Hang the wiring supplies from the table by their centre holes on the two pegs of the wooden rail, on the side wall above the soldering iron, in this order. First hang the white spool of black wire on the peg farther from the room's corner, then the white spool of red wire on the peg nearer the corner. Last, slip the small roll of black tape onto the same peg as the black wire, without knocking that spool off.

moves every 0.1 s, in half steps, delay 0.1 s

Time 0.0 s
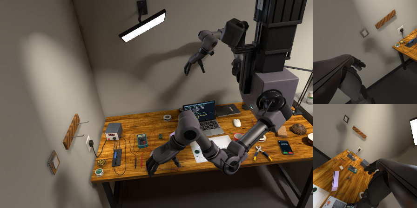C532 R550662598500600500400500494096t515488623i526605624m505606625r484606622l460602603e627627660 L493675410500600500600500506096t515512623i526395624m505394625r484394622l460398603e561692426

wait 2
R500500500497502500500
R497500500493506498500
R494502499490512498500
R493504498486518496500
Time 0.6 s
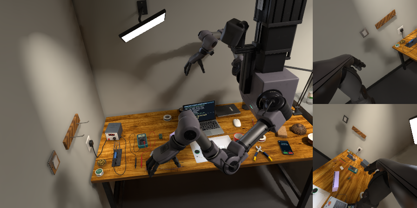C532 R549662598501600497400501497096t515488623i526605624m505606625r484606622l460602603e626628661 L493675410500600500600500506096t515512623i526395624m505394625r484394622l460398603e561692426

R492504496482522494500
R490504498479524494500
R489504499475530494500
R486506499471536493500
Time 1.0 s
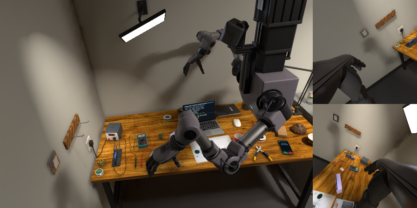C532 R548663596503598482401506514096t515488623i526605624m505606625r484606622l460602603e623631662 L493675410500600500600500506096t515512623i526395624m505394625r484394622l460398603e561692426

R483506498468538490500
R482508499467542488500
R480508501466548486500
R480510504463552483500
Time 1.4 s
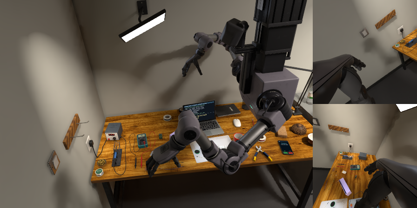C532 R544664595502592461409518537096t515488623i526605624m505606625r484606622l460602603e620635663 L493675410500600500600500506096t515512623i526395624m505394625r484394622l460398603e561692426

R477512506461556483500
R474516506459560481500
R473518509461562477500
R474522513460564476500
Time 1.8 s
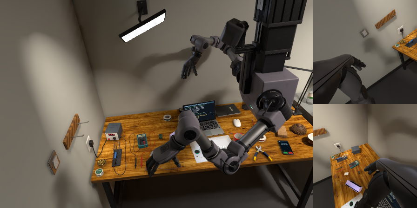C532 R539666595492577437434543561096t515488623i526605624m505606625r484606622l460602603e616642664 L493675410500600500600500506096t515512623i526395624m505394625r484394622l460398603e561692426

R474524516461566475500
R473528517462570472500
R478532523463574470500
R479536522464574468500
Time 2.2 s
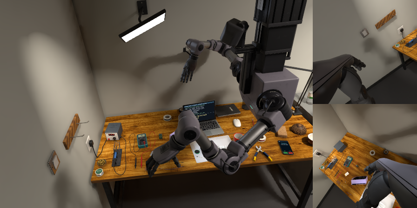C532 R532671598470559426480572566096t515488623i526605624m505606625r484606622l460602603e612648665 L493675410500600500600500506096t515512623i526395624m505394625r484394622l460398603e561692426

R482542522465574466500e480544498
R487546526468576464500e479558496
R489548522469576461500e483558498
R496552524472576459500e489546496
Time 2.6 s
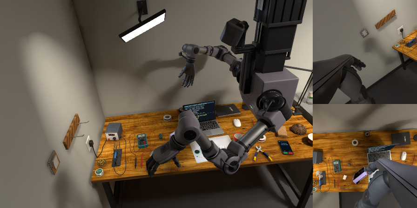C532 R527681604441552439538585535096t515488623i526605624m505606625r484606622l460602603e607662664 L493675410500600500600500506096t515512623i526395624m505394625r484394622l460398603e561692426

R500554523476574460500e491544495
R505554519477572459500e491546492
R508554517479572458500
R513552516483568457500
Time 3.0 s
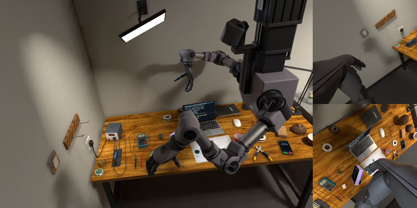C532 R526693609431563464570571489096t515488623i526605624m505606625r484606622l460602603e605671663 L493675410500600500600500506096t515512623i526395624m505394625r484394622l460398603e561692426

R517554512485566456500
R519550508487560459500
R521546506490558459500
R522542505490556459500
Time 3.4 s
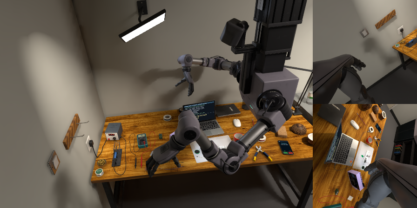C532 R530705613443581488573543447096t515488623i526605624m505606625r484606622l460602603e604681660 L493675410500600500600500506096t515512623i526395624m505394625r484394622l460398603e561692426

R524538501491550461500
R523536500494548464500
R520532496496542467500
R519528498498536468500
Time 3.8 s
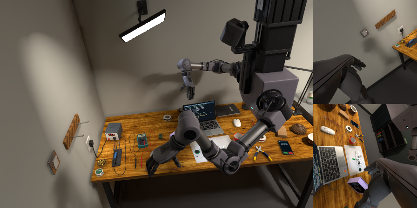C532 R536714613466594501556521420096t515488623i526605624m505606625r484606622l460602603e604687658 L493675410500600500600500506096t515512623i526395624m505394625r484394622l460398603e561692426

R517524496497534471500
R517520496498528476500
R515516496498524478500
R510512497499518483500
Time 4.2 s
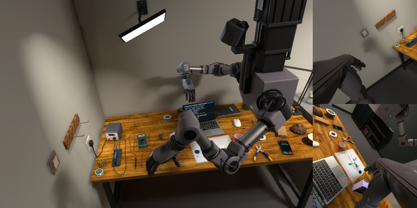C532 R541719613486599505539510408096t515488623i526605624m505606625r484606622l460602603e604691657 L493675410500600500600500506096t515512623i526395624m505394625r484394622l460398603e561692426

R507508497500514487500
R504506499501508492500
R503504500501504494500
hold
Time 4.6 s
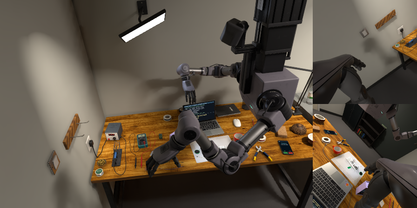C532 R543721612496600505531507405096t515488623i526605624m505606625r484606622l460602603e604693655 L493675410500600500600500506096t515512623i526395624m505394625r484394622l460398603e561692426

hold
R503504472497494505500 L501524504500504500500
R506510441495490509500 L500548510500510500500
R511516419493486513500 L503566513500514500500
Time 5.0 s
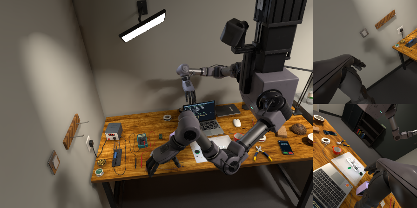C532 R543721608494600504533506406096t515488623i526605624m505606625r484606622l460602603e603698653 L493679410500600500600500504096t515512623i526395624m505394625r484394622l460398603e564696425

R513518407493484516500 L504574515500516500500
R515518403491484518500 L507580518502518499500
R518518398488482517500 L508586519503518500500
R521516398487484518500 L509586518501518502500
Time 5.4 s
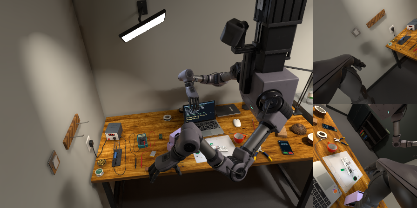C532 R545725591483599498542506409096t515488623i526605624m505606625r484606622l460602603e601709645 L494693413501600500600499493096t515512623i526395624m505394625r484394622l460398603e570704424

R522516397485484520500 L511588520503518500500
R525518403486486521500 L511584520504518502500
R527518403486486521500 L512582518504516502500
R533516404484488521500 L515582519504516502500
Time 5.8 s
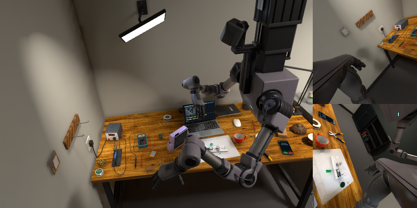C532 R549728568470594486551504414096t515488623i526605624m505606625r484606622l460602603e602725628 L496711418500600501598500479096t515512623i526395624m505394625r484394622l460398603e581713422

R532514410484490521500 L514576517503516503500
R529512425485490520500 L514566514503514503500
R527508437488492517500 L512554511504510502500
R517504463492496509500 L506530508
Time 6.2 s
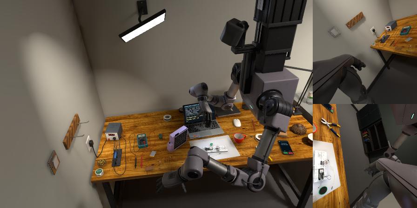C532 R556731549457586473558504418096t515488623i526605624m505606625r484606622l460602603e611738608 L499728421499600503595502468096t515512623i526395624m505394625r484394622l460398603e591720421

L500510503500502500500
R498500501498500501500
L500498500
R502500499
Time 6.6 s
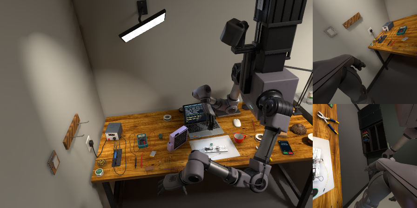C532 R557732544453583470559504419096t515488623i526605624m505606625r484606622l460602603e615740603 L500732422499600504594503465096t515512623i526395624m505394625r484394622l460398603e593721422

hold
B501501495
B503503485
B506505474
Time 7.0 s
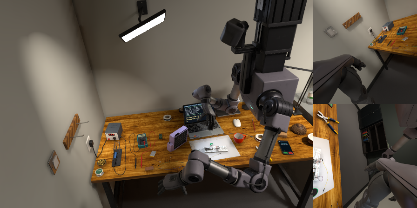C532 R558732544453583470558504419096t515488623i526605624m505606625r484606622l460602603e616740602 L499732423499600504593503465096t515512623i526395624m505394625r484394622l460398603e591721422

B508508464
B510509455
B512511446
B514512438
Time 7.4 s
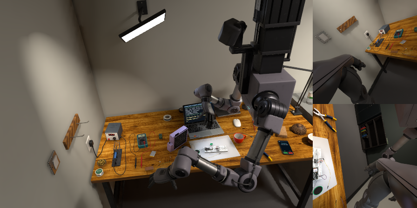C532 R557732548450583475550504413096t515488623i526605624m505606625r484606622l460602603e620740601 L487732434499600504590503456096t515512623i526395624m505394625r484394622l460398603e580721423

B515513434
B517514427
L500500500 B517515424
B518515422
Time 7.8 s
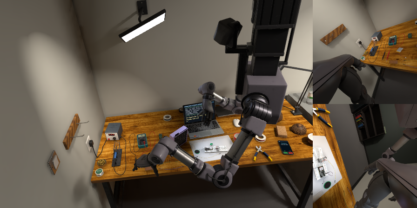C532 R557732559446583487529504404096t515488623i526605624m505606625r484606622l460602603e632740595 L462732464500600504577503436096t515512623i526395624m505394625r484394622l460398603e547721434

B518516421
B518515423
B517515423
B517514425
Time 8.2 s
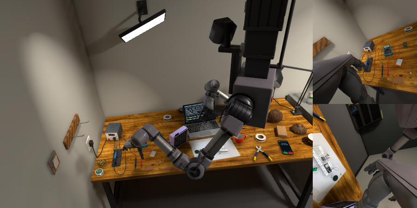C532 R559732569444583498508504400096t515488623i526605624m505606625r484606622l460602603e639740589 L447732495501600504562502422096t515512623i526395624m505394625r484394622l460398603e526721446

B515513433
B514512439
B512511447
B510509455
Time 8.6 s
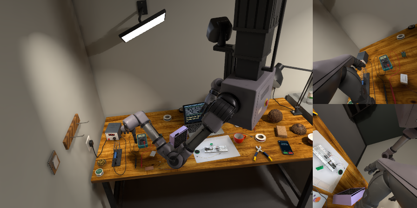C532 R564732578445583510487504401096t515488623i526605624m505606625r484606622l460602603e646740581 L438732530502600504544502410096t515512623i526395624m505394625r484394622l460398603e505721465

B508507464
B506505474
B503503485
B501502493
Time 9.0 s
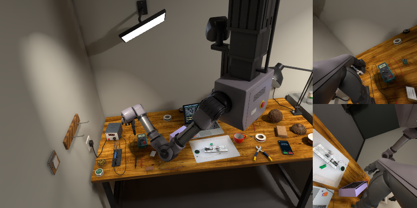C532 R567732582447583517475504403096t515488623i526605624m505606625r484606622l460602603e649740575 L436732550503600504533503406096t515512623i526395624m505394625r484394622l460398603e495721477

B500502493
B499505485
B499508474
B500511463
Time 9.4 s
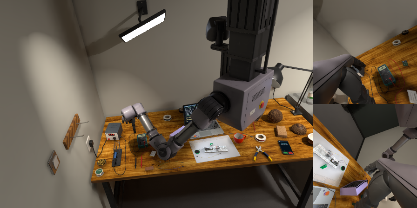C532 R568732582447583518473504404096t515488623i526605624m505606625r484606622l460602603e650740573 L437732553503600504531503405096t515512623i526395624m505394625r484394622l460398603e494721479

B500514454
B499517446
B499519438
B500521432
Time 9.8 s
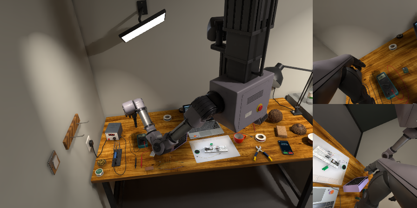C532 R574732582450583525460504408096t515488623i526605624m505606625r484606622l460602603e654740562 L440732571503600503518503402096t515512623i526395624m505394625r484394622l460398603e486721489

B500522426
B500523425
B499524422
B499524422
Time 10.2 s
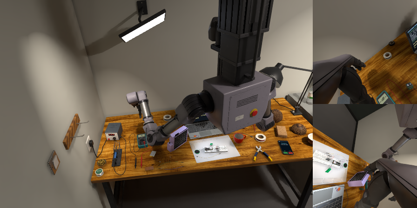C532 R584732579458583537439504421096t515488623i526605624m505606625r484606622l460602603e657740538 L452732602504600502493502400096t515512623i526395624m505394625r484394622l460398603e476721514

B500523422
B500523424
B500522428
B500520434
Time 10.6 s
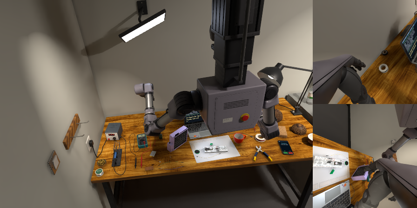C532 R593731575467583546422504438096t515488623i526605624m505606625r484606622l460602603e654740518 L469732627504600501469502405096t515512623i526395624m505394625r484394622l460398603e472721536

B499519438
B499517445
B499514454
B500511463
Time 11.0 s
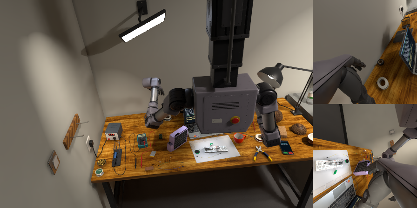C532 R598732570475583550413504451096t515488623i526605624m505606625r484606622l460602603e650740506 L484732642504600501455502411096t515512623i526395624m505394625r484394622l460398603e473721549

B500508473
B500504485
B500502494
hold
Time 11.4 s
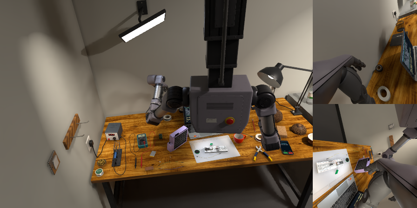C532 R601732568480583552409504459096t515488623i526605624m505606625r484606622l460602603e647740499 L494732649504600500447503415096t515512623i526395624m505394625r484394622l460398603e474721558

hold
hold
hold
R524516499493506499500t500502501i500498501m500498500r500498500l500499501 L500526513499506502500t500498501i500502501m500502500r500502500l500501501
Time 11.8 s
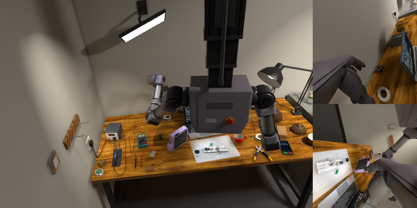C532 R601732568480583552409504459096t515488623i526605624m505606625r484606622l460602603e647740499 L494732649505600500447503415096t515512623i526395624m505394625r484394622l460398603e474721558

R551534498486512499500i500499500m500499500r500496500l501497501 L501554524500512503500i500501500m500501500r500504500l501503501
R576544495482514500500t500506502i500497501m500498500 L504576529500516503500t500494502i500503501m500502500
R583546493479518501500t500501500m500497500l500499500 L502586530501518506500t500499500m500503500l500501500
R588548494478520498500t500501500 L501592527501516506500t500499500
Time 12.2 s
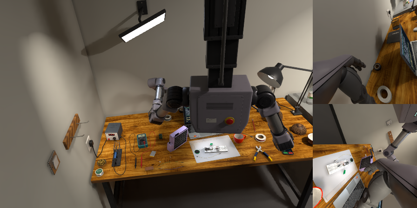C532 R613739567484588544406499467096t515492624i526603625m505605625r484602622l461599604e661734494 L494744654503600500439501421096t515508624i526397625m505395625r484397622l461401604e479722560

R593550493478522498500l500501500 L502592523502512504500l500499500
R596548493477522499500 L501584511502506504500
R597544492477522499500 L499570502
R598538494478524498500l500499501 L498540499l500501501
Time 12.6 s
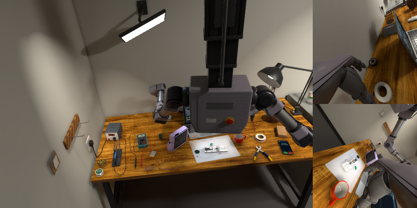C532 R636751564491596528401495485096t515491624i526602626m505602625r484602622l461600604e684716484 L494765658500600500433500425095t515509624i526398626m505398625r484398622l461400604e486724562

R599536496480524496500
R601530500480524496500
R602524501480522496500 L500500500500500500500
R601518500480522496500
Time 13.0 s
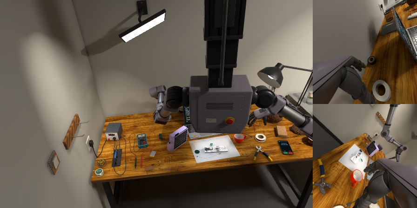C532 R659758563496599513400496504096t515491624i526602626m505602625r484602622l461599605e693704483 L494767658500600500433500425095t515509624i526398626m505398625r484398622l461401605e486724562

R598514500480522496500
R588512500483520496500
R570508500488516496500
R540504499494510498500
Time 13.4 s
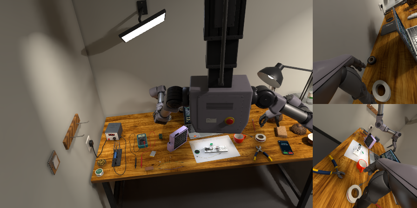C532 R676760563499600502402499518096t515491624i526602626m505602625r484602622l461599605e696700484 L494767658500600500433500425095t515509624i526398626m505398625r484398622l461401605e486724562

hold
hold
hold
R495504506498510499500 L502502501
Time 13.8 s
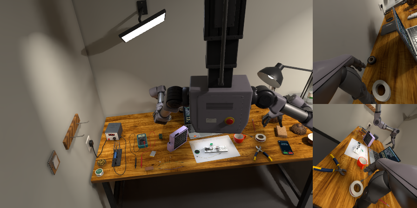C532 R679760563499600500402499521096t515491624i526602626m505602625r484602622l461599605e697699485 L494767658500600500433500425095t515509624i526398626m505398625r484398622l461401605e486724562

R487508513498524499500 L502506501
R480514515501532498500 L500512500
R480520515503534500500 L500516500
R482526516502538501500 L501522498
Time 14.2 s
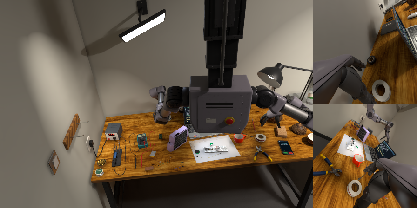C532 R676763566501600500409501541096t515491624i526602626m505602625r484602622l461599605e696699482 L494769658500600500433500425095t515509624i526398626m505398625r484398622l461401605e487725562

R480532518500538500500 L502526501
R479538516500536500500 L502532501
R479544516501538498500 L502536501
R479548516501536498500 L500538500
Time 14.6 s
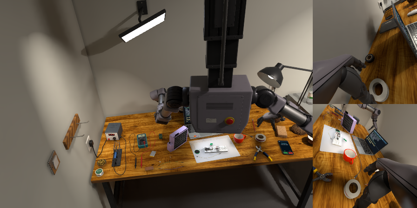C532 R672770569500600499422501563096t515491624i526602626m505602625r484602622l461599605e693704480 L494775658500600500433500425095t515509624i526398626m505398625r484398622l461401605e488725562

R482554516502534501500 L500544500
R483558515502530501500 L500546500
R488560511501524498500 L502548501
R495556506501512498500 L502546501
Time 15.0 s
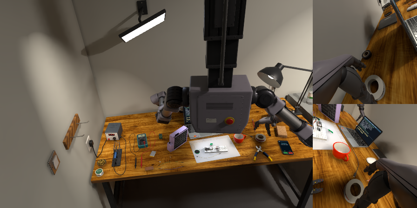C532 R668784572500600500441500581096t515491624i526602626m505602625r484602622l461599605e683716479 L494786658500600500433500425095t515509624i526398626m505398625r484398622l461401605e491725564

R499552502 L500542500
R500540500 L500532500
R500530500 L501524498
R500514500 L500512500
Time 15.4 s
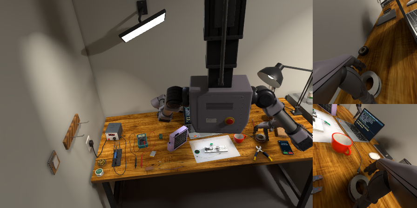C532 R668793573500600500442500582096t515491624i526602626m505602625r484602622l461599605e677721480 L494793658500600500433500425095t515509624i526398626m505398625r484398622l461401605e493724566

hold
hold
hold
R500502500 L500502500
R500508500 L500508500
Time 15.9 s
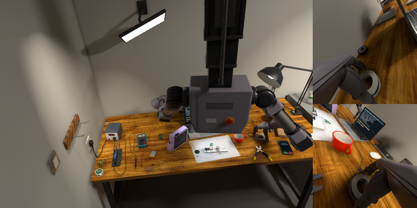C532 R668794573501600500442500582096t515491624i526602626m505602625r484602622l461599605e676722480 L494794658500600500433500425095t515509624i526398626m505398625r484398622l461401605e493723566

R500510500 L500510500
R500510500 L500512500
R500512500 L502512501
R500512500 L500510500
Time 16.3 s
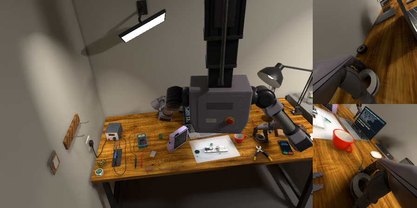C532 R668797573501600500442500582096t515491624i526602626m505602625r484602622l461599605e675723480 L495797658500600500433500425095t515509624i526398626m505398625r484398622l461401605e494723568

R500512500 L499510502
R501498498 L498500499m500499500
R501498498
hold
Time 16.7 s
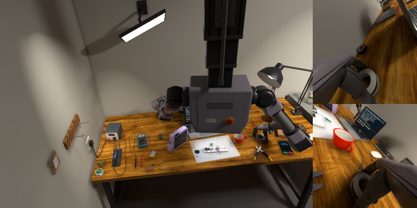C532 R668796573500600501442500582096t515491624i526602626m505602625r484602622l461599605e675723480 L494797658500600500433500426095t515509624i526398626m505398625r484398622l461401605e494722568

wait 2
Rm500501500
R500498500 L500498500
R500494500 L500494500
R500494500 L500492500
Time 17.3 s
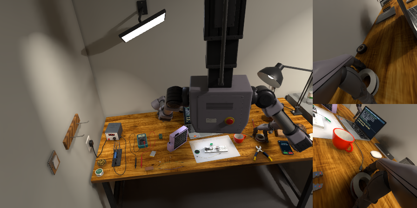C532 R668797573501600500442500582096t515491624i526602626m505602625r484602622l461599605e675723480 L495797658500600500433500425096t515509624i526398626m505397625r484398622l461401605e494723568

hold
hold
hold
Rt500503501i500498500m500496500r500497500l501497501 Lt500497500i500502500m500504500r500503500l501503501
Rt500505501i500496500m500495500r500495500l501496502 Lt500495500i500504500m500505500r500505500l501504502
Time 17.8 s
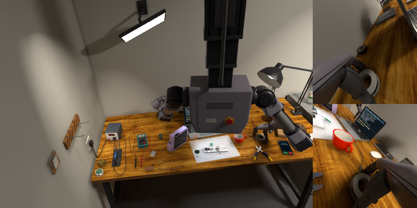C532 R668796573501600500442500582096t515491624i526602626m505603625r484602622l461599605e675723480 L495796658500600500433500425095t515508624i526398626m505397625r484398622l461401605e494723567

Ri500496500m500495500l501496502 Lm500505500r500505500l501504502
Ri500496500m500495500r500495500l501496502 Li500504499m500505500r500505500l501504502
Ri500496500m500495500r500495500l501496502 Lt500499501i500504500m500505500r500505500l501504502
Rt500500499i500496500m500495500r500495500 Li500505500m500505500r500505500
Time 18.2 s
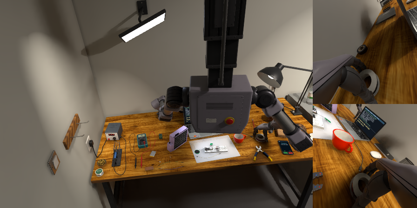C532 R668796573501600500442500582086t515496625i525597626m505597625r485597622l462593608e675723480 L495796658500600500433500425085t515503625i525403626m505403625r485403622l462407608e494723567

Rt500494499i500496500m500495500r500495500l501496501 Lt500506498i499506500m500505500r500505500l501504501
Ri500496500m500495500r500495500l501496500 Lt500505499m500505500r500505500l501504500
Ri500496500m500495500r500495500l501496500 Li500505500m500505500r500505500l501504500
Rt500499500i500496500m500495500r500495500l500499499 Li499505500m500505500r500505500l500501499
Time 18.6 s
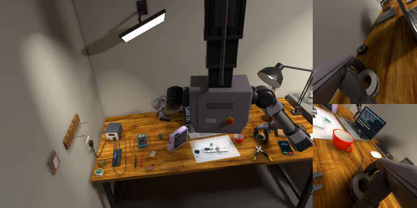C532 R668796573501600500442500582084t515492624i525591626m505590625r485590622l464583611e675723480 L495796658500600500433500425082t515507624i524410625m505410625r485410622l464417611e494723567

Ri500496500m500495500r500495500l500501499 Li499506500m500505500r500505500l500499499
Ri500496500m500495500r500495500l499503498 Li500505500m500505500r500505500l499497498
Ri500496500m500495500r500495500l499503498 Li500505500m500505500r500505500l499497498
Ri500496500m500495500r500495500l499504498 Li500505500m500505500r500505500l499496498
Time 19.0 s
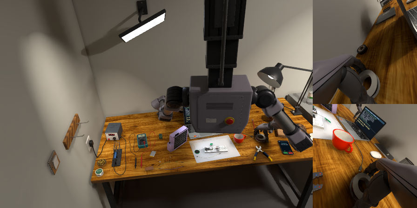C532 R668796573501600500442500582079t515492624i524587626m505584625r486584622l465580611e675723480 L495796658500600500433500425077t515508624i524416625m505416625r486416622l465420611e494723567

Ri500496500m500495500r500495500l498508498 Li500505500m500505500r500505500l498492498
Ri500496500m500495500r500495500 Li500505500m500505500r500505500
Ri500495500m500495500r500495500 Li500505500m500505500r500505500
Ri500496500m500495500r500495500 Li500505500m500505500r500505500
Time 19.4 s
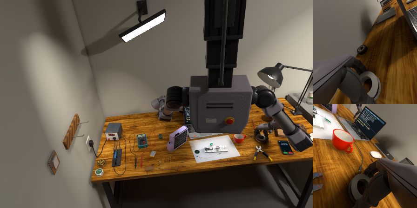C532 R668796573501600500442500582073t515492624i524581626m505578625r487577622l464586610e675723480 L495796658500600500433500425070t515508624i523422625m505423625r487423622l464414610e494723567

Ri500495500m500495500r500495500 Li500505500m500505500r500505500
Ri500495500m500495500r500495500 Li500505500m500505500r500505500
Ri499494500m500495500r500495500 Li500505500m500505500r500505500
Ri499494500m500495500r500495500 Lt500495501i500501500m500499500r500504500
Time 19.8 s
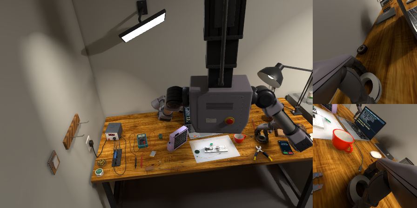C532 R668796573501600500442500582067t515492624i523575626m505572625r487571622l464587610e675723480 L495796658500600500433500425066t515509624i523428625m505428625r487429622l464413610e494723567

Ri499494500m500500499r500495500 Lt500488502i500502499m500500499r500503500
Rt500504501i500498499m500499499 Lt500482503i500504499m500501499
Rt500511503i500497499 Lt500483503i499507499m500504499
Rt500517503i500495498m500496499 Lt500486502i499509499m500506499r500503499
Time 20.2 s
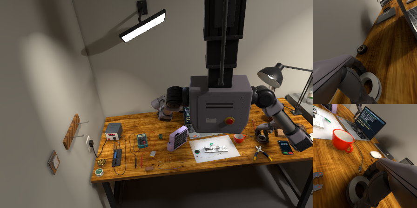C532 R668796573501600500442500582065t515491624i523572626m505570625r488566622l464587610e675723480 L495796658500600500433500425062t515504625i523427625m505427625r487432622l464413610e494723567

R500486500t500517503i499493498 L500494500
R500464500t501515503i499492499m500495499 L500482500i499509498
R501442498i499491499m500494499 L500468500i499508498
R503424500t501513502 L500460500
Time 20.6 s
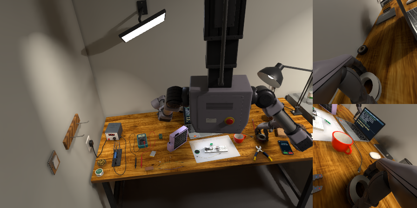C532 R668790573501600500442500582063t515494625i523573625m505571625r488566622l464587610e680719479 L494793658500600500433500425062t515505625i523428625m505428625r487432621l464413610e493724565

R492416506503498497500 L500454500
R474418520509490492500 L500446500
R456428529516484487500 L499440502501502498500
R448436535521480484500 L502436501506504499500
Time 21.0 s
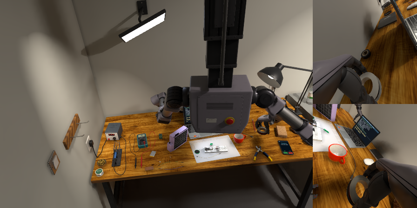C532 R666775574504600503440500580062t515494625i523572626m505570625r488566622l464587610e687711478 L495784658500600500433500425062t515505625i523428625m505428625r487433621l464413610e491725563

R447444537522480482500 L507440498510506500500
R448450535522480482500 L511448496514510501500
R447450534525480482500 L511450496517514501500
R448452535525480482500 L513454497517514501500
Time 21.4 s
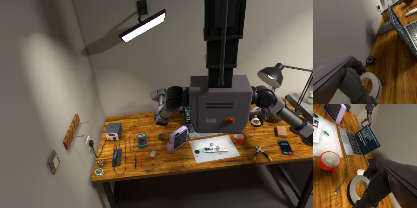C532 R654761584517596523427496568062t515494625i523572626m505570625r488566622l464587610e685714482 L496770658499600509429506430062t515505625i523428625m505428625r487433621l464413610e486727558

R448450535524482481500 L513456497519514502500
R448448535524482481500 L511458496519512502500
R448448535525482479500 L511458496519512502500
R449446534525484479500 L512460494517514501500
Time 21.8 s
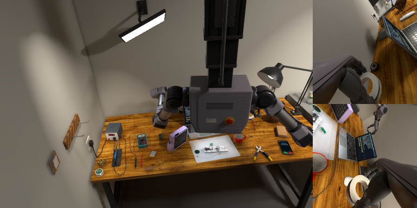C532 R644751591525588541419496558062t515494625i523572626m505570625r488566622l464587610e680720486 L498761658499598522423513438062t515505625i523428625m505428625r487433621l464413610e484728555

R450442536525484482500 L514460493517514501500
R451438540524484481500 L514462493519512502500
R452434543525484479500 L515462494520512501500
R453430545525484476500 L512462495520512501500
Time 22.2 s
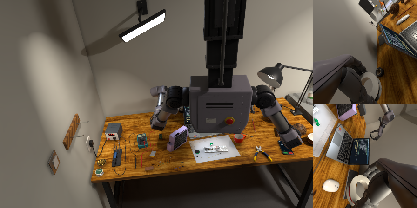C532 R634738600531574560412499547062t515494625i523572626m505570625r488566622l464587610e668730494 L501752657500594535417519448062t515505625i523428625m505428625r487433621l464413610e481729551

R455428546523482478500 L514460493519514502500
R455424549522482479500 L514462493519514502500
R460424550521484478500 L514462493519512502500
R460422552521484478500 L514462493519512502500
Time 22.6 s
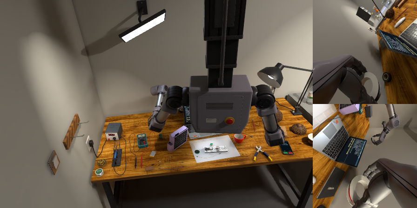C532 R624722610533557575407507536062t515494625i523572626m505570625r488566622l464587610e652737508 L505743656502588548412525459062t515505625i523428625m505428625r487433621l464413610e477729548

R463424552519484480500 L514462493519512502500
R467424553518484478500 L514462493519512502500
R467422553518482478500 L515462491519512502500t501486502i500507499m500504499r500501500
R466422555515482479500 L515462491519512502500
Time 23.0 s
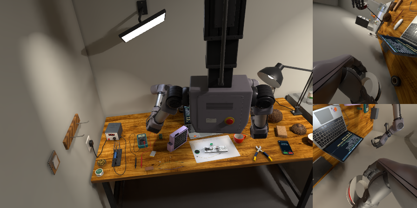C532 R616704622531539586405518526062t515494625i523572626m505570625r488566622l464587610e637737526 L508735655505580560408528471062t515505625i523428625m505428625r487433621l464413610e473728545

R465424552515484479500 L515464491519512502500
R464420553516484477500 L513464490519512502500
R465424552515484479500 L512466492519512502500
R468426552514484480500 L512468492517510501500
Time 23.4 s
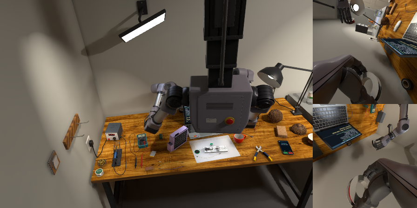C532 R608686634525524594407532516062t515494625i523572626m505570625r488566622l464587610e625730544 L511726653509570570406529484062t515505625i523428625m505428625r487432622l464413610e470727543

R471430548514486480500 L512472492514508501500
R473440540511488480500 L509474495513508503500
R480460525507492488500 L507482495509506502500
hold
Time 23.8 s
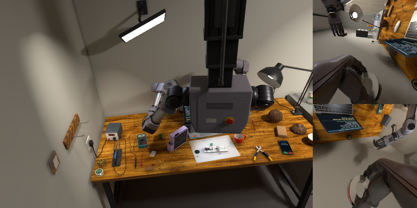C532 R601671645517512598411545510062t515494625i523572626m505570625r488566622l464587610e618719558 L514719652513562577404528493062t515505625i523428625m505428625r487432622l464413610e467725542

R499496502501500498500
hold
hold
R500500500
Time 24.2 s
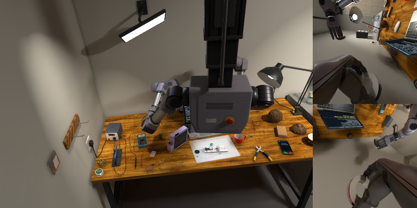C532 R600669646516510598412547510062t515494625i523572626m505570625r488566622l464587610e617718559 L514718651514561578404528495062t515505625i523428625m505428625r487432622l464413610e466725542

hold
Lt499487502 B500500503
B501499509
B502498515
B503497521
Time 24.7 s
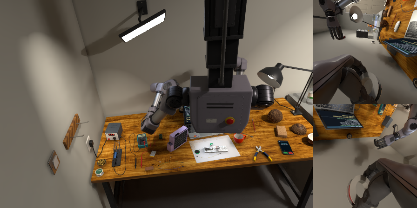C532 R597669647514510598412547508062t515494625i523572626m505570625r488566622l464587610e616718560 L511718651512561578404528493062t515505625i523428625m505428625r487432622l464413610e466725541

B503496527
B503495534
Rt502512503i499492499m500494498 B504494540
B505494544
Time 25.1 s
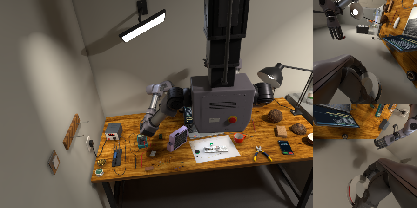C532 R583669651504510599412547499062t515494625i523572626m505570625r488566622l464587610e611718567 L498718645504561579406528483062t514505625i523428625m505428625r487432622l464413610e464725531

B506493549
B507493555
Rt499513502m500495498 B507492560
Lt501487502 B507491565
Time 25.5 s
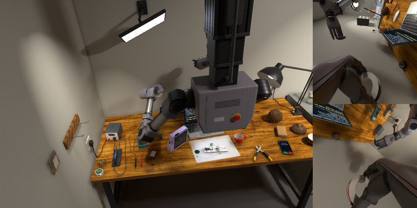C532 R562669654488510599413547485063t516494625i523572626m505570625r488566622l464587610e603718575 L478718635491561579410528468062t514505625i523428625m505428625r487432622l464413610e463725516

B508491569
B509491571
B509490576
B509490576
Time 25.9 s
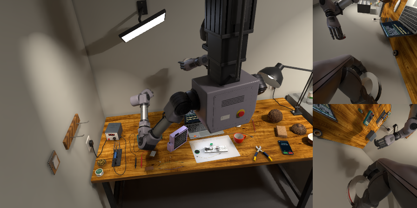C532 R536669653469510595417547469062t515494625i523572626m505570625r488566622l464587610e593718583 L457718619476561576417528452062t515505625i523428625m505428625r487432622l464413610e465725502

R502500499500498500500 B509489579
B510489582
L501500502 B510489585
B510489585
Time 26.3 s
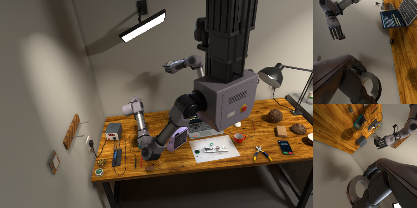C532 R499669643444510582430547447062t515494625i523572626m505570625r488566622l464587610e572718592 L434718588456561566434528431062t515505625i523428625m505428625r487432622l464413610e474725476

B510489583
B510489583
B510489586
B510489585
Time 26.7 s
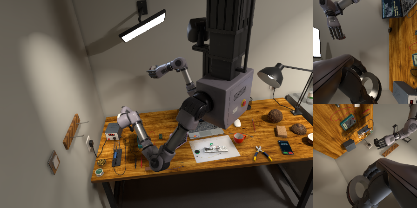C532 R469669625425510565445547431062t515494625i523572626m505570625r488566622l464587610e553718594 L420718556441561553454528416062t515505625i523428625m505428625r487432622l464413610e487725457

B510489583
B510489581
B509489578
B509490576
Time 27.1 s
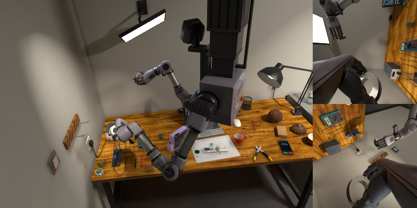C532 R445669601411510545464547419062t515494625i523572626m505570625r488566622l464587610e534718592 L415718521430561537476528407062t515505625i523428625m505428625r487432622l464413610e505725443

B509491571
B508491568
B507491565
B507491562
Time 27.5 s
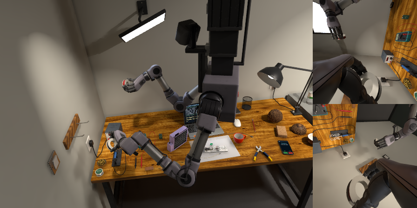C532 R432669580404510528480547414062t515494625i523572626m505570625r488566622l464587610e522718588 L416718496424561523493528404062t515505625i523428625m505428625r487432622l464413610e517725436

B507492558
B506493553
B505494546
B505495540
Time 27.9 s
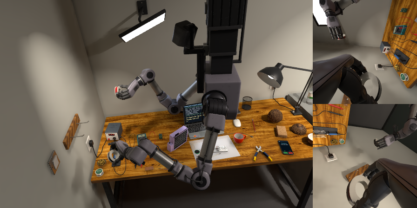C532 R423669559401510511495547412062t515494625i523572626m505570625r488566622l464587610e511718581 L422718473421561510510528405062t515505625i523428625m505428625r487432622l464413610e533725431

R500500500 B504495536
B503496530
B503497524
B502497518
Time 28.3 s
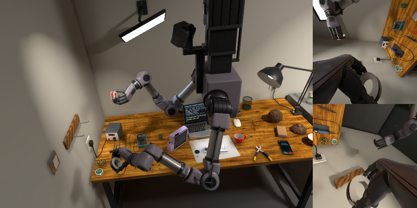C532 R420669544400510500505547412062t515494625i523572626m505570625r488566622l464587610e503718575 L428719459421561501520528406062t515505625i523428625m505428625r487432622l464413610e544725429

B501498512
hold
hold
hold
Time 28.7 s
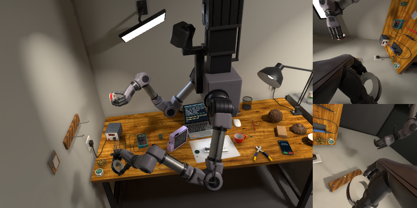C532 R419669541401510498507547412062t515494625i523572626m505570625r488566622l464587610e502718574 L429718456421561499522528407062t515505625i523428625m505428625r487432622l464413610e546725429

hold
hold
L489492518495502510500
L476484536490504519500
L468478551488504526500
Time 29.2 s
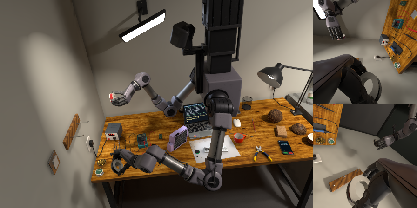C532 R419669541401510498507547412062t515494625i523572626m505570625r488566622l464587610e502718574 L428718457419559499521527406062t515505625i523428625m505428625r487432622l464413610e545726431

L463474558486504530500
L458470565485504531500
L458468568483504533500
L458468570480504533500
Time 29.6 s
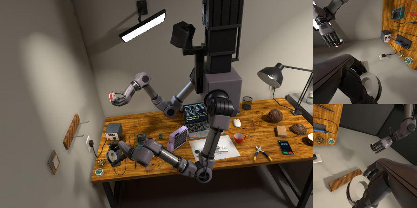C532 R419669541400510498507547412062t515494625i523572626m505570625r488566622l464587610e502718574 L420711470408540497512521403062t515505625i523428625m505428625r487432622l464413610e536734450

L459468572480502533500
L459466572482502531500
L460468571482500528500
L465468564482500526500
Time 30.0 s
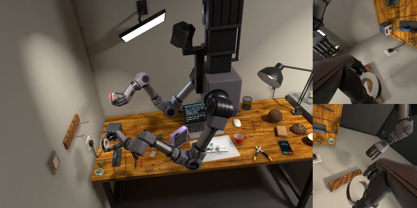C532 R419669541400510498506547412062t515494625i523572626m505570625r488566622l464587610e502718574 L410703485401516495506509401062t515505625i523428625m505428625r487432622l464413610e528735473

L473474552486500520500
L485486529492500512500
L495494510
L500500500
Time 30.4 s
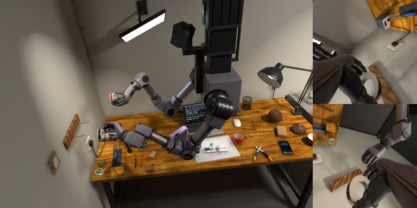C532 R419669541400510498506547412062t515494625i523572626m505570625r488566622l464587610e502718574 L404697496400500494506500400062t515505625i523428625m505428625r487432622l464413610e523732488

hold
hold
hold
L477500501
L451500505
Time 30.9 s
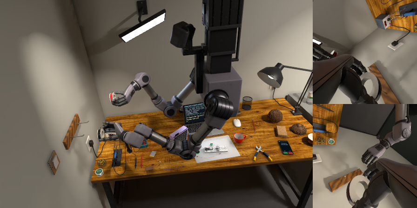C532 R419669541401510498507547412062t515494625i523572626m505570625r488566622l464587610e502718574 L404698496400500494506500400062t515505625i523428625m505428625r487432622l464413610e522731488

L436496508
L433496510
L437498506
L444498503
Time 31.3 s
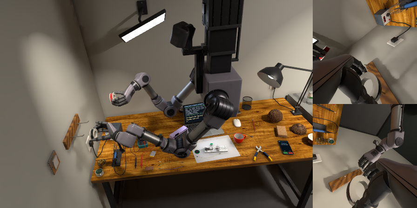C532 R419669541400510498507547412062t515494625i523572626m505570625r488566622l464587610e502718574 L392697498400500494506500400062t515505625i523428625m505428625r487432622l464413610e514726487

L455500499
L459500498
L461500497
L461502497
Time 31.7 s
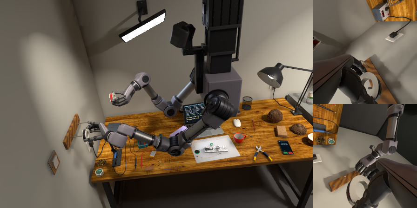C532 R419669541400510498507547412062t515494625i523572626m505570625r488566622l464587610e502718574 L380697498400500494506500400062t515505625i523428625m505428625r487432622l464413610e505719485

L461506497
L461510497
L461512497
Rt500511502i500493498 L461512497
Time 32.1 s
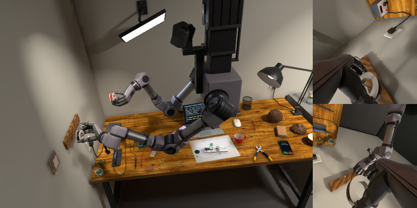C532 R419669541400510498507547412062t515494625i523572626m505570625r488566622l464587610e502718574 L372699497400500494506500400062t515505625i523428625m505428625r487432622l464413610e500714483

L466510497
L472510498
L484506500
hold
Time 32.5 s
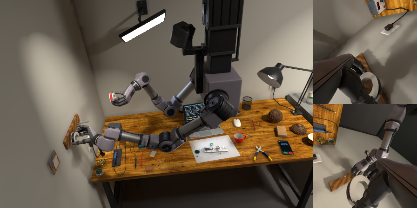C532 R419669541400510498507547412062t515494625i523572625m505570625r488566622l464587610e502718574 L365701497400500494506500400062t515505625i523428625m505428625r487432622l464413610e494707481

hold
hold
L500500500
L500504500
L500508500i500506499m500503500r500501500
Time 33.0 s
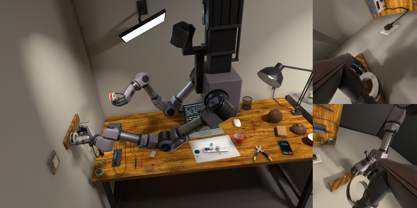C532 R419669541401510498507547412062t515494625i523572625m505570625r488566622l464587610e502718574 L364701497400500494506500400062t515505625i523428625m505428625r487432622l464413610e494706481

L500508500
L500508500
L500510500
L500510500
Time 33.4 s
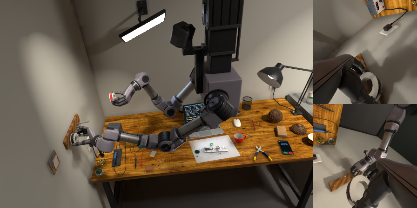C532 R419669541400510498507547412062t515494625i523572625m505570625r488566622l464587610e502718574 L364703497400500494506500400062t515505625i523428625m505427626r487432622l464413610e494707481

L500500500
hold
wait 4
Lt501490501i500505499
Lt500496501i500502500m500501500r500501500l500499500
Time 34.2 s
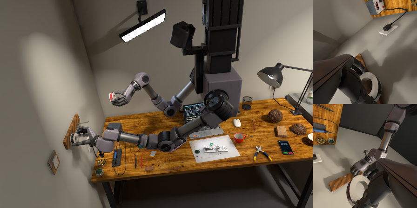C532 R419669541401510498507547412062t515494625i523572625m505570625r488566622l464587610e502718574 L364703497400500494506500400062t514505625i523428625m505427626r487432622l464413610e494706481

Lt500501500i500499500m500499500r500499500
hold
Li500499500m500499500r500499500l500499500
Lt501500500i500499500m500499500r500498500l500499500
Lt500502500i500497500m500497500r500497500l499497499
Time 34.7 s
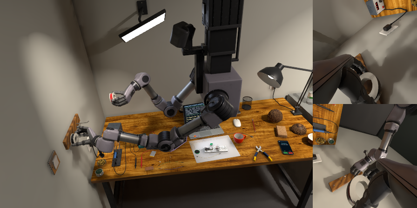C532 R419669541401510498507547412062t515494625i523572625m505570625r488566622l464587610e502718574 L364703497400500494506500400066t514507624i523426626m505426626r487431622l463412609e494706481

Lt500505499i501492500m500492500r499492500l499495498
Lt500505499i501487500m500487500r499489500l498492497
Li502482500m500483500r499487500l498493497
Lt501501500i502481500m500481500r499484500l498491496
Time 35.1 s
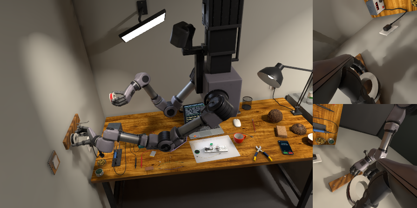C532 R419669541401510498507547412062t515494625i523572625m505570625r488566622l464587610e502718574 L364703497400500494506500400081t514512623i524416626m505415626r486421622l462406607e494706481

Li501488500m500485499r499484500
Li501493500r499486499l500498499
Lr499489499
L503500500i500498500
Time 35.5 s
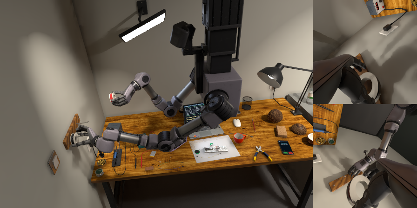C532 R419669541401510498507547412062t515494625i523572625m505570625r488566622l464587610e502718574 L364703497400500494506500400096t515512623i525400626m505398625r485404622l461400604e494706481

L520500502
L541500505
L565502505
L580500505
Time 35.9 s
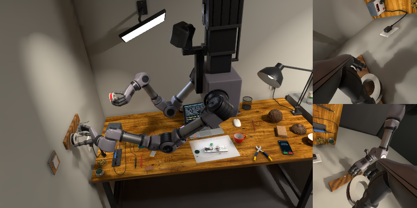C532 R419669541401510498507547412062t515494625i523572625m505570625r488566622l464587610e502718574 L368703497400500494506500400096t515512623i525399626m505397625r484398621l461400605e498711482

L593500504
L601498501503500500500
L603496494508502501500
L597494488511502501500
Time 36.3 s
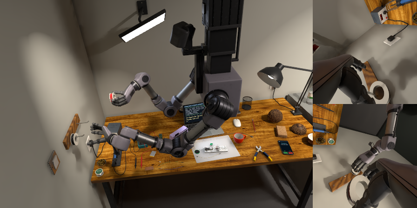C532 R419669541401510498507547412062t515494625i523572625m505570625r488566622l464587610e502717574 L388703498400501494506501400096t515512623i525399626m505397625r484398621l461400605e513726486

L585494485511504501500t500499500
L571494487510504499500t500498501
L543496492506502500500t500497501
L513498497
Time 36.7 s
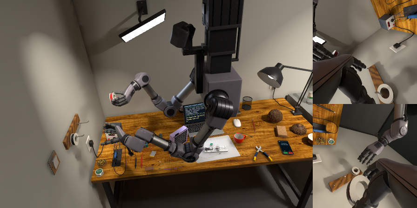C532 R419669541401510498507547412062t515494625i523572625m505570625r488566622l464587610e502717574 L409702495400501497504509400096t515511623i525399626m505397625r484398621l461400605e529736484

hold
hold
hold
B500507501
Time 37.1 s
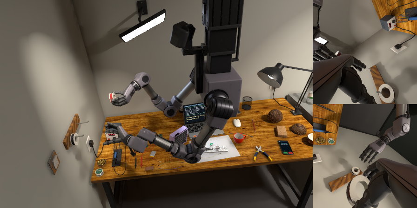C532 R419669541401510498507547412062t515494625i523572625m505570625r488566622l464587610e502718574 L409701495400501497503509401095t515509624i525399626m505397625r484398621l461400605e529736483

B499520502
B498534503
B497547504
L502500496 B496554504
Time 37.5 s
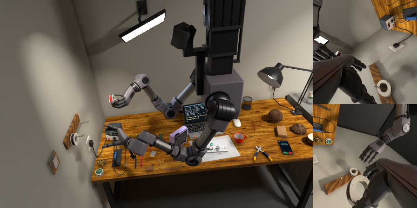C532 R420669533401510497507547412062t515494625i523572625m505570625r488566622l464587610e502718566 L410701487400501496504510401095t515509624i525399626m505397625r484398621l461400605e530736475

B496557505
B496557505
B496552504
B497544504
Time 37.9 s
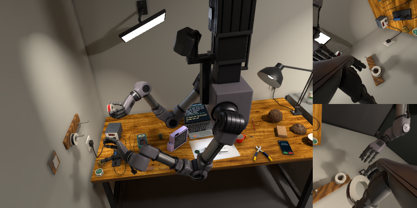C532 R423669503401510496508547412062t515494625i523572625m505570625r488566622l464587610e505718535 L414701456400501495505509401095t515509624i525399626m505397625r484398621l461400605e534736445

B498532503
B499517501
hold
hold
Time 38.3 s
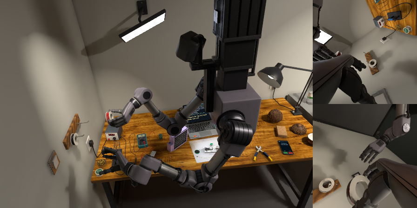C532 R424669490401510495509547412062t515494625i523572625m505570625r488566622l464587610e506718525 L416701443400501494506509401095t515509624i525399626m505397625r484398621l461400605e536736435

hold
hold
hold
hold
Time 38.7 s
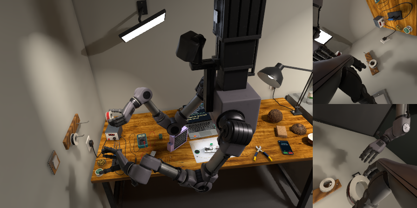C532 R424669491401510495509547412062t515494625i523572625m505570625r488566622l464587610e506718526 L415701444400501494506509401095t515509624i525399626m505397625r484398621l461400605e536736436

R489514519504500502500
R478530536508500504500
R472542551512498506500
R468546559515498506500
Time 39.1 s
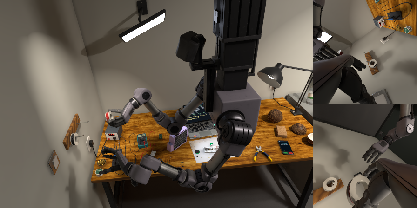C532 R421673496400508495508550414062t515494625i523572625m505570625r488566622l464587610e506720535 L415701444400501494506509401095t515509624i525399626m505397625r484398621l461400605e536736436

R466550566515500506500
R466552566515500506500
R466554569516498507500
R467550568515498506500
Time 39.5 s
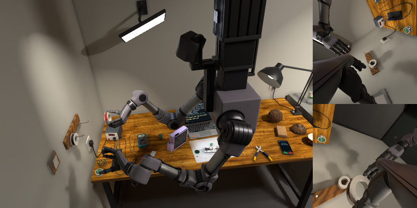C532 R415682508400505495507559420062t515494625i523572625m505570625r488566622l464587610e508722547 L415701444400501494506509401095t515509624i525399626m505397625r484398621l461400605e536736436

R469550566515500506500
R471548562514500504500
R474542554511500504500
R480532545509500505500
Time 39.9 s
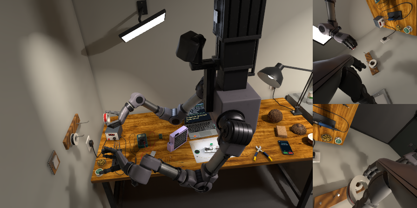C532 R408693522400502494505568427062t515494625i523572625m505570625r488566622l464587610e512723560 L415701444400501494506509401095t515509624i525399626m505397625r484398621l461400605e536736436

R489520527507500502500
hold
hold
hold
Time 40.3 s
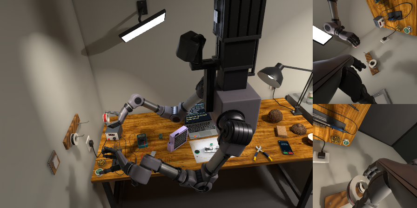C532 R405698529400500494504571430062t515494625i523572625m505570625r488566622l464587610e513723564 L415701444400501494506509401095t515509624i525399626m505397625r484398621l461400605e536736436

R479500496
R452502492
R433504487
R429506485
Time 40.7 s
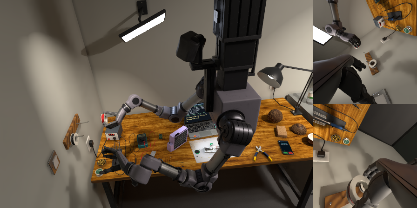C532 R400698528400500494504571430062t515494625i523572625m505570625r488566622l464587610e510721562 L416702444400501494506509401095t515509624i525399626m505397625r484398621l461400605e536736436

R433504487
R441502491
R451502496
R459500497
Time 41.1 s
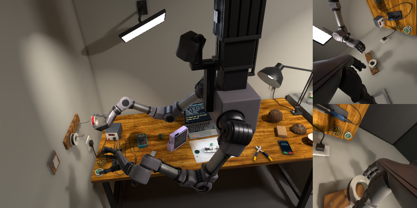C532 R384699525400500494504571430062t515494625i523572625m505570625r488566622l464587610e500712555 L415701444400501494506509401095t515509624i525399626m505397625r484398621l461400605e536736436

R462500497
R460500499
R460504499
R460510499
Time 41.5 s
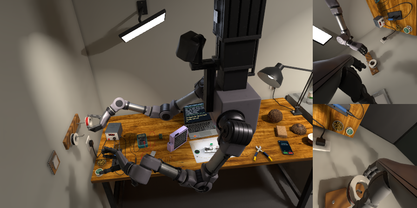C532 R375699525400500494504571430062t515494625i523572625m505570625r488566622l464587610e494706553 L415701444400501494506509401095t515509624i525399626m505397625r484398621l461400605e536736436

R461514496
R462514497
R468512498
R473510499
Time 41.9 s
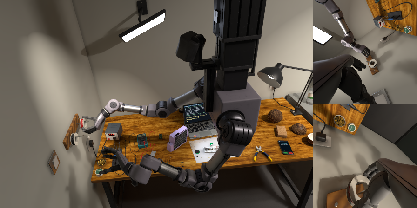C532 R368702524400500494504571430062t515494625i523572625m505570625r488566622l464587610e490700551 L415701444400501494506509401095t515509624i525399626m505397625r484398621l461400605e536736436

R484506500
hold
hold
hold
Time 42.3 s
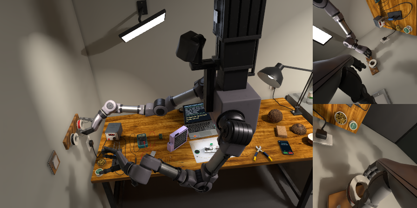C532 R364703524400500494504571430062t515494625i523572625m505570625r488566622l464587610e488696550 L415702444400501494506509401095t515509624i525399626m505397625r484398621l461400605e536736436

hold
R500504500
R500508500
R499510498
R500510500
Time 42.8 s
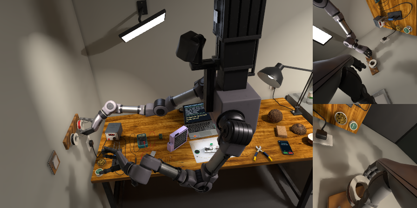C532 R364704524400500494504571430062t515493625i523572625m505570625r488566622l464587610e488696550 L415701444400501494506509401095t515509624i525399626m505397625r484398621l461400605e536736436

R500498500
Ri500495499m500496499
hold
hold
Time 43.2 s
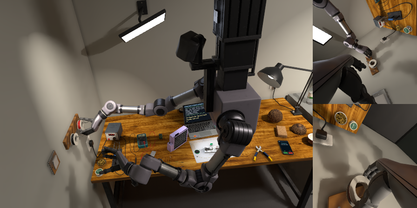C532 R364704524400500494504571430062t514493624i523571625m505570625r488566622l464587610e488696550 L415701444400501494506509401095t515509624i525399626m505397625r484398621l461400605e536736436

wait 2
Rt501509502i500496500m500497500
Rt500502501i500499500m500499500l500501500
Rt500499500i500500499m500500499
Ri500500499m500500499r500501500
Rt500501500i500501500m500501500r500502500l500501500
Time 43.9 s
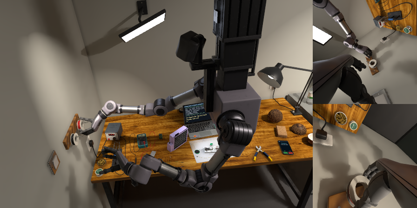C532 R364704524400500494504571430066t514491624i523572625m505570625r488566622l463588610e488696550 L415701444400501494506509401095t515509624i525399626m505397625r484398621l461400605e536736436

Rt501500500i500501500m500502500l500501500
Rt500497499i500504500m500504500r500504500l499503499
Rt500496499i501509500m500510500r499509500l499506498
Rt500497499i501516500m500516500r499511500l498509496
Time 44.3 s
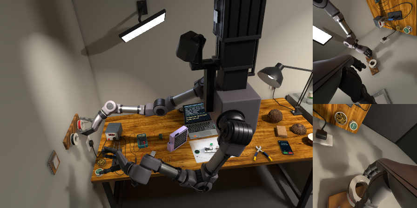C532 R364704524400500494504571430070t515490624i523575625m505574625r487569622l463590609e488696550 L415701444400501494506509401095t515509624i525399626m505397625r484398621l461400605e536736436

Ri502518501m500519501r498518500l498508496
Ri502517501m500519501r499516501l498507497
Ri501512500m500515500r499516500
Ri501507499r499513499l499504498
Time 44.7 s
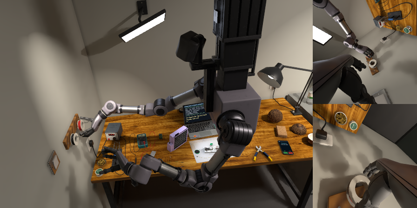C532 R364704524400500494504571430096t514488623i525599626m505599626r485591623l461598605e488696550 L415701444400501494506509401095t515509624i525399626m505397625r484398621l461400605e536736436

Rr499512499
R506500501
R520500502
R538502503
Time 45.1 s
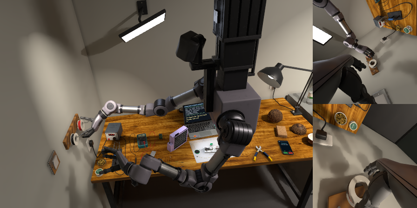C532 R365704524400500494504571430096t515488623i526602625m505602625r484602622l461598605e488696550 L415701444400501494506509401095t515509624i525399626m505397625r484398621l461400605e536736436

R558500505498500501500
R575502506
R590504510500500500500
R596506517503498497500
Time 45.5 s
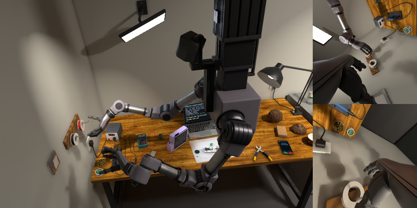C532 R381704525400500494504571430096t515488623i526602625m505602625r484603622l461598605e500713555 L415701444400501494506509401095t515509624i525399626m505397625r484398621l461400605e536736436

R588518539508494491500
R579530560513492487500
R567534570514490486500t501501500
R562538573516490485500t501502501
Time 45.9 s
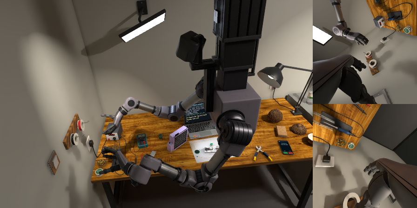C532 R399710536401509490513576436096t515488623i526602625m505602625r484603622l461598605e512720568 L415702444400501494506509401095t515509624i525399626m505397625r484398621l461400605e536736436

R560540577517490483500t500503501
R557540580517488483500
R555540581518488481500
R553538581518490481500
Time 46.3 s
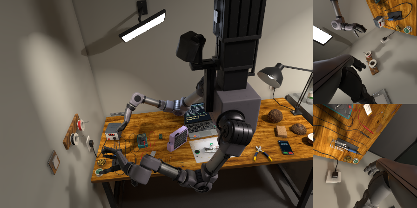C532 R411718551404521484526580447096t515491624i526602625m505602625r484603622l461598605e518720580 L415701444400501494506509401095t515509624i525399626m505397625r484398621l461400605e536736436

R553540581519490482500
R555542584519490482500
R554540582518490481500
R554538580518490481500
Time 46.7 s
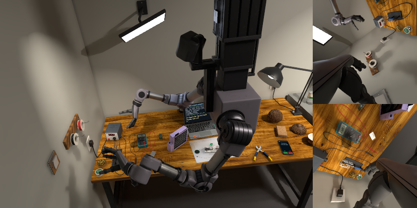C532 R424729570410538481543582462096t515491624i526602625m505602625r484603622l461598605e529714597 L415702444400501494506510401095t515509624i525399626m505397625r484398621l461400605e536736436

R554538580518490481500
R555538581518492481500
R554538580518492481500
R554538580518490481500
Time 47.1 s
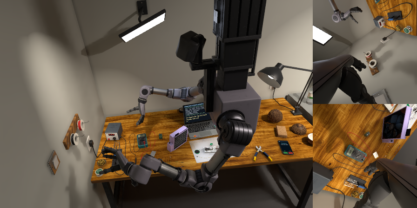C532 R435737586417552481555580475096t515491624i526602625m505602625r484603622l461598605e535710605 L415701444400501494506509401095t515509624i525399626m505397625r484398621l461400605e536736436

R553536578516490482500
R556536578518492481500
R557536580518492481500
R557534577515492480500
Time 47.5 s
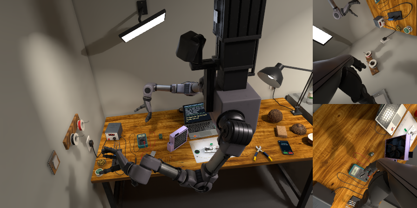C532 R447745603426565483567573489096t515491624i526602625m505602625r484603622l461598605e543703613 L415701444400501494506509401095t515509624i525399626m505397625r484398621l461400605e536736436

R557534577515492480500
R557534577516490482500
R558534574516490482500
R562534576518492481500
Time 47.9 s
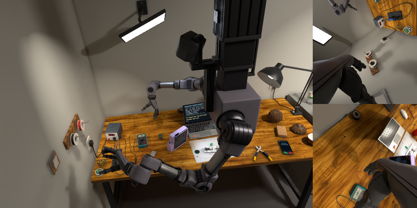C532 R460753620437576486577564502096t515491624i526602625m505602625r484603622l461598605e548697618 L415701444400501494506509401095t515509624i525399626m505397625r484398621l461400605e536736436

R562532576518492481500
R562532573515492480500
R563532572515492480500
R565532574516492482500
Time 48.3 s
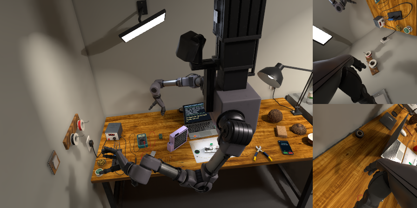C532 R474761637450586492585551514096t515491624i526602625m505602625r484603622l461598605e553692622 L415701444400501494506509401095t515509624i525399626m505397625r484398621l461400605e536736436

R566530572516492482500
R568530568515492480500
R571530566513492481500
R570528564515492483500
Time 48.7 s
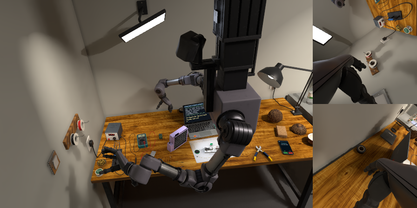C532 R490768653462593499590537525096t515491624i526602625m505602625r484603622l461598605e556688623 L415701444400501494506509401095t515509624i525399626m505397625r484398621l461400605e536736436

R576528565515492480500
R576526559515492480500
R579526557513492481500
R580526554513492481500
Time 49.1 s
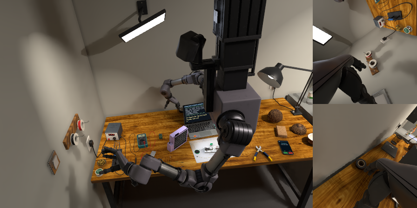C532 R509775668477597507592519535096t515491624i526602625m505602625r484603622l461598605e560686625 L415701444400501494506509401095t515509624i525399626m505397625r484398621l461400605e536736436

R581526553513492481500
R577524548512492483500
R570518541511492486500
R558514533511494488500
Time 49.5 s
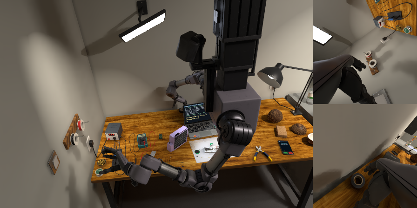C532 R526780679488598515591504542096t515491624i526602625m505602625r484603622l461598605e564686625 L415701444400501494506509401095t515509624i525399626m505397625r484398621l461400605e536736436

R532508518
hold
hold
hold
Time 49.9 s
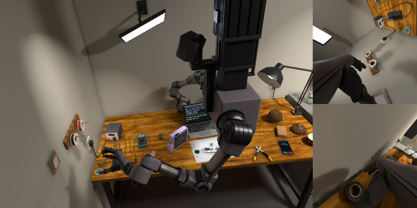C532 R530781682491598518590501543096t515491624i526602625m505602625r484603622l461598605e565686625 L415701444400501494506509401095t515509624i525399626m505397625r484398621l461400605e536736436

R500514503499500498500
R501530507500500497500
R498542507
R496544508
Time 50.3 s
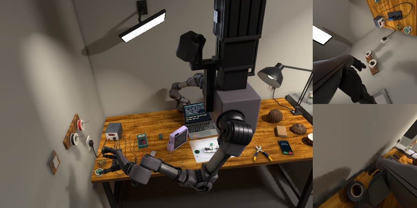C532 R531785683492598517590500543096t515491624i526602625m505602625r484603622l461598605e564691623 L415701444400501494506509401095t515509624i525399626m505397625r484398621l461400605e536736436

R496542508
R498536507
R498528504
R498518504
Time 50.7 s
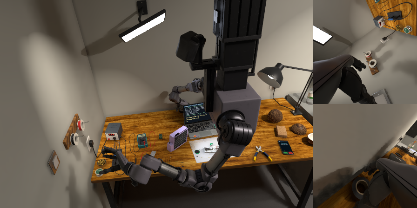C532 R530794684492598517590500543096t515491624i526602625m505602625r484603622l461598605e557701617 L415701444400501494506509401095t515509624i525399626m505397625r484398621l461400605e536736436

R500510503
R500504500
hold
hold
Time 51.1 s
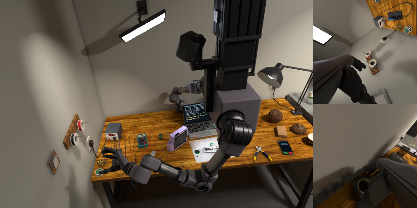C532 R530796684492598518590500543096t515491624i526602625m505602625r484603622l461598605e556702617 L415701444400501494506509401095t515509624i525399626m505397625r484398621l461400605e536736436

Rt500503500i500497500m500498500r500498500l500498501
Rt500507500i499494500m500495500r500495500l501496502
Ri499494500m500495500r500495500l501496502
Rt500506500i499494500m500495500r500495500l501496502
Rt500506500i499494500m500495500r500495500l501496502
Rt500507500i499494500m500495500r500495500l501496502
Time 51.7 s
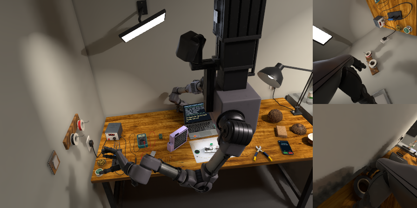C532 R530796684492598518590500543083t515498624i525595625m505597625r485597622l462594607e556702617 L415701444400501494506509401095t515509624i525399626m505397625r484398621l461400605e536736436

Rt500507500i499494500m500495500r500495500l501496502
Rt500506500i499494500m500495500r500495500l501495501
Rt500506500i499494500m500495500r500495500
Rt500506500i499494500m500495500r500495500l501496500
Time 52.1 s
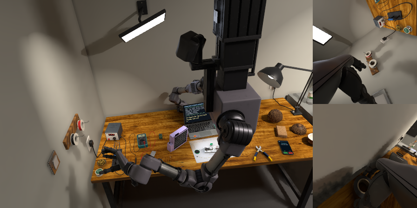C532 R530796684492598518590500543066t515507624i524586625m505590625r485590621l464585610e556702617 L415701444400501494506509401095t515509624i525399626m505397625r484398621l461400605e536736436

Rt500505500i499494500m500495500r500495500l500500499
Rt500505500i499495500m500495500r500495500l500502498
Rt500499500i500500501m500495500r500495500
Rm500495500r500495500
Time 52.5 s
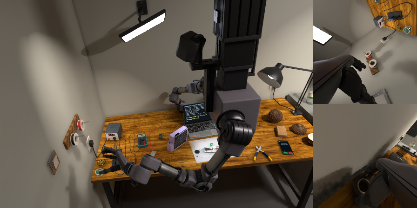C532 R530796684492598518590500543058t515510624i524582625m505584625r486584621l465582611e556702617 L415701444400501494506509401095t515509624i525399626m505397625r484398621l461400605e536736436

Rt500501500i500499500m500501500r500495500l500498499
Rt500508500i500496499m500501500r500496500l501494500
Rt501515499i500494499m500499500r500497500
Rt501516498i499492499m500496499
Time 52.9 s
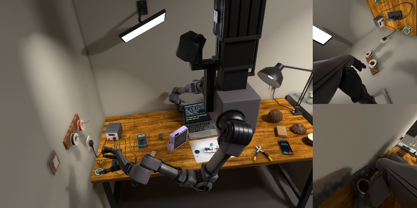C532 R530796684492598518590500543058t515510624i524582626m505584625r486579621l465581609e556702617 L415701444400501494506509401095t515509624i525399626m505397625r484398621l461400605e536736436

R500496500t501514499
R500476497t501514499i499490499m500494499r500499500l500499500
R501454492500502500500
R489442483497504503500r500499500
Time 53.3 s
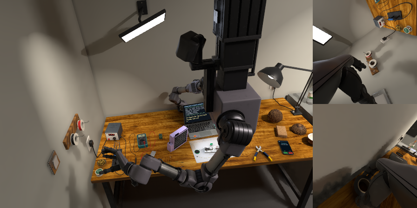C532 R530792684492598518590500543055t514513624i524582625m505584625r487577622l466577609e560698619 L415701444400501494506509401095t515509624i525399626m505397625r484398621l461400605e536736436

R470438473495504507500
R446444462490508510500
R427456454489512514500
R416460447488514517500
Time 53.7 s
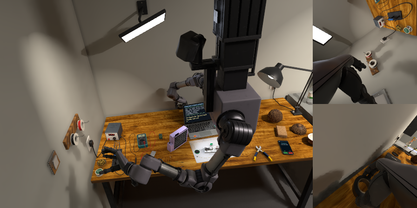C532 R521780677487598514592507538055t514512624i524582625m505583625r487577622l466577609e561689624 L415702444400501494506509401095t515509624i525399626m505397625r484398621l461400605e536736436

R419462445485514517500
R423464444485512517500
R423466439487512518500
R424466435487514519500
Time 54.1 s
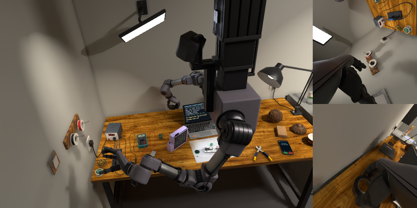C532 R503772664475597507594522528055t514512624i524582625m505583625r487577622l466577609e557688624 L415701444400501494506509401095t515509624i525399626m505397625r484398621l461400605e536736436

R428466430485514517500
R435468429484514515500
R438468427484514515500
R440468423484514515500
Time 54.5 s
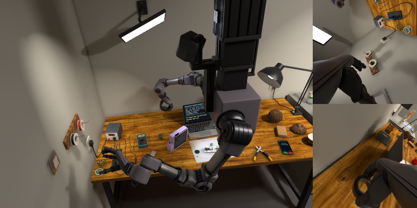C532 R487764649464593501592536514055t514512624i524582625m505583625r487577622l466577609e554689623 L415701444400501494506509401095t515509624i525399626m505397625r484398621l461400605e536736436

R440466420484514515500
R442466418484514515500
R445466416481514515500t503514499
R446466415481514515500
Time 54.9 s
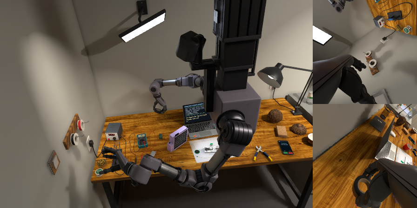C532 R474757631453588495588547499055t514512624i524582625m505583625r487577622l466577609e550693621 L415701444400501494506509401095t515509624i525399626m505397625r484398621l461400605e536736436

R449466415483512514500
R451466417483512514500
R452464415481514515500
R451464414481514515500
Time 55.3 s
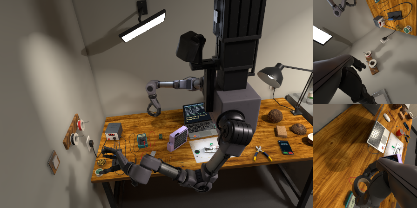C532 R463749612443582489582555484055t516512625i524582625m505583625r487577622l466577609e546698617 L415701444400501494506509401095t515509624i525399626m505397625r484398621l461400605e536736436

R454464414483514514500t500515498
R454464411483514514500
R456464414481514515500
R456462414481514515500
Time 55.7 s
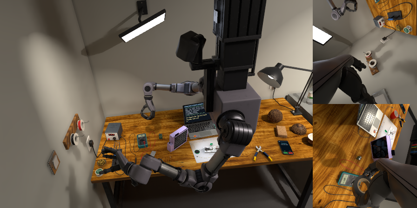C532 R453741595435575486574559470055t515513624i524582625m505583625r487577622l466577609e541703613 L415701444400501494506509401095t515509624i525399626m505397625r484398621l461400605e536736436

R455460410481514515500
R455460410481514515500
R459462415480514514500
R461460413479514515500
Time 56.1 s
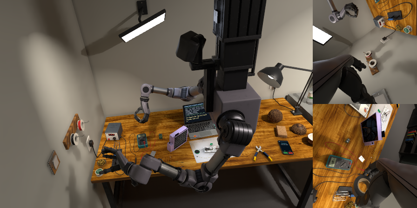C532 R442731573424564484562562451055t514513624i524582625m505583625r487577622l466577609e533711602 L415701444400501494506509401095t515509624i525399626m505397625r484398621l461400605e536736436

R460460412481514515500
R460458412481514515500
R462458412479514515500
R462458412479514515500
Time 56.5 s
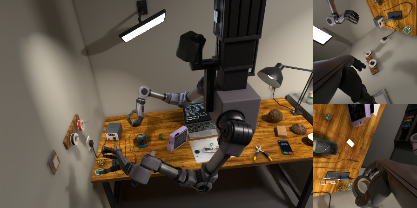C532 R433722554416553485549559436055t514513624i524582625m505583625r487577622l466577609e525717591 L415701444400501494506509401095t515509624i525399626m505397625r484398621l461400605e536736436

R463456409479514515500
R463454409479514515500
R464454411477514513500
R467456411477514513500
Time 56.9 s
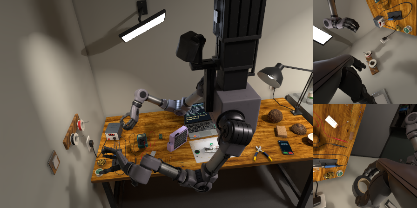C532 R426713537410542486537553424055t514513624i524582625m505583625r487577622l466577609e519721579 L415701444400501494506509401095t515509624i525399626m505397625r484398621l461400605e536736436

R465454410479516515500
R467452411479516515500
R468452413477516513500
R468452413477516513500
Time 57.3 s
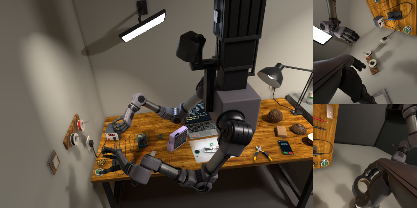C532 R418703518405531491522543412055t514513624i524582625m505583625r487576622l466577609e514724560 L415701444400501494506509401095t515509624i525399626m505397625r484398621l461400605e536736436

R470454416477514513500
R475460425480512511500
R482466440485510510500
R491480466492506506500t503514498
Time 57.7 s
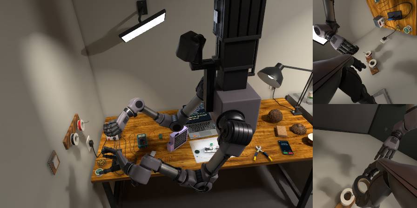C532 R411691498402521498508528404055t514513624i524582625m505583625r487576622l466577609e510724537 L415701444400501494506509401095t515509624i525399626m505397625r484398621l461400605e536736436

hold
hold
hold
R476506499
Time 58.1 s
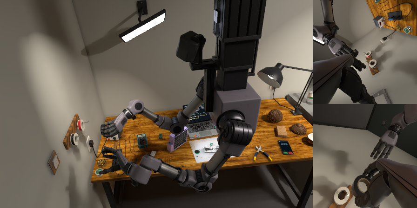C532 R410690496402519500505526404055t516512624i524582625m505583625r487576622l466577609e511724535 L415702444400501494506510401095t515509624i525399626m505397625r484398621l461400605e536736436

R452514501t500515499
R434522504
R425532506
R428528504498498501500
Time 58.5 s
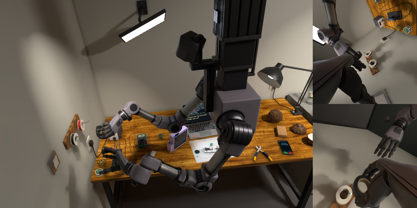C532 R399693496402519500505526404055t515512624i524582625m505583625r487576622l466577609e505719537 L415701444400501494506509401095t515509624i525399626m505397625r484398621l461400605e536736436

R436520500
R449508500
R458502498
R459500497
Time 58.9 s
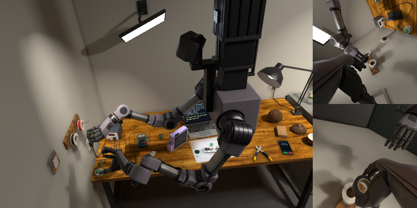C532 R387697496402519499506525403055t515512625i524582625m505583625r487576622l466577609e500714537 L415701444400501494506509401095t515509624i525399626m505397625r484398621l461400605e536736436

R461502496
R459504497
R462510497
R468514498
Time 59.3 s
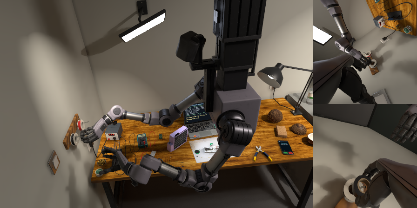C532 R377698495402519499506525403055t515512625i524582625m505583625r487576622l466577609e493705537 L415701444400501494506509401095t515509624i525399626m505397625r484398621l461400605e536736436

R473514499
R484508500
hold
hold
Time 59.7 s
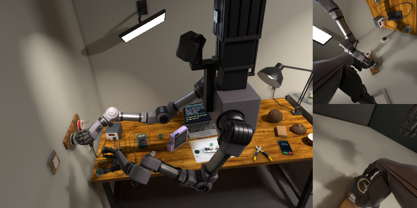C532 R372700495402519499506525403055t515512625i524582625m505583625r487576622l466577609e491701537 L415701444400501494506509401095t515509624i525399626m505397625r484398621l461400605e536736436

R502502499
R500504500
R500508500
R500510500
R500510500
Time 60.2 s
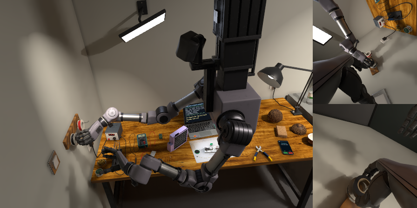C532 R372701495402519499506525403055t515512625i524582625m505583625r487576622l466577609e491702536 L415701444400501494506509401095t515509624i525399626m505397625r484398621l461400605e536736436

R500510500
R500500500
hold
hold
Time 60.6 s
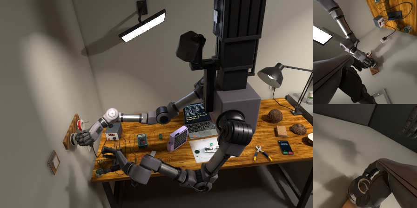C532 R372702495402519499506525403055t514512625i524581625m505583625r487576622l466577609e491702536 L415701444400501494506509401095t515509624i525399626m505397625r484398621l461400605e536736436

hold
Rt504515498i499491500
hold
Rt503511499i499493500m500496500
Rt500503500i500497500m500499500
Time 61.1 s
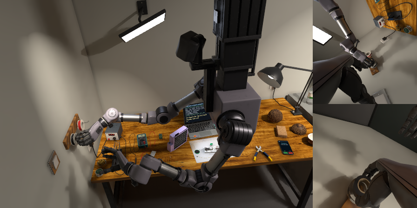C532 R372701495402519499506525403055t515513624i524582626m505583625r487576622l466577609e491702536 L415701444400501494506509401095t515509624i525399626m505397625r484398621l461400605e536736436

Rt499499500i500500499m500500499
Rt499499500m500501500r500501500l500501500
Rt500499500i500501500r500502500l500502500
Rt500499500i500501500m500501500
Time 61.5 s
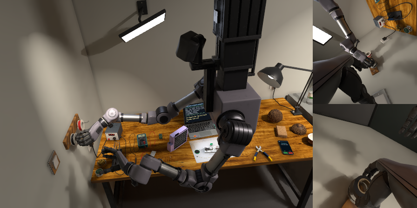C532 R372702495402519499506525403059t514510624i524583625m505585625r487577622l465578609e491702536 L415701444400501494506509401095t515509624i525399626m505397625r484398621l461400605e536736436

Rt500497500i500503500m500503500r500504500l499504500
Rt500493500i501506500m500506500r499509500l498508500
Rt501491500i501509500m500509500r499514500l497512499
Rt501490500i501510500m500511500r499515500l497512498
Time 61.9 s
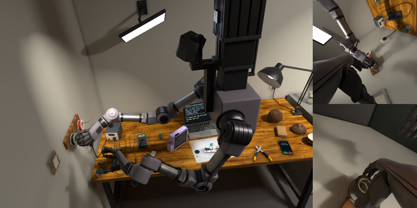C532 R372702495402519499506525403071t514504625i524589625m505591625r486586622l464587609e491702536 L415701444400501494506509401095t515509624i525399626m505397625r484398621l461400605e536736436

Rt501492500i501508500r499511500l498508497
Rm500504500l499504498
Rm500500501
Rm500499500
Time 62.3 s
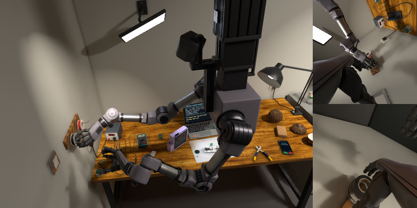C532 R372702495402519499506525403087t515496624i525597625m505598625r485597622l462592608e491702536 L415701444400501494506509401095t515509624i525399626m505397625r484398621l461400605e536736436

R503498500
R516496500
R531496500
R548492499
R562488501
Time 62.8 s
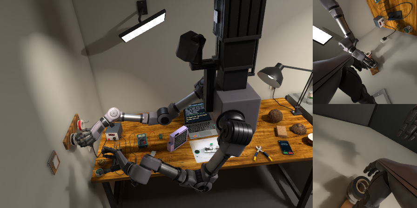C532 R375701495402519499506525403086t515496624i525597625m505597625r485597622l462592608e494705537 L415701444400501494506509401095t515509624i525399626m505397625r484398621l461400605e536736436

R575484501
R582484500
R584484499
R585484500
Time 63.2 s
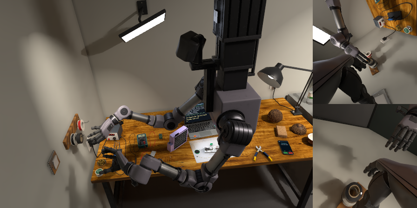C532 R391698495402519499506525403086t515496624i525597625m505597625r485597622l462592608e503717537 L415702444400501494506509401095t515509624i525399626m505397625r484398621l461400605e536736436

R577486500
R568486502
R555488502
R541492500
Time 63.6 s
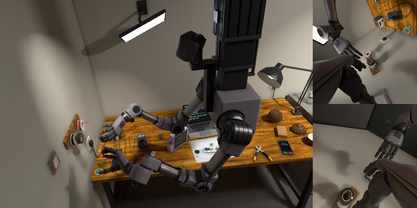C532 R408695496402519499506525403086t515496624i525597625m505597625r485597622l462592608e512725536 L415701444400501494506509401095t515509624i525399626m505397625r484398621l461400605e536736436

R523496500
hold
hold
hold
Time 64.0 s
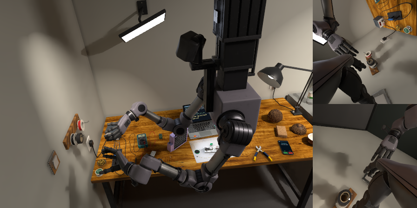C532 R414694496402519499506525403086t515496624i525597625m505597625r485597622l462592608e515727536 L415701444400501494506509401095t515509624i525399626m505397625r484398621l461400605e536736436

hold
hold
hold
hold
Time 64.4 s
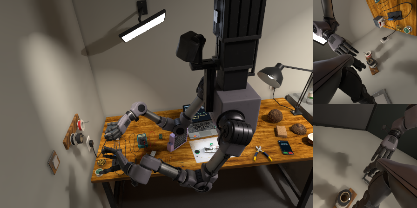C532 R414694496402519499506525403086t515496624i525597625m505597625r485597622l462592608e515727536 L415701444400501494506509401095t515509624i525399626m505397625r484398621l461400605e536736436

hold
hold
hold
hold
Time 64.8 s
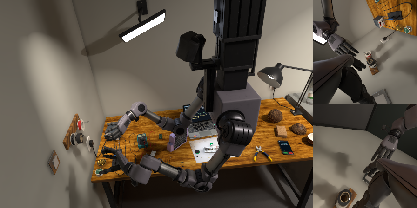C532 R414694496402519499506525403086t515496624i525597625m505597625r485597622l462592608e515727536 L415701444400501494506509401095t515509624i525399626m505397625r484398621l461400605e536736436

done
